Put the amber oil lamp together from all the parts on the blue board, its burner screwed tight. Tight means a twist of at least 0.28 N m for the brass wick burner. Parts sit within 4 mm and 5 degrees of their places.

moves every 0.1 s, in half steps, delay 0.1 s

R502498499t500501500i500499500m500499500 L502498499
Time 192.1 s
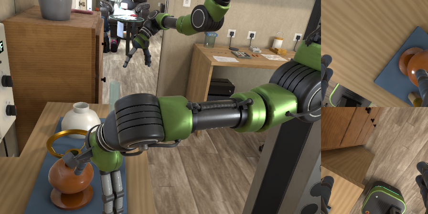C526 R482610592488599500572508568126t500425646i512574647m488574647e551538535 L477609363483599501436489576126t500575645i512426647m488426647e578547381

R510496493500494500500t500509500i500491500m500491500 L504500502500502503500
R518496484500486500500t500512500i500488500m500488500 L506500505497504510500
R535492462501478502500t500511500i500489500m500489500 L509502513496510518500
R550488436501474502500t500510499i500490499m500490499 L513502521493514525500
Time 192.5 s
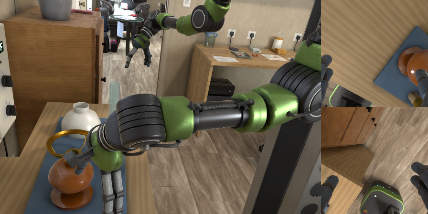C526 R483610591488599500570508571112t500435646i512564647m488564647e551538535 L477609364481598500437488577126t500575645i512426647m488426647e579547381

R556484407500474500500t500511500i500489500m500489500 L516504525491516529500
R554484384502478499500t500511500i500489500m500489500 L516504525491518531500
R545484371502482499500t500512500i500488500m500488500 L516504525492518533500
R536486365500486497500t500511500i500489500m500489500 L514504527492518533500
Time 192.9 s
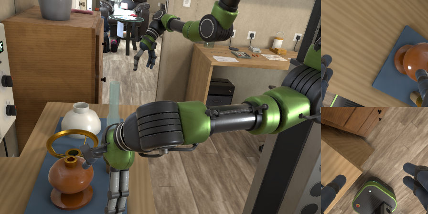C526 R491607576488599499559508580087t500447646i512551647m488551647e558544524 L479610368466594499447482583126t500575645i512426647m488426647e587549384

R528488361500486497500t500502500i500499500m500499500 L514504527492518533500
R522488360500488497500t500511499i500492499m500492499 L514506527492518533500
R518490361499490498500t500501500i500499500m500499500 L514504527492518533500
R515490361499490498500t500511499i500491499m500491499 L514504527492518533500
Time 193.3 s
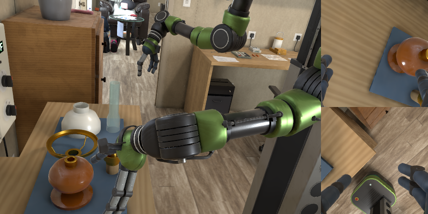C526 R495606554490599500553506585069t500457646i512543647m488543647e568549508 L481611372449586499460477589126t500575645i512426647m488426647e595550387

R509492360499490498500t500499500i500499500m500499500 L514504527491518531500
R505492360500490497500 L514506527491518531500
R499494360500492497500t500497500 L514506527491518531500
R495496360499492498500 L513506525492518533500
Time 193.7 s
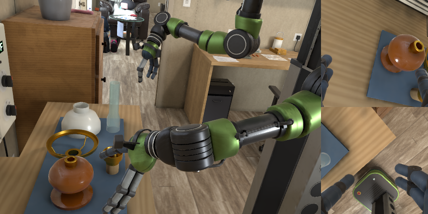C526 R495604531491600500548505587064t500459645i512540646m488540646e578550497 L482611377434575501474475593126t500575645i512426647m488426647e601550390

R490498361499492498500 L513506525492518533500
R486498362499492498500 L512506526492518533500
R482498363499492498500 L513506528492518533500
R476500362499492498500 L513506528490518534500
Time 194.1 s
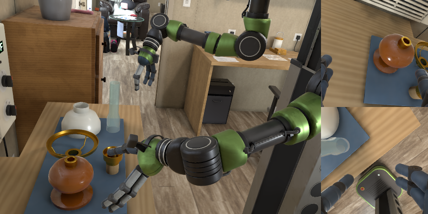C526 R493604508493600500545503589065t500458645i512541646m488541646e585549494 L484612381422562506488476596126t500575645i512426647m488426647e604550391

R470502364499492498500 L514506527490518534500
R463504364499492498500 L513506525491520531500
R455506367498492497500 L512506526491520531500
R447508370498492497500 L512506526491520531500
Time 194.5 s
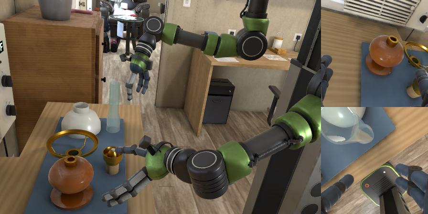C526 R488604486495600500541502591065t500458645i512541646m488541646e585550497 L486613386413547512502480598126t500575645i512426647m488426647e605550391

R438510374498492497500 L512506526492518533500
R432514379500492497500 L512506526492518533500
R422516386500492497500 L512506526492518533500
R414518392500492497500 L512506526491518531500
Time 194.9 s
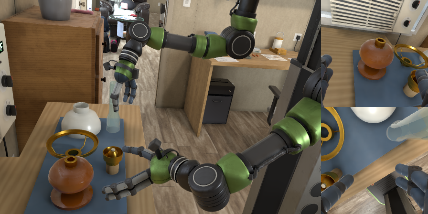C526 R477607466497600500536501593065t500458645i512541646m488541646e573550497 L487614390407531519516486598126t500575645i512426647m488426647e602550390

R406520405499492498500 L512508526491518531500
R403522417498494497500 L510508527491520531500
R415520438499494498500 L509506526491518529500
R432514458499496498500 L509504523493516525500
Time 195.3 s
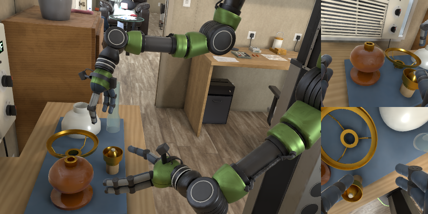C526 R462611451499600500533500595065t500458645i512541646m488541646e553547491 L489615395405515528528495596126t500575645i512426647m488426647e597550388

R458508476 L507502517495510516500
L506500508497506510500
hold
hold
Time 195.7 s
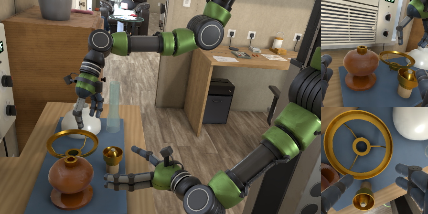C526 R455612447500600500531500595065t500458645i512541646m488541646e542543487 L490615397406507533533500594126t500575645i512426647m488426647e592550386

L501498502
hold
B501501499
B508508494
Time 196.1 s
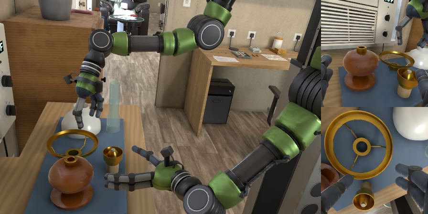C526 R454612447500600500531500595065t500458645i512541646m488541646e542542487 L490615397406507534534500594126t500575645i512426647m488426647e592550386

B519519487
L499502496 B529528480
B531530479
B526525482
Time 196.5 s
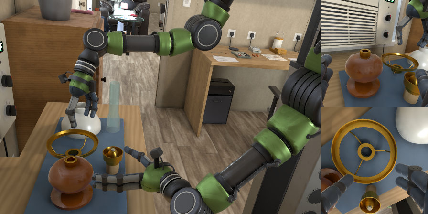C526 R449612444499600500535501594065t500458645i512541646m488541646e538542482 L482615393408507537538501593126t500575645i512426647m488426647e584549379

B515514490
hold
hold
hold
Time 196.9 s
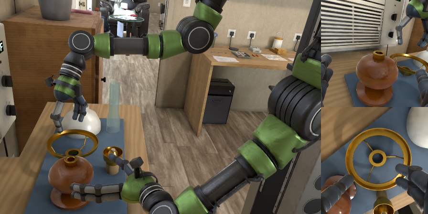C526 R443613440500600501537499593065t500458645i512541646m488541646e534543476 L474616388409507540540500592126t500575645i512426647m488426647e577550371

hold
hold
hold
hold
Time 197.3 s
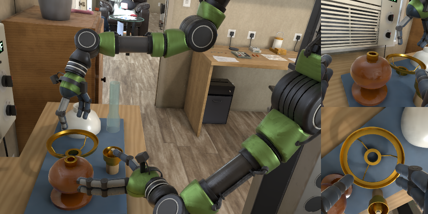C526 R444612442500600500538500593065t500458645i512541646m488541646e534542476 L476615390408507540540500592126t500575645i512426647m488426647e577549372

hold
hold
hold
hold
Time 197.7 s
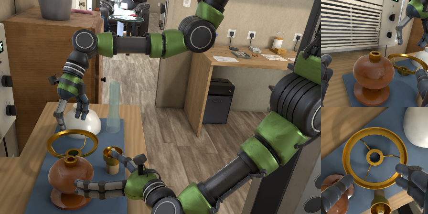C526 R444612441500600500537500593065t500458645i512541646m488541646e534543476 L476615389409507540540500592126t500575645i512426647m488426647e577550372

hold
R499500498
R502506499e499506498 L502506499e499506498
R503520500e500520500 L503520500e500520500
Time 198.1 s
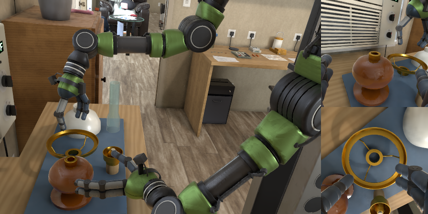C526 R444612441500600500537500593065t500458645i512541646m488541646e534542476 L475615390409507540540500592126t500575645i512426647m488426647e577549372

R504538502e497538500 L504538502e497538500
R504554502e497550500 L504554502e493550498
R503562500e496554498 L501560502e489554495
R500560500e497554500 L500560500e490554497
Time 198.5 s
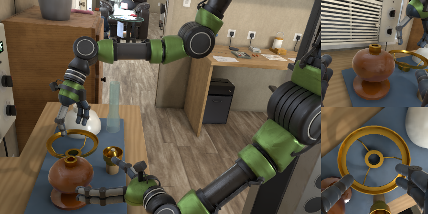C526 R444619442500600500537500593065t500458645i512541646m488541646e534547476 L476622390409507540540500592126t500575645i512426647m488426647e576554371

R500548500e497554500 L500548500e504556502
Re500540500 L503530500e510540503
R503510500
hold
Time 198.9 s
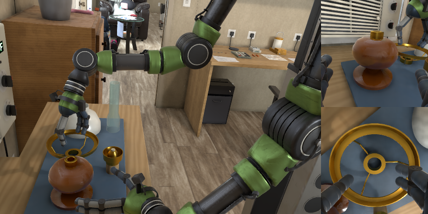C526 R444626441500600500537500593065t500458645i512541646m488541646e534556476 L476630390409507540540500592126t500575645i512426647m488426647e576563371

hold
hold
hold
R500526500t500502500i500499500m500499500 L492498503
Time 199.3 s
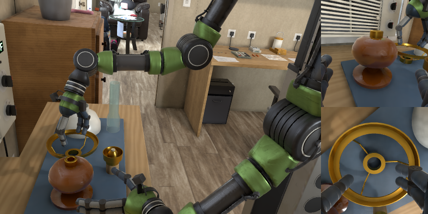C526 R444626441500600500537500593065t500458645i512541646m488541646e534557476 L476630390409507540540500592126t500575645i512426647m488426647e577564372

R501552502t500506500i500495500m500495500 L481498509
R501574502500502500500t500503500i500498500m500498500 L463496517
R501578502t500507500i500494500m500494500 L449496525
R503566500t500498500i500501500m500501500 L440498529
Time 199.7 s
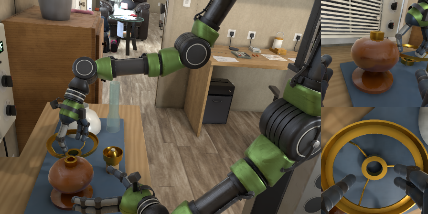C526 R444635441500600500538500593059t500462645i512538646m488538646e532556476 L472629391408507540540500592126t500575645i512426647m488426647e574564371

R503550500t500498500i500501500m500501500 L434498528
R503528500 L440498526
L448498523
L460498519
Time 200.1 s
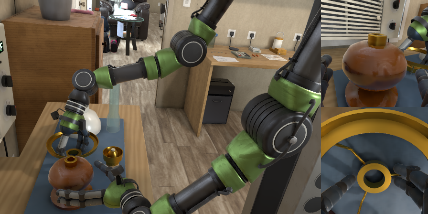C526 R444643442500600500538500592060t500461645i512538646m488538646e529554475 L462629396408507540540500592126t500575645i512426647m488426647e564562370

L471498514
L483498507
L492498503
hold
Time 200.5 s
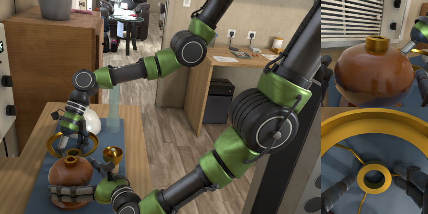C526 R444643442500600500538500592060t500461645i512538646m488538646e529554475 L457629398408507540540500592126t500575645i512426647m488426647e557560369

hold
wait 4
R503498500 L503496500
hold
hold
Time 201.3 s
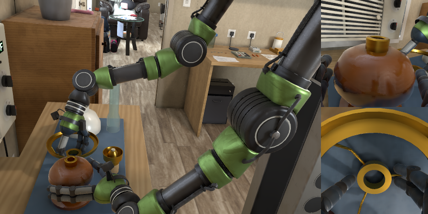C526 R444643442500600500538500592060t500461645i512538646m488538646e529554475 L456629398409507540540500592126t500575645i512426647m488426647e556560369

hold
hold
R502498499500498500500t500508500i500492500m500492500 L501498502t500492500i500509500m500509500
R502498499500496500500t500512500i500488500m500488500 L500498503t500488500i500512500m500512500
Rt500512500i500488500m500488500 Lt500488500i500511500m500511500
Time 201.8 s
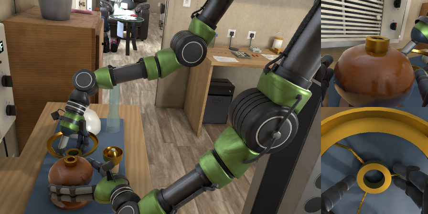C526 R444643441500600500538500593054t500464645i512535646m488535646e529554475 L457629398409507540540500592123t500571646i512431647m488431647e557560370

R501498502500496500500t500501500i500488500m500488500 Lt500489499i500511499m500511499
R501496502500496500500t500503499i500498499m500498499 Lt500494500i500499500m500506500
R501494502t500511497i500494498m500494498 Lt500495502i500505502m500503501
R503482500t500520494i500492497m500492497 Lt500488503i500510502m500507502
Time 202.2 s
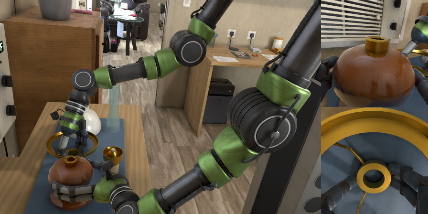C526 R444643442500600500536500593046t500466646i512529647m488529647e529554475 L456629399409507540540500592108t500563645i512437646m488439646e556560370

R503464498i500490497m500490497 Lt500483503i500516503m500512503
R506436488t500517496i500487497m500487497 Lt500483502i500515502m500513502
R507412475t500515497i500486497m500486497 Lt500482502i500516502m500514502
R513390456
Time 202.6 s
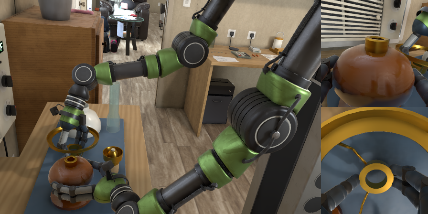C526 R444636441500600500535500594044t500470644i512531646m488531646e531555475 L456629399409507540540500592106t500562646i512438647m488440647e556560370

R515380439
R524380421
R528390406500498500500
R533408389
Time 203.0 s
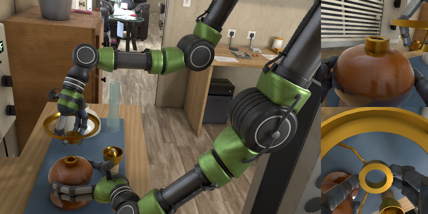C526 R446618430500600500535500594044t500470645i512531646m488531646e535557473 L456629399409507540540500592106t500562646i512438647m488440647e556560370

R537428377500496500500
R537458371
R538484376500496500500
R532506398499496498500
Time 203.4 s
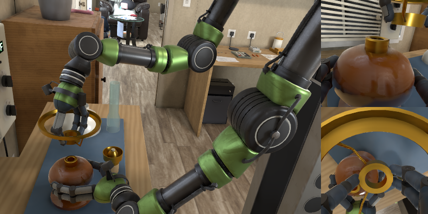C526 R451607411500600501534500594044t500470645i512531646m488531646e535556467 L456629399409507540540500592106t500562646i512438647m488440647e556560370

R524514428
R513512461
R507506482498498501500
hold
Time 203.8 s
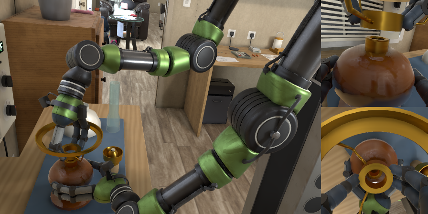C526 R454609399500600500532500595044t500470645i512531646m488531646e533554461 L456629399409507540540500592106t500562646i512438647m488440647e556560370

hold
hold
hold
R503506500502500499500
R503514500504500499500
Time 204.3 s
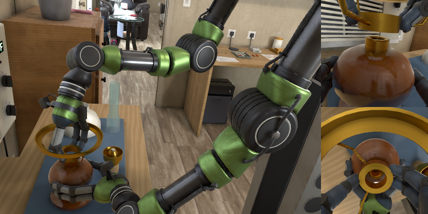C526 R454609398500600500532500595044t500470645i512531646m488531646e534554461 L456629399409507540540500592106t500562646i512438647m488440647e556560370

R503522500
R503528500
R503528500
R503526500
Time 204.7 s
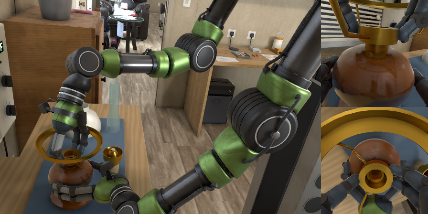C526 R454613398500600502532498595044t500470645i512531646m488531646e533554460 L456629399409507540540500592106t500562646i512438647m488440647e556560370

R501516502
hold
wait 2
Rt500512498i500490498m500490498
R503500500500498500500t500504499i500496499m500496499
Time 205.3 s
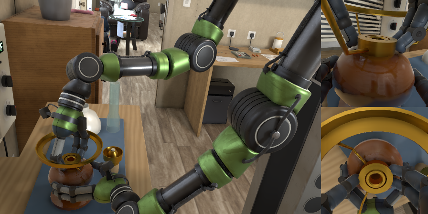C526 R454616398500600502531498595044t500470645i512531646m488531646e533553460 L456629399409507540540500592106t500562646i512438647m488440647e556560370

R503500500500496500500t500499500i500501500m500501500
R503498500500494500500t500498500i500502500m500502500
R501486502t500497500i500503500m500503500
R501472502t500496500i500504500m500504500
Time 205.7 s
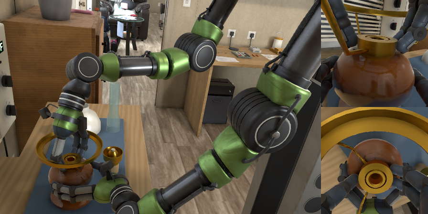C526 R455616398500600502529498596048t500468645i512532647m488532646e533553460 L456629399409507540540500592106t500562646i512438647m488440647e556560370

R503452500500496500500t500489500i500510500m500510500
R507436502499492498500t500491500i500508500m500508500
R514422509499486498500
R525414521498480497500
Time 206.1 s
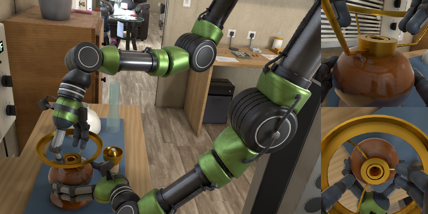C526 R455608398500600502527498596065t500458645i512541647m488540647e533553461 L456629398409507540540500592106t500562646i512438647m488440647e556560370

R545416541498478497500
R562426561499478496500
R578448580499480496500
R587474592499482498500
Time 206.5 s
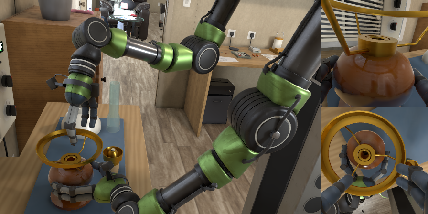C526 R462595405501600500515499599067t500457645i512541646m488541646e536556464 L456629398409507540540500592106t500562646i512438647m488440647e556560370

R586508598499486498500
R579538596500490500500
R562568586500494500500
R545590571501496502500
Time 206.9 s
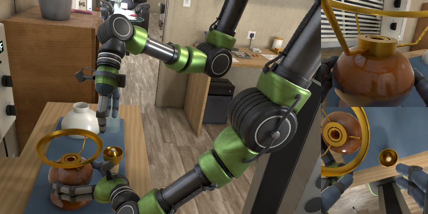C526 R475597420501600500507500600067t500457645i512541646m488541646e549561474 L456629399409507540540500592106t500562646i512438647m488440647e556560370

R520606552
R503610535
R494592519501500502500
R491566509
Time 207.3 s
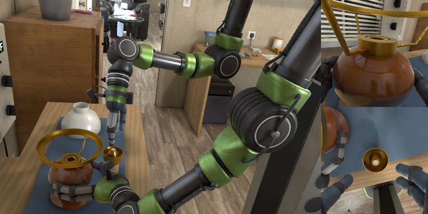C526 R479614428501600500506500600067t500457645i512541646m488541646e559563479 L456629399409507540540500592106t500562646i512438647m488440647e556560370

R495536504500500503500
hold
hold
hold
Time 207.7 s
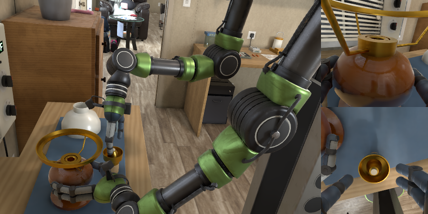C526 R478620429500600500506500600067t500457645i512541646m488541646e559563479 L456629399409507540540500592106t500562646i512438647m488440647e556560370

hold
R502522499
R502544499
R502556499
R503552500
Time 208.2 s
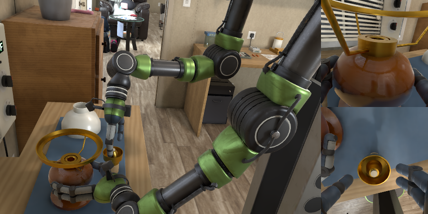C526 R478623429500600500506500600067t500457645i512541646m488541646e559563479 L456629399409507540540500592106t500562646i512438647m488440647e556560370

R503534500
hold
hold
hold
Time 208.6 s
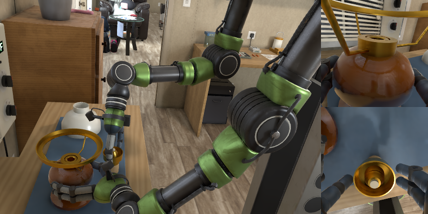C526 R478630429500600500506500600067t500457645i512541646m488541646e558563479 L456629399409507540540500592106t500562646i512438647m488440647e556560370

Lt500481502m500512501
hold
Rt500509500i500492500m500492500
R501500502500498500500t500512500i500488500m500488500
R501500502500496500500t500512500i500488500m500488500
Rt500499500i500488500
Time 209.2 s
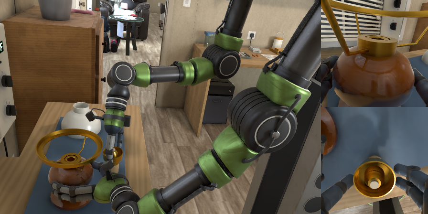C526 R478630429500600500506500600056t500463645i512536647m488536647e558563479 L456629399409507540540500592106t500562646i512438647m488440647e556560370

R500498500500496500500t500503500i500499500m500499500
R502496499t500507499i500498499m500497499
R502488499t500513498i500497499m500496499
R503476500t500511498m500494499
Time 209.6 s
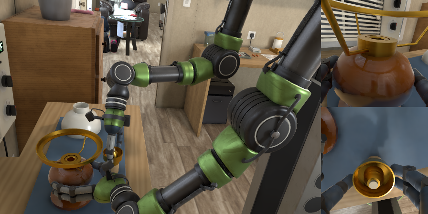C526 R478630429500600500504500600054t500463646i512534647m488534647e558563479 L456629399409507540540500592106t500562646i512438647m488440647e556560370

R503460500500496500500i500493499m500492499
R503442500500490500500
R502420499500482500500
R500396497500474500500
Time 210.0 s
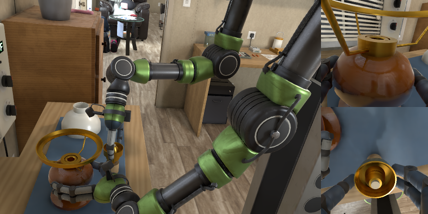C526 R478625429500600500501500600053t500465645i512534647m488535647e558563479 L456629399409507540540500592106t500562646i512438647m488440647e556560370

R496378491500468500500
R491368481500464500500
R480370470500464500500
R471380457502462499500
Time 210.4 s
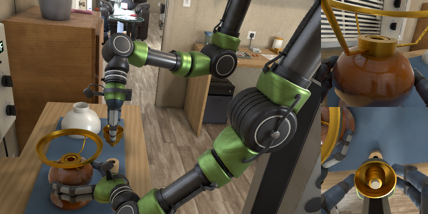C526 R477607427500600500485500599053t500465645i512534647m488535647e554563477 L456629399409507540540500592106t500562646i512438647m488440647e556560370

R458400442502462499500
R447428430502462499500
R437462417500464500500
R430496410499462498500
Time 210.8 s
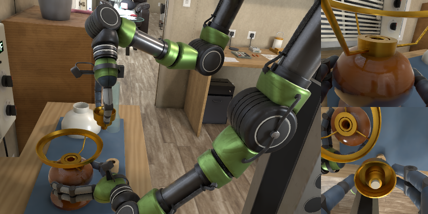C526 R471590419500600500465500594053t500465645i512534647m488535647e540558470 L456629399409507540540500592106t500562646i512438647m488440647e556560370

R431526409499462498500
R439552416500460500500
R453560433498464501500
R471556454498470501500
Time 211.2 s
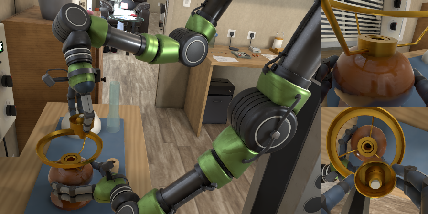C526 R459592405501600500446500584053t500465645i512534647m488535647e525549460 L456629399409507540540500592106t500562646i512438647m488440647e556560370

R487540475498478501500
hold
R500508497
hold
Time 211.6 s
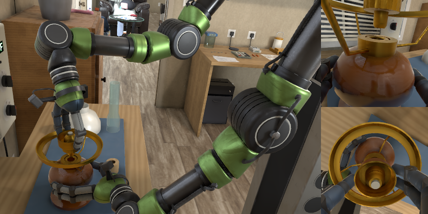C526 R455600399501600500434500575053t500465645i512534647m488535647e518543455 L456629399409507540540500592106t500562646i512438647m488440647e556560370

hold
hold
R501506502
R504514502500500503500
R504524502
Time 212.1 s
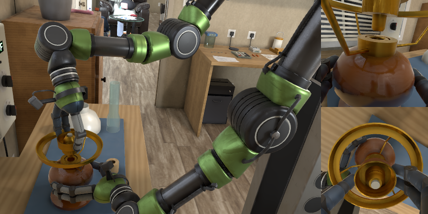C526 R455601398500600500434500575053t500465645i512534647m488535647e518543455 L456629399409507540540500592106t500562646i512438647m488440647e556560370

R504528502
R501528502
R501526502500508500500
R500518500500542500500
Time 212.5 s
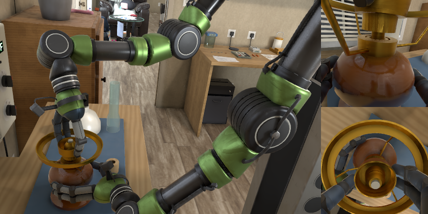C526 R455606399500600500434500575053t500465645i512534647m488535647e519544455 L456629399409507540540500592106t500562646i512438647m488440647e556560370

R501508502500584500500
R501502502498614501500
R501502502498630501500
R501502502498634501500
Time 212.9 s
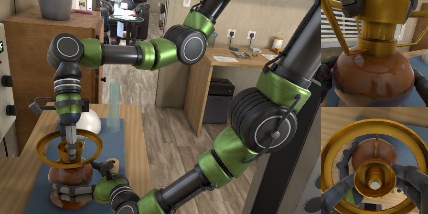C526 R455607398500600501472499596052t500465645i512534647m488535647e524548457 L456629398409507540540500592106t500562646i512438647m488440647e556560370

R501502502498636501500
R503502500497634502500
R503502500497628502500
R503502500497592502500
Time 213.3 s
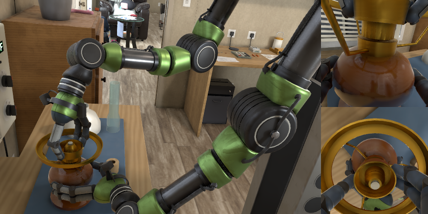C526 R455607399500600501545499589052t500465645i512534647m488535647e534554461 L456629398409507540540500592106t500562646i512438647m488440647e556560369

R500500500497552502500
hold
hold
hold
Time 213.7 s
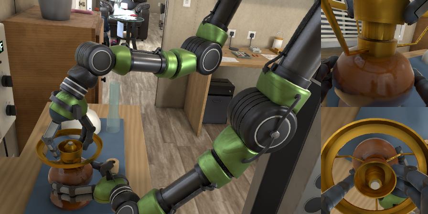C526 R454607399500600499570500571052t500465645i512534647m488535647e538556461 L456629398409507540540500592106t500562646i512438647m488440647e556560369

hold
R503502500500502500500t500504499i500496499m500496499
R503502500500498500500t500499500i500499500m500499500
R503502500500460500500t500498500i500501500m500501500
R504502502501418502500t500497500i500503500m500503500
R501500502501382502500t500497500i500504500m500504500
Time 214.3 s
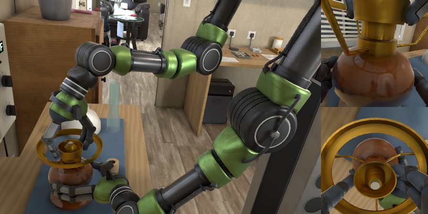C526 R455608398500600500568500574055t500463645i512535647m488536647e537555461 L456629398409507540540500592106t500562646i512438647m488440647e556560370

R503498500500368500500t500495500i500506500m500505500
R503496500497362500500
R502496499497360500500i500503500
R502496499497360500500
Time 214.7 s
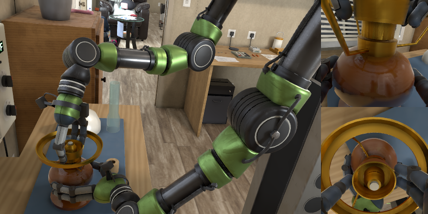C526 R455608399499600501506499600064t500459645i512540647m488540647e531552460 L456629398409507540540500592106t500562646i512438647m488440647e556560370

R502496499499360498500
R503496500502362499500
R504496502502362499500
R504496502502362499500
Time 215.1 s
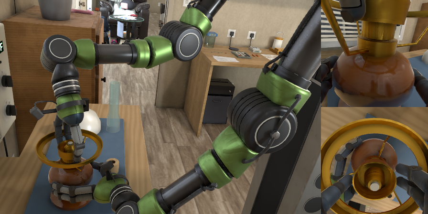C526 R455608399499600500433499575066t500458645i512541647m488541647e519543455 L456629398409507540540500592106t500562646i512438647m488440647e556560370

R504496502500368497500
R506494501500404497500
R506494501500446497500
hold
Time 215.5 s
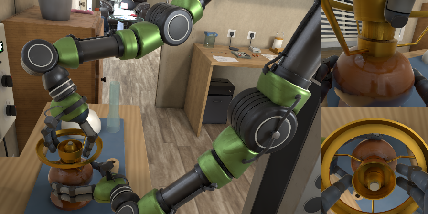C526 R455608399499600500401499512066t500458645i512541647m488541647e509531446 L456629398409507540540500592106t500562646i512438647m488440647e556560370

hold
hold
hold
R501498502500504500500t500509500i500492500m500492500
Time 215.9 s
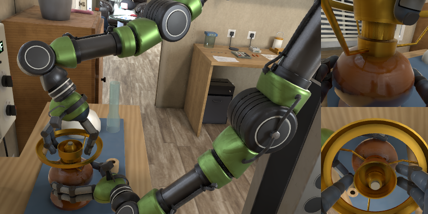C526 R455608399500600500400500502066t500458645i512541647m488541647e508529444 L456629398409507540540500592106t500562646i512438647m488440647e556560370

R501498502500514500500t500512500i500488500m500488500
R501498502500548500500t500512500i500488500m500488500
R501500502498588501500t500499500i500488500
R502500503498618501500t500503499i500499499m500499499
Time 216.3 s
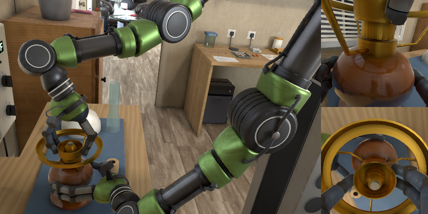C526 R455608399500600500401500516053t500463646i512534647m488534647e509530445 L456629398409507540540500592106t500562646i512438647m488440647e556560370

R504500502498632501500t500508499i500498499m500497499
R506498501499636498500t500513498i500498499m500496499
R504498502497638500500t500511498i500496499m500495499
R504498502497638500500i500494499m500493499
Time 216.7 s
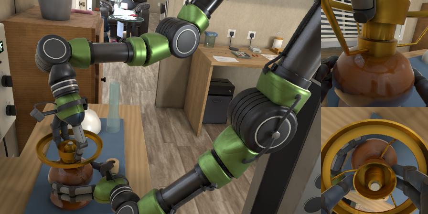C526 R455608398499600501436499577052t500464645i512534647m488534647e517542454 L456629398409507540540500592106t500562646i512438647m488440647e556560370

R502498503497638500500t500509499
R502498503497638500500
R501498502497638502500
R503498500497636502500
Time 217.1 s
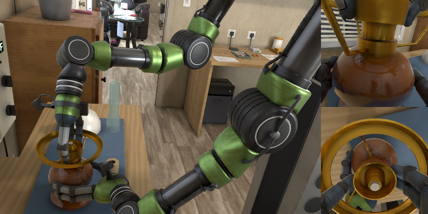C526 R455608399501600501508499600052t500464645i512533647m488534647e529551460 L456629398409507540540500592106t500562646i512438647m488440647e556560370

R503498500498630504500
R502498499497594502500
hold
hold
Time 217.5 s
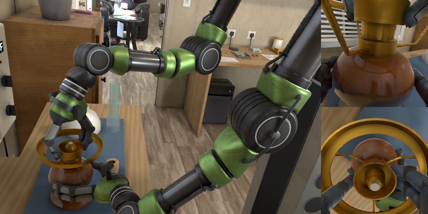C526 R455608399501600500567500574052t500464645i512533646m488534647e537555461 L456629398409507540540500592106t500562646i512438647m488440647e556560370

R502498499500506503500
hold
hold
hold
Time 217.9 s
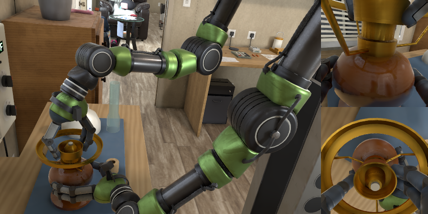C526 R454608399500600500571500571052t500465645i512534646m488534647e538556461 L456629398409507540540500592106t500562646i512438647m488440647e556560370

R501498502500502500500t500505500i500497500m500496500
R501498502500496500500t500499500i500499500m500499500
R503498500500460500500t500498500i500501500m500501500
R503498500500418500500t500497500i500503500m500503500
R503498500500382500500t500497500i500504500m500504500
R501498502498368501500t500495500i500506500m500506500
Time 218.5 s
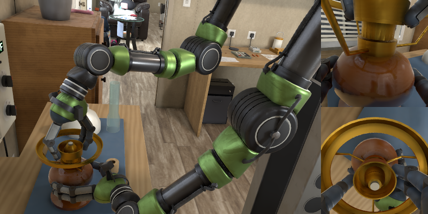C526 R455608399500600501558500582056t500462646i512535647m488535647e537555461 L456629398409507540540500592106t500562646i512438647m488440647e556560370

R501498502498362501500t500496500m500504500
R500498500498360501500
R502496499499360498500
R503496500499360498500
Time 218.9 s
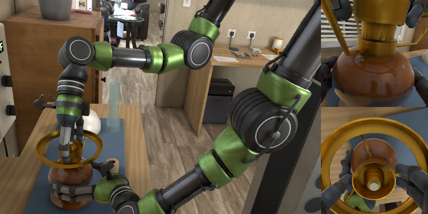C526 R455608399499600501486499599065t500458646i512540647m488540647e528551459 L456629398409507540540500592106t500562646i512438647m488440647e556560370

R503496500500362497500
R504496502500362497500
R503496500502362499500
R504496502502368499500
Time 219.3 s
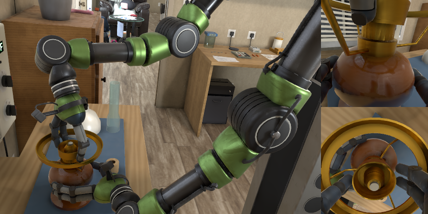C526 R455608399499600500420499560066t500458646i512541647m488540647e516540452 L456629398409507540540500592106t500562646i512438647m488440647e556560370

R506496501500404497500
hold
hold
hold
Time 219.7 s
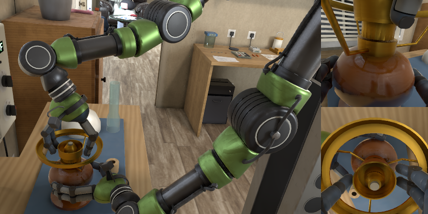C526 R455608399500600500400500505066t500458646i512541647m488540647e508530445 L456629398409507540540500592106t500562646i512438647m488440647e556560370

hold
hold
R501498502498502501500t500508500i500492500m500492500
R501498502498512501500t500512500i500488500m500488500
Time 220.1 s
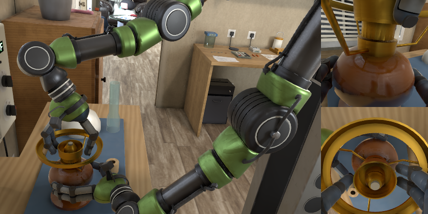C526 R455608399500600500400500503066t500458646i512541647m488540647e508529444 L456629398409507540540500592106t500562646i512438647m488440647e556560370

R501498502498548501500t500512500i500488500m500488500
R501498502500588500500t500505500m500492500
R501498502500618500500t500504499i500499499m500499499
R504500502500632500500t500508498i500497499m500497499
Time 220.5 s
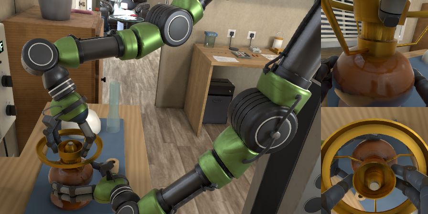C526 R455608399499600500405499532053t500463646i512534647m488533647e510533447 L456629398409507540540500592106t500562646i512438647m488440647e556560370

R503498500497636500500t500511497i500495498m500495498
R503498500497636500500i500494499
R501498502497636500500i500493499m500493499
R501498502497636500500
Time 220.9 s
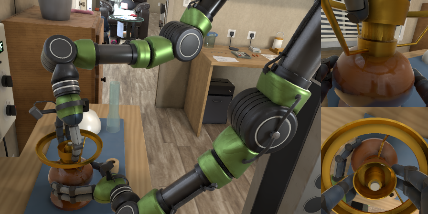C526 R455608398500600501453499588052t500465645i512534646m488534646e520545456 L456629398409507540540500592106t500562646i512438647m488440647e556560370

R501496502498636501500
R501498502497636502500t500510499
R501498502497636502500
R503496500497630502500
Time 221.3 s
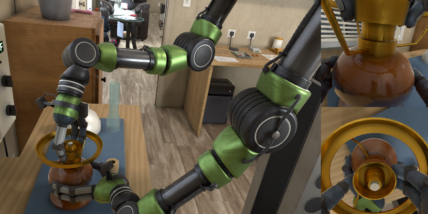C526 R455608399500600501527499596052t500464645i512534646m488533647e532553461 L456629398409507540540500592106t500562646i512438647m488440647e556560369

R502496499497594502500
hold
hold
hold
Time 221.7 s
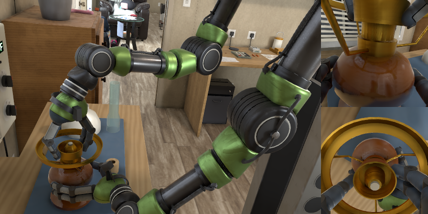C526 R455608398500600500570500571052t500465645i512534647m488534647e538556461 L456629398409507540540500592106t500562646i512438647m488440647e556560370

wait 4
R502496503
hold
hold
hold
R501496502500502500500t500505499i500496499m500496499
R503496500500496500500t500501500i500500501m500500501
R504496502500460500500t500498500i500502500m500502500
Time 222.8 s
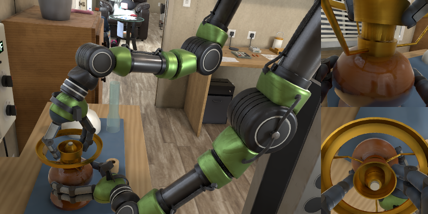C526 R455608399500600500571500571053t500464646i512535647m488534647e538556461 L456629398409507540540500592106t500562646i512438647m488440647e556560370

R504496502500418500500t500497500i500503500m500503500
R502498503500384500500t500496500i500504500m500504500
R503498500500368500500t500495500i500505500m500506500
R503498500498362501500t500496500
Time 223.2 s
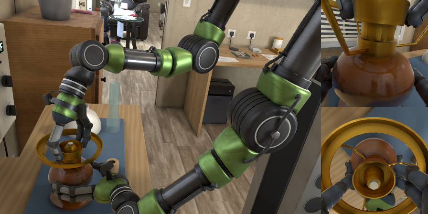C526 R455608399500600501534499594060t500460646i512538647m488537647e535555461 L456629398409507540540500592106t500562646i512438647m488440647e556560370

R502498499498360501500
R502498499497360500500t500499500
R503498500499360498500
R501496502499362498500
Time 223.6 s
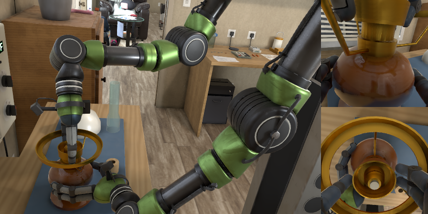C526 R455608399499600501458499591066t500457646i512541647m488541647e525549458 L456629398409507540540500592106t500562646i512438647m488440647e556560370

R502496503500362497500
R504496502502362499500
R504496502502368499500
R506496501502404499500
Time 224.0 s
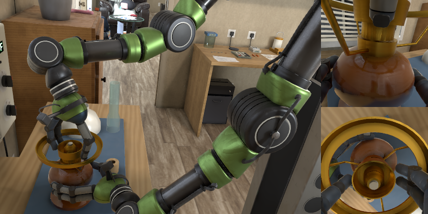C526 R455608399498600500406499535066t500457646i512541647m488541647e513538450 L456629398409507540540500592106t500562646i512438647m488440647e556560370

R506494501500446497500
hold
hold
hold
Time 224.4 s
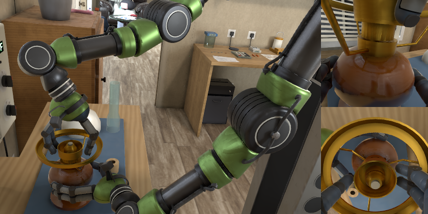C526 R455608399500600499400500503066t500457646i512541647m488541647e509530445 L456629398409507540540500592106t500562646i512438647m488440647e556560370

hold
R503498500501504502500t500508500i500492500m500492500
R501498502501514502500t500512500i500488500m500488500
R501500502500550500500t500512500i500488500m500488500
R502500503498588501500t500508500i500496500m500496500
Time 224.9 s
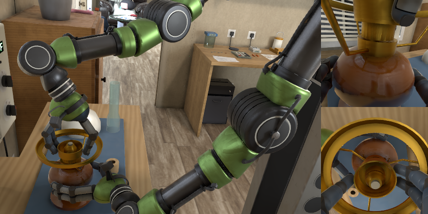C526 R455608399499600500400499505056t500463646i512536647m488536647e509530445 L456629398409507540540500592106t500562646i512438647m488440647e556560370

R502500503498618501500t500503499i500498499m500497499
R504500502497632500500t500507498i500496498m500495498
R504500502497636500500t500510497i500494498m500493498
R503498500497638500500t500510498
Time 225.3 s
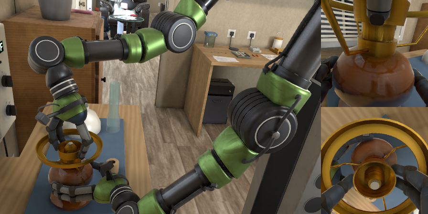C526 R455608399499600501417499556053t500464646i512534647m488535647e515540452 L456629398409507540540500592106t500562646i512438647m488440647e556560370

R501498502497638500500i500493499m500492499
R501498502497638500500
R502498503496636501500
R502498503497636502500
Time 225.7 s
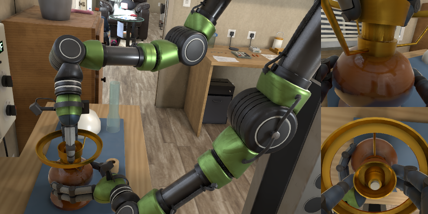C526 R455608399500600501480499598052t500465645i512534646m488534647e526550459 L456629398409507540540500592106t500562646i512438647m488440647e556560370

R501498502497638502500
R501498502497630502500 Li500514502m500513502
R500498500498594504500
R500496500498552504500
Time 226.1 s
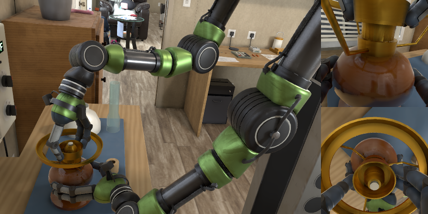C526 R455608399501600500553499585052t500464645i512533646m488534647e536555461 L456629398409507540540500592106t500562646i512438647m488440647e556560370

hold
hold
hold
hold
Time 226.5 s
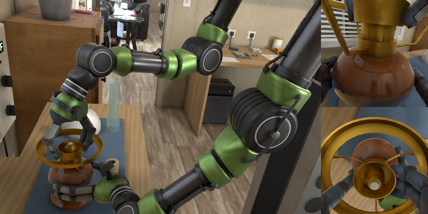C526 R455608399500600500570500571052t500464645i512533646m488534647e538556461 L456629398409507540540500592106t500562646i512438647m488440647e556560370

R501498502500504500500t500505500i500497500m500497500
R501498502500498500500t500499500i500499500m500499500
R501498502500460500500t500498500i500501500m500501500
R504498502500416500500t500497500i500503500m500503500
R501498502500382500500t500497500i500504500m500504500
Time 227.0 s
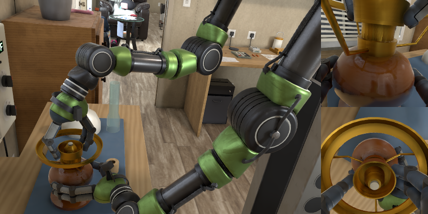C526 R455608399500600500568500574055t500463645i512534647m488535647e538556461 L456629398409507540540500592106t500562646i512438647m488440647e556560370

R503498500500368500500t500496500i500506500m500506500
R503498500498362501500
R502498499497360500500t500498500
R502498499497360500500
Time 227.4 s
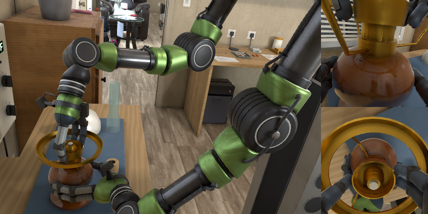C526 R455608399499600501506499600064t500459645i512539647m488540647e531552460 L456629398409507540540500592106t500562646i512438647m488440647e556560370

R502496499499362498500
R503496500499362498500
R504496502502362499500
R504496502502360499500
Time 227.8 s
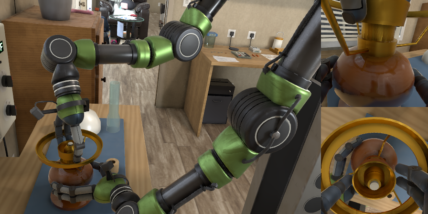C526 R455608399499600500433499575065t500458645i512540647m488541647e519544455 L456629398409507540540500592106t500562646i512438647m488440647e556560370

R504496502502368499500
R506496501500404497500
R506496501
hold
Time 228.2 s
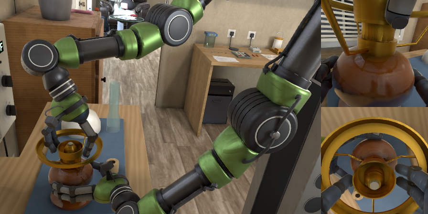C526 R455608399499600499401499511065t500458645i512540647m488541647e509532446 L456629398409507540540500592106t500562646i512438647m488440647e556560370

hold
hold
hold
hold
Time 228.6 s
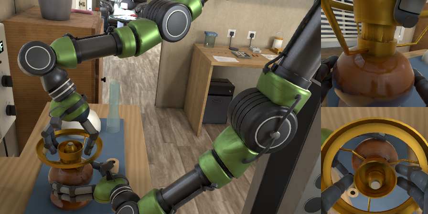C526 R455608399500600500400500503065t500458645i512540647m488541647e508530445 L456629398409507540540500592106t500562646i512438647m488440647e556560370

hold
R502500503
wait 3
R501498502500502500500t500504500i500496500m500496500
R503498500500512500500t500512500i500488500m500488500
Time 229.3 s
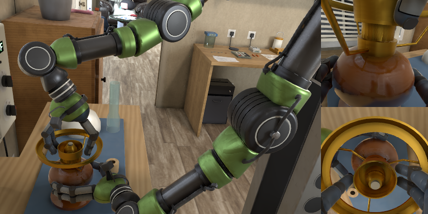C526 R455608399500600500400500503065t500458645i512540647m488541647e508530445 L456629398409507540540500592106t500562646i512438647m488440647e556560370

R503498500500542500500t500512500i500488500
R503498500500576500500t500512500i500488500m500488500
R502498503498602501500t500502499i500499499m500499499
R502498503498614501500t500506499i500497499m500497499
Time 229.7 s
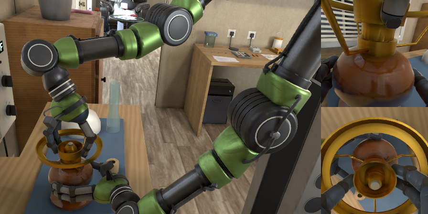C526 R455608399500600500404499528052t500464646i512534647m488533647e510533447 L456629398409507540540500592106t500562646i512438647m488440647e556560370

R504498502498618501500t500509497i500494498m500495498
R503498500497618500500t500511498i500493499m500494499
R501498502497618500500
R501498502497614500500
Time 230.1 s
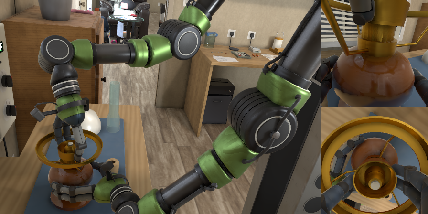C526 R455608399499600501441499581052t500464645i512534647m488534647e519544455 L456629398409507540540500592106t500562646i512438647m488440647e556560370

R501496502497582500500
R501496502498548501500
R501498502498518501500
hold
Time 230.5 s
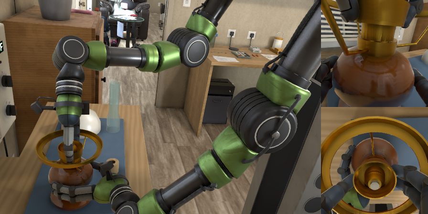C526 R455608399500600500480500598052t500465645i512534647m488534647e526550459 L456629398409507540540500591106t500562646i512438647m488440647e556560369

hold
hold
R502498503500514500500t500515497i500489498m500488498 Lt500474501i500520501m500518501
R501498502500528500500t500523494i500482496m500481496 Lt500473501i500521501m500520501
R501498502500540500500t500525493i500482496m500480495 Lt500473501i500522501
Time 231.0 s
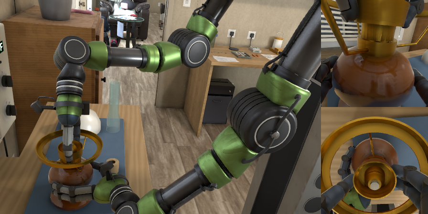C526 R455608399500600500484500599051t500465645i512533647m488534647e527550459 L456629398409507540540500591105t500561646i512438647m488440647e556560369

R501498502500542500500t500525493i500481496m500480495 Lt500473501
R502498503500544500500
R501496502498544501500
R501496502498544501500
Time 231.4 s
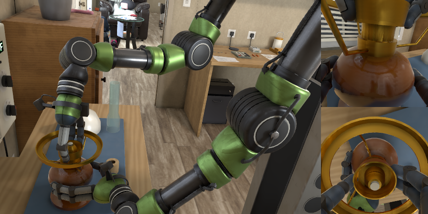C526 R455608399500600500506500600050t500466645i512533647m488533647e530552460 L456629399409507541541500591105t500561646i512438647m488440647e555559369

R501496502498542501500
R503496500500532500500
hold
hold
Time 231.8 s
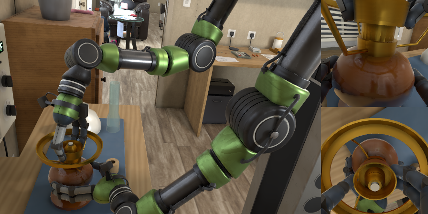C526 R455608399500600500525500597050t500466645i512532647m488534647e533554461 L456629399409507542542500591105t500561646i512438647m488440647e555559369

hold
R503498500498506501500
hold
hold
hold
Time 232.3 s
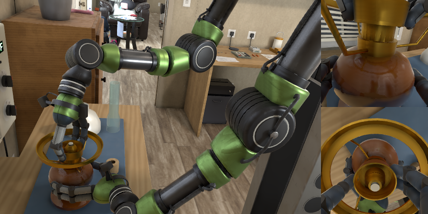C526 R454608399499600500526500596050t500466645i512532646m488534647e533554461 L456629399409507542542500591105t500561646i512438647m488440647e555559369

R504498502500504500500t500513497i500491498m500489498 L502498499500496500500t500486502i500511502m500510502
R504498502500502500500t500501500i500499500m500499500 L502498499500498500500t500501500i500500501m500500501
R504498502500500500500t500499500i500501500m500501500 L502498499500500500500t500501500i500498500m500498500
R504496502t500497500i500503500m500503500 Lt500502500i500497500m500497500
R503484500500500500500t500497500i500503500m500504500 L510498497498500501500t500503501i500496500m500496500
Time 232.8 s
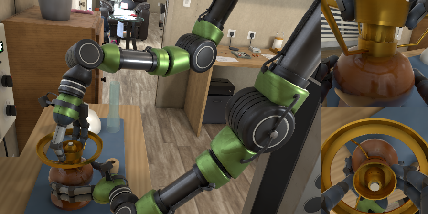C526 R455608399499600500526500597054t500464645i512534647m488535647e533554461 L456629398410507542542499591109t500564645i512437647m488439647e555559369

R502472503500498500500t500495500i500507500m500506500 L518496494t500507501i500492500m500492500
R503454508500496503500t500495500 L533496488t500510501i500491500m500490500
R506442518499492508500t500497500i500504500m500503500 L544494485t500508500
R513432542500484517500 L553494481
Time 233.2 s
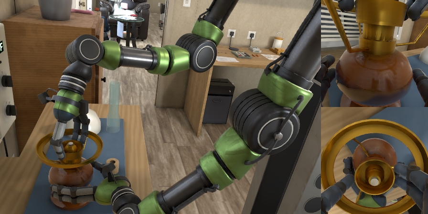C526 R455605399499600500525500597064t500459645i512540647m488540647e533554461 L458629397410507542542500591125t500571646i512429647m488430647e558560369

R522428571500478524500 L556494482m500499500
R529430598501478529500 L556494479
R535436613500478530500 L555494480500500500500
R537444622500480527500 L550492481497502492500
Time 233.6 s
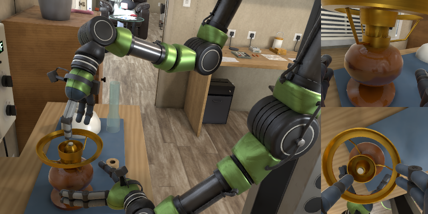C526 R457594408487599499515503599066t500458645i512541647m488541647e541558467 L467628394410507542542500591126t500575646i512426647m488426647e569563370

R539452625500482524500 L543492481493502483500
R539460628501484522500 L537492480490502475500
R540466629501486522500 L531492478486500471500
R539472632501486519500 L530492476485502469500
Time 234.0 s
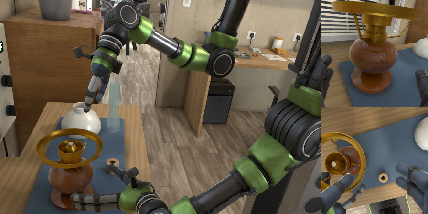C526 R463585427473596497504505600066t500458645i512541647m488541647e554563477 L474628390411515543543500590126t500575646i512426647m488426647e579564372

R539476632501488519500 L527492476484502467500
R538484633501488519500 L527492473482502466500
R536490635501488519500 L527492473482502466500
R534498636501488519500 L527494473482502466500
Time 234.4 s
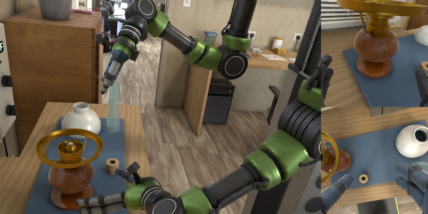C526 R469581449462592494496505600066t500458645i512541647m488541647e568564484 L479627386416535542545500590126t500575646i512426647m488426647e587564375

R534506636501488519500 L526494471485502466500
R532516635503488520500 L526494471485500466500
R527528632501488522500 L528494470484500465500
R522540625501488522500 L529496472482502466500
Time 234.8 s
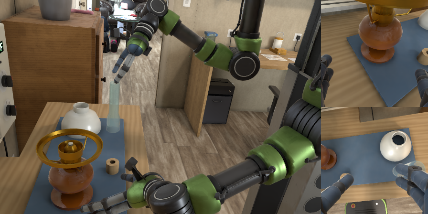C526 R475581471453588491488503599066t500458645i512541647m488541647e579564483 L483627381425554538546500589126t500575646i512426647m488426647e590564377

R515550613503488520500 L527496473484502467500
R509546587503492518500 L524496475486502471500
R505540558502494513500 L520496480488502477500
R504524532 L513496488
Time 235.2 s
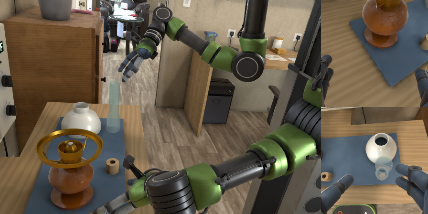C526 R478588489443582488481501598066t500458645i512541647m488541647e582563478 L487626376437570533546500589126t500575646i512426647m488426647e590564377

L508498494
hold
hold
hold
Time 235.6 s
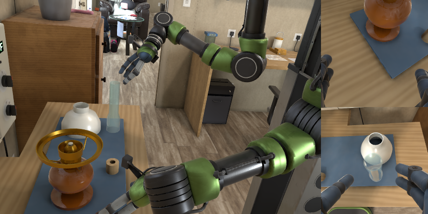C526 R478591493441580488480500598066t500458645i512541647m488541647e582563477 L489626375442575531547500588126t500575646i512426647m488426647e590564377

R488530497t500505501i500495500m500495500
R475560493
R466586490t500505500i500495500m500495500
R463588490t500505500i500495500m500495500
R470574492i500498500m500498500
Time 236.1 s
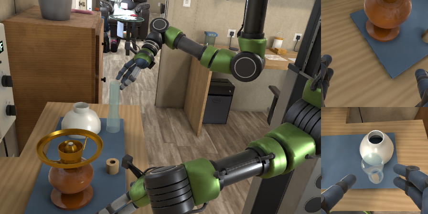C526 R475598492441580488480500598057t500463646i512537647m488537647e581563478 L489626375441575531547500588126t500575646i512426647m488426647e590564377

R478556494500500500500t500510498i500492499m500492499
R489532495t500503500i500498500m500498500
Rt500499500
hold
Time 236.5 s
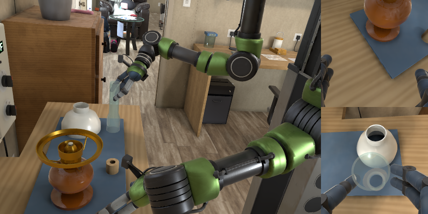C526 R470609491441580488480500598044t500470645i512531646m488531646e578564480 L489626375441575531547500588126t500575646i512426647m488426647e590564377

hold
Rt500499500
hold
Rt500508500i500491500m500491500
R501498502500498500500t500512500i500488500m500488500
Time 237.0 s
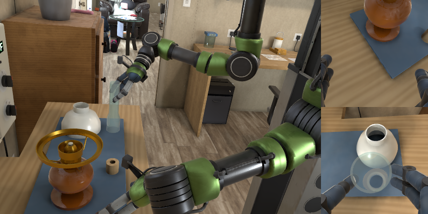C526 R470609491441580488480500598049t500467645i512532647m488532647e578564480 L489626375441575531547500588126t500575646i512426647m488426647e590564377

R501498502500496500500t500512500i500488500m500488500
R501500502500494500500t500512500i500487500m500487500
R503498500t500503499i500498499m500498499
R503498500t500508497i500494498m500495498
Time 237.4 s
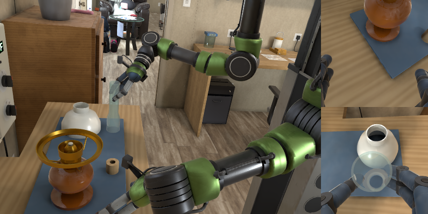C526 R470609491441580487478500598031t500475647i512523648m488522648e577564480 L489626375441575531547500588126t500575646i512426647m488426647e590564377

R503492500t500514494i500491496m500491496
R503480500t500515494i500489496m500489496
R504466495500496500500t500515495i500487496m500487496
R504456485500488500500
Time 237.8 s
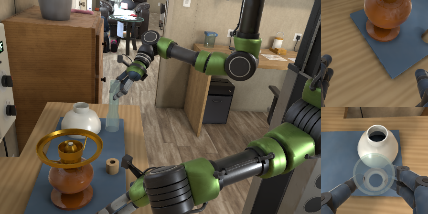C526 R470608491442580486477500597030t500477645i512524647m488523647e577564481 L489626375441575531547500588126t500575646i512426647m488426647e590564377

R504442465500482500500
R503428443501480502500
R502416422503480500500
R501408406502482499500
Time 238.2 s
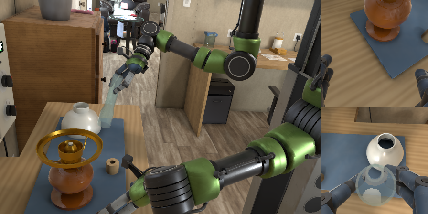C526 R470599485443580482469500595029t500477645i512523647m488523647e576564481 L489626375441575531547500588126t500575646i512426647m488426647e590564377

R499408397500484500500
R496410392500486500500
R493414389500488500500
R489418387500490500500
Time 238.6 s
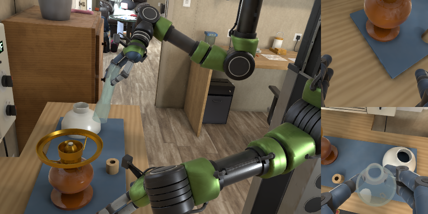C526 R469584468445581478461498592029t500477645i512523647m488523647e575564483 L489626375441575531547500588126t500575646i512426647m488426647e590564377

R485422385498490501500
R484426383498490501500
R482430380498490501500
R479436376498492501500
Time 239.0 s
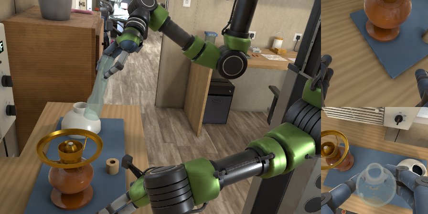C526 R466572450447581475456498590029t500477645i512523647m488523647e567564484 L489626375441575531547500588126t500575646i512426647m488426647e590564377

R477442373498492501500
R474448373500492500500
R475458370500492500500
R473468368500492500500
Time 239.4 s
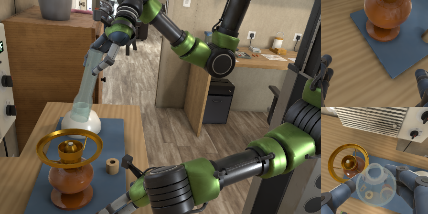C526 R461563429448581474452498588029t500477645i512523647m488523647e554563480 L489626375441575531547500588126t500575646i512426647m488426647e590564377

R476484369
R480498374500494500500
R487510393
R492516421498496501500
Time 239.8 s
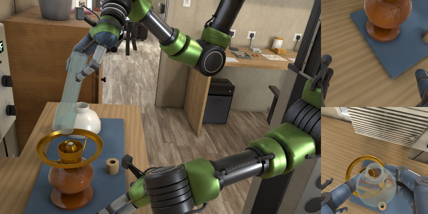C526 R457561408449582472449497586029t500477645i512523647m488523647e543560472 L489626375441575531547500588126t500575646i512426647m488426647e590564377

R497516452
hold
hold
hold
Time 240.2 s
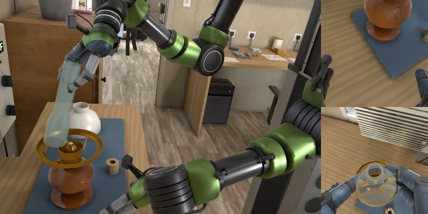C526 R456563399449581471448498585029t500477645i512523647m488523647e541558468 L489626375441575531547500588126t500575646i512426647m488426647e590564377

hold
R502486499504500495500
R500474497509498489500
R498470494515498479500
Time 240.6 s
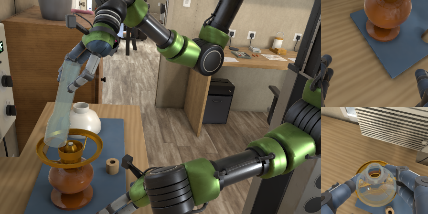C526 R456563399450582472448498585029t500477645i512523647m488523647e541558468 L489626375441575531547500588126t500575646i512426647m488426647e590564377

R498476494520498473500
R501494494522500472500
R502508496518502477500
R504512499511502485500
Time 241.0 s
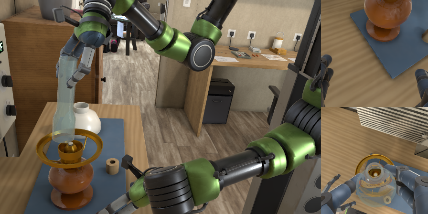C526 R455560398463591480447497585029t500477645i512523647m488523647e532553462 L489626375441575531547500588126t500575646i512426647m488426647e590564377

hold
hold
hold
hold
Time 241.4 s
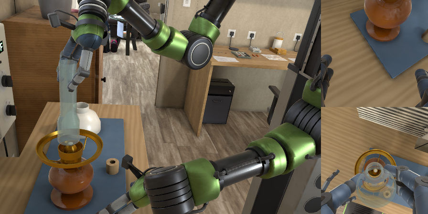C526 R456562398467593484447496585029t500477645i512523647m488523647e529552460 L489626375441575531547500588126t500575646i512426647m488426647e590564377

hold
R501504504502500499500
R500512507503500498500
R500526507
R502536506
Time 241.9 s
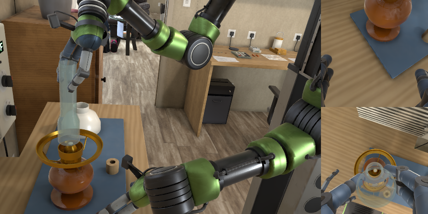C526 R456562398468593484447496585029t500477645i512523647m488523647e529552460 L489626375441575531547500588126t500575646i512426647m488426647e590564377

R502540503
R502538503
R502532503
R501526502
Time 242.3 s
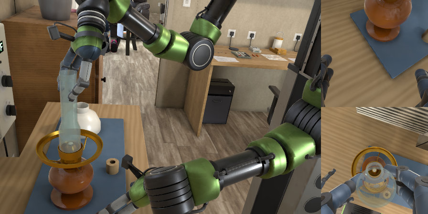C526 R455569399469594485447496585029t500477645i512523647m488523647e531553461 L489626375441575531547500588126t500575646i512426647m488426647e590564377

hold
R504508502t500513496i500487495
hold
R504500502
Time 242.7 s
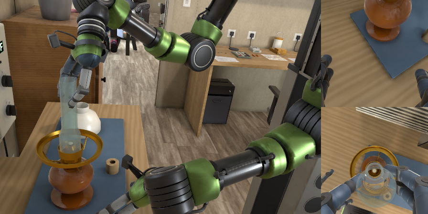C526 R455572399468594485447496585029t500477645i512523647m488522647e532554462 L489626375441575531547500588126t500575646i512426647m488426647e590564377

hold
hold
R501500502500502500500t500507498i500494498m500494498
Rt500499500i500500501m500499500
R501500502500504500500t500498500i500501500m500501500
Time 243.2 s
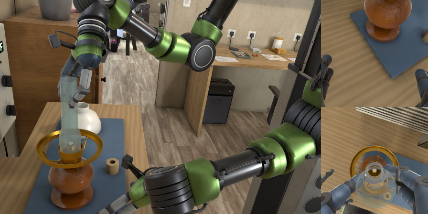C526 R456572399468594485447496585029t500476645i512523646m488523647e532554462 L489626375441575531547500588126t500575646i512426647m488426647e590564377

R503500500500506500500t500497500i500503500m500503500
R503500500500506500500t500497500i500504499m500504500
R503498500500506500500t500492500i500509500m500509500
R507486502t500484501i500516500m500516500
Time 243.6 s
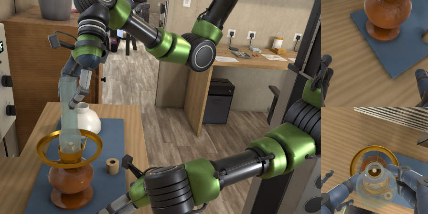C526 R456572399468594486450496587036t500473645i512526646m488526647e533554462 L489626375441575531547500588126t500575646i512426647m488426647e590564377

R512472506t500482501i500519500m500519500
R515464511t500486500i500514500
R520468517498498501500
R527486537498498504500
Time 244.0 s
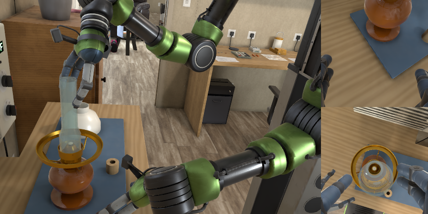C526 R457568400468594486451496587072t500455646i512544647m488544647e533554462 L489626375441575531547500588126t500575646i512426647m488426647e590564377

R535508561496500505500
R539530591494504509500
R534544611492510513500
R525554626492514516500
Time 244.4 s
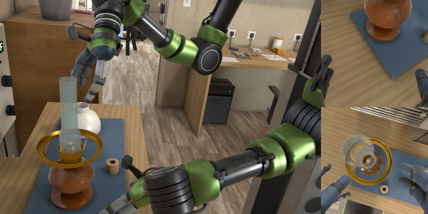C526 R462570409465592484452496587076t500453645i512546647m488546647e539558467 L489626375441575531547500588126t500575646i512426647m488426647e590564377

R510558629490516517500
R493560629490518517500
R479560627491520519500
R467562625491522519500
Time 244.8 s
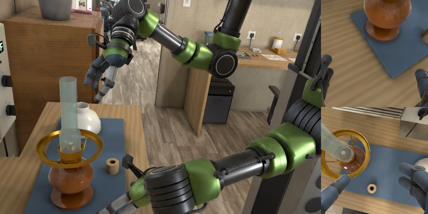C526 R463579430455587483460497592076t500453645i512546647m488546647e556563479 L489626375441575531547500588126t500575646i512426647m488426647e590564377

R461562623493522518500
R455562622493520518500
R453562619495520516500
R450564618495520516500
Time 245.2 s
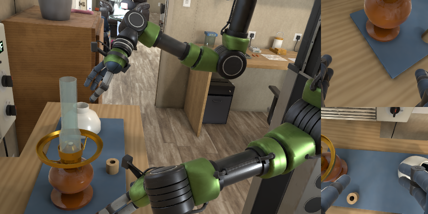C526 R457589450444582485471498596076t500453645i512546647m488546647e565564483 L489626375441575531547500588126t500575646i512426647m488426647e590564377

R454568617495518514500
R459572617495518514500
R463574616497516512500
R471574613497516510500
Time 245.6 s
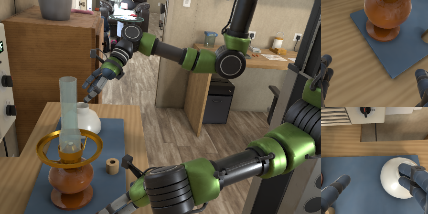C526 R449601469437577488481500598076t500453645i512546647m488546647e567564484 L489626375441575531547500588126t500575646i512426647m488426647e590564377

R478570605499512508500
R487556584499510506500
R494542559501508504500
R499522533
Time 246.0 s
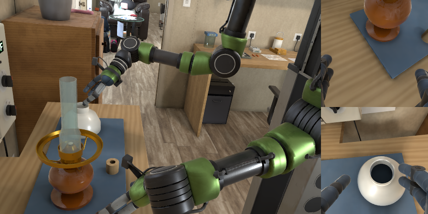C526 R445612486433574491487500599076t500453645i512546647m488546647e564564485 L489626375441575531547500588126t500575646i512426647m488426647e590564377

R501510514
hold
R501500502500500500500
hold
hold
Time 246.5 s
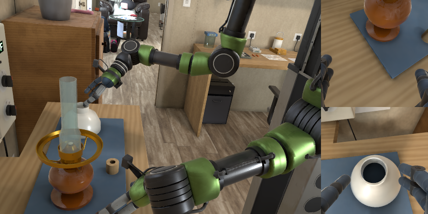C526 R445614489432573492489500599076t500453645i512546647m488546647e563564486 L489626375441575531547500588126t500575646i512426647m488426647e590564377

R489520495t500502500i500499500m500499500
R477540492t500507500i500495500m500496500
R471550491t500502500i500499500m500499500
R472544493t500507500i500494500m500494500
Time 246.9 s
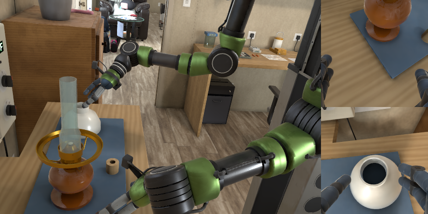C526 R444617488432573492489500599073t500455645i512545647m488545647e561564486 L489626375441575531547500588126t500575646i512426647m488426647e590564377

R483530497t500500501i500499500m500498500
R492514499t500499500
Rt500498500
hold
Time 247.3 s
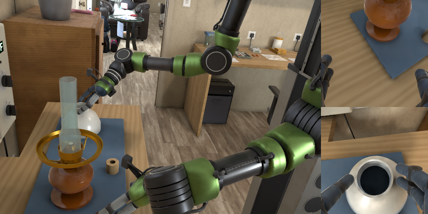C526 R440623488432573492489500599066t500458646i512541647m488542647e557563487 L489626375441575531547500588126t500575646i512426647m488426647e590564377

hold
hold
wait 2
R502498499
hold
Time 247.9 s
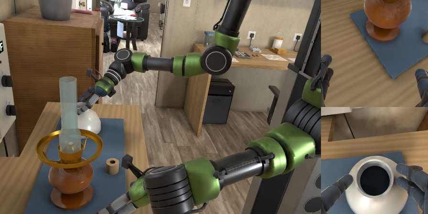C526 R440623487432573492489500599067t500457646i512542647m488542647e557563487 L489626375441575531547500588126t500575646i512426647m488426647e590564377

hold
R502498499500498500500t500508500i500492500m500492500
R500498500500496500500t500512500i500488500m500488500
R501498502500494500500t500512500i500488500m500488500
Rt500508500i500488500m500488500
Rt500504499i500498499m500497499
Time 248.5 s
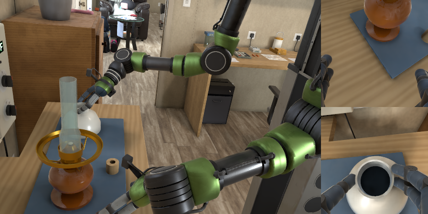C526 R439623487432573491487500599053t500464646i512534647m488535647e556563488 L489626375441575531547500588126t500575646i512426647m488426647e590564377

R502496499500498500500t500511497i500495498m500493498
R502484499t500518495i500490497m500489497
R502470499500498500500t500519495i500488497m500487497
R503446490500492500500t500517496i500486497m500486497
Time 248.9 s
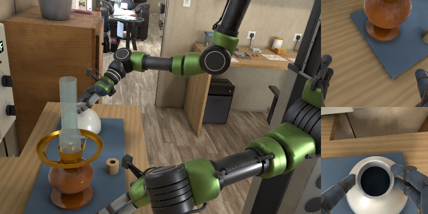C526 R440622487433573491486500599051t500466645i512534647m488535647e556563488 L489626375441575531547500588126t500575646i512426647m488426647e590564377

R505424479500488500500m500485497
R507400463500484500500
R510386449502484499500
R512376439502486499500
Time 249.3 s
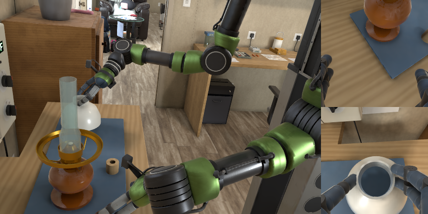C526 R440612485434574487480500598051t500466645i512534647m488535647e557563487 L489626375441575531547500588126t500575646i512426647m488426647e590564377

R513374433502488499500
R515374432500488500500
R515376429500490500500
R517378428500490500500
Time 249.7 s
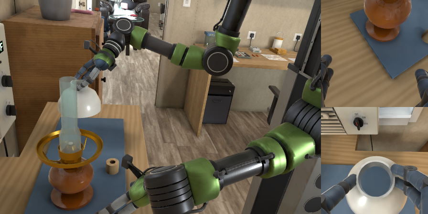C526 R441592474435574483474499596051t500466645i512534647m488535647e557563486 L489626375441575531547500588126t500575646i512426647m488426647e590564377

R516378427500490500500
R517380425500490500500
R518382423500490500500
R521384420500492500500
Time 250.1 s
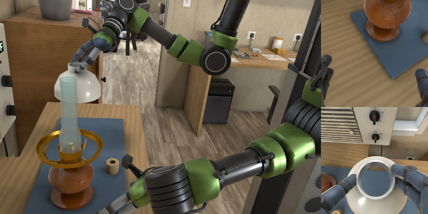C526 R443573462436575480468499595051t500466645i512534647m488535647e553563485 L489626375441575531547500588126t500575646i512426647m488426647e590564377

R522384417500492500500
R522388415500492500500
R522390412500490500500
R523396406499490498500
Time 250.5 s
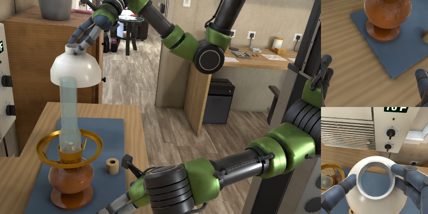C526 R446554449438575478464498593051t500466645i512534647m488535647e546561482 L489626375441575531547500588126t500575646i512426647m488426647e590564377

R525400402499490498500
R528408396500488500500
R529418390500488500500
R530434382500486500500
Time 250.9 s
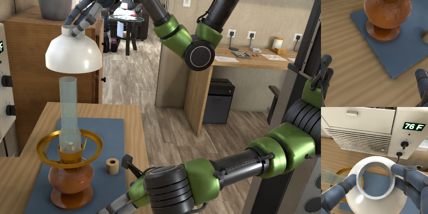C526 R449538433439575474459498591051t500466645i512534647m488535647e535557476 L489626375441575531547500588126t500575646i512426647m488426647e590564377

R528450376500486500500
R528474376500486500500
R526494382500486500500
R523508406
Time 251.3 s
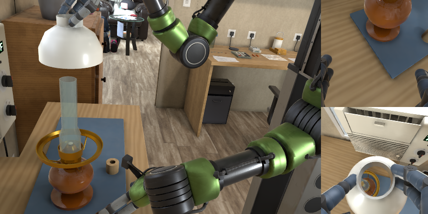C526 R453530413442576470452498588051t500466645i512534647m488535647e528553467 L489626375441575531547500588126t500575646i512426647m488426647e590564377

R516512434499492498500
R510510466
hold
hold
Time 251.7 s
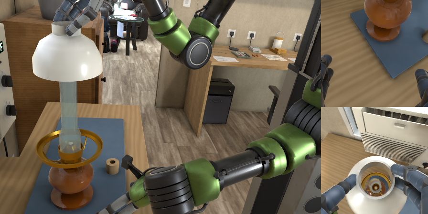C526 R455531400444576468448498586050t500466645i512534647m488535647e529552461 L489626375441575531547500588126t500575646i512426647m488426647e590564377

hold
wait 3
R504496502
R505496504
hold
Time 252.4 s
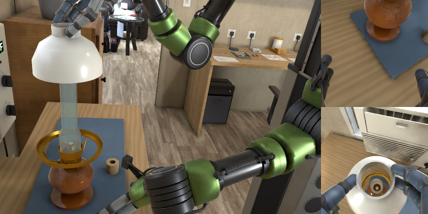C526 R455532399444576467448498585050t500466645i512534647m488535647e529552461 L489626375441575531547500588126t500575646i512426647m488426647e590564377

hold
hold
R503506500501500504500
R503518500500500507500
R504544499
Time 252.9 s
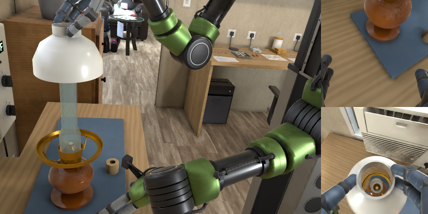C526 R456532399444576467448498585050t500466645i512534647m488535647e529552461 L489626375441575531547500588126t500575646i512426647m488426647e590564377

R504568502
R504590502
R502602503
R502610503
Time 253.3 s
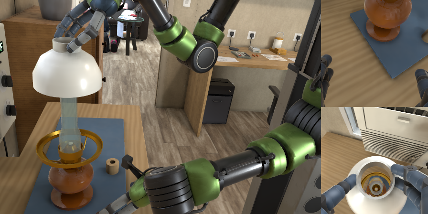C526 R456541399442574467448497585050t500466645i512534647m488535647e536556465 L489626375441575531547500588126t500575646i512426647m488426647e590564377

R502612503
R504614502
R504612502
R504606502
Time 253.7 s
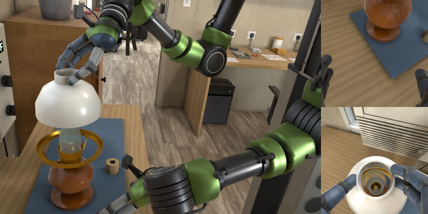C526 R455560399442574467448497585050t500466645i512534647m488535647e545560470 L489626375441575531547500588126t500575646i512426647m488426647e590564377

R504596502
R504578502t500515497i500485497
R504560502
R502542503
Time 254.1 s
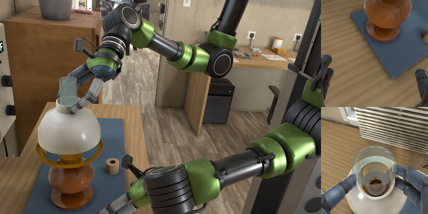C526 R456577399442574467448497585050t500466645i512534647m488535647e550562473 L489626375441575531547500588126t500575646i512426647m488426647e590564377

R502530503
R502518503
hold
R503500500
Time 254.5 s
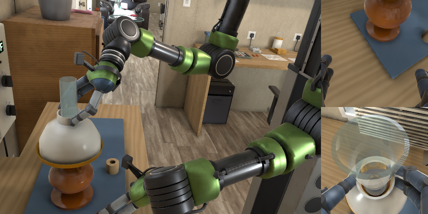C526 R456583399442574467448497585050t500466645i512534647m488534647e552562474 L489626375441575531547500588126t500575646i512426647m488426647e590564377

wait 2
R503500500t500508499i500493499m500492499
R503500500500502500500t500499500i500499500m500499500
R503500500500504500500t500498500i500501500m500502500
R504498502500506500500t500497500i500503500m500503500
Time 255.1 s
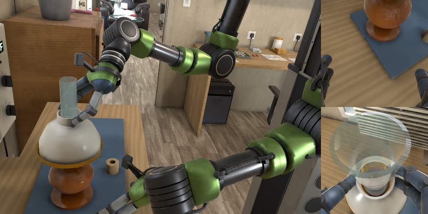C526 R456583399441574467448497586053t500465645i512534647m488535647e552562474 L489626375441575531547500588126t500575646i512426647m488426647e590564377

R509490506t500497500i500504500m500504500
R517480510t500492500i500508500m500507500
R530464518500506500500t500485501i500515500m500515500
R546454523497512500500t500485501i500515500m500514500
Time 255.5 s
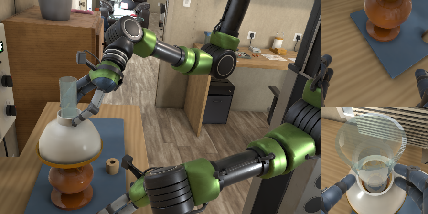C526 R457582400441574469450497587064t500459645i512540647m488541647e553562474 L489626375441575531547500588126t500575646i512426647m488426647e590564377

R573446529497522500500t500489500
R596446529496532501500
R615452525497538500500
R626462520497542500500
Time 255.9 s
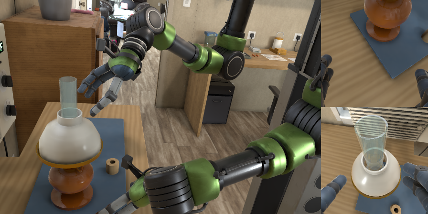C526 R469574404437574476462498592089t500446645i512553647m488552647e561564478 L489626375441575531547500588126t500575646i512426647m488426647e590564377

R627472511497540500500
R619480507497536500500
R594488506497526500500
R566492506497518500500
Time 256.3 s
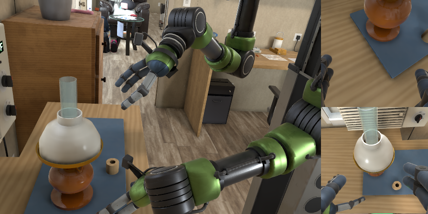C526 R489569406434574489483499599090t500446645i512553647m488553647e573564487 L489626375441575531547500588126t500575646i512426647m488426647e590564377

R538496505
R520498503
hold
hold
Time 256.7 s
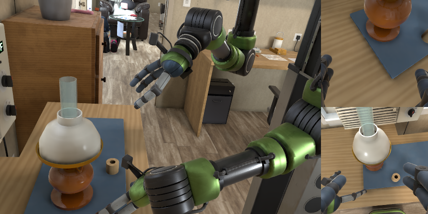C526 R495569406433574492489500599090t500446645i512553647m488553647e575564492 L489626375441575531547500588126t500575646i512426647m488426647e590564377

hold
hold
hold
hold
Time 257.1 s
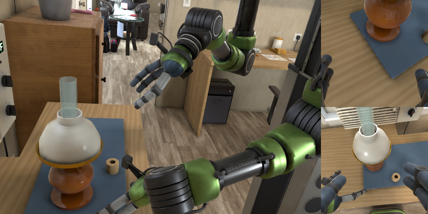C526 R495569406433574492489500599090t500446645i512553647m488553647e575564492 L489626375441575531547500588126t500575646i512426647m488426647e590564377

hold
hold
hold
hold
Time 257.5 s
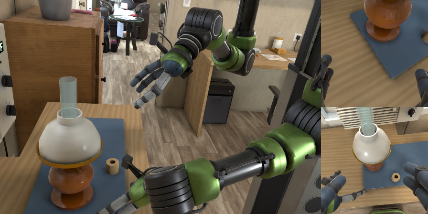C526 R495569406433574492489500599090t500446645i512553647m488553647e575564492 L489626375441575531547500588126t500575646i512426647m488426647e590564377

done
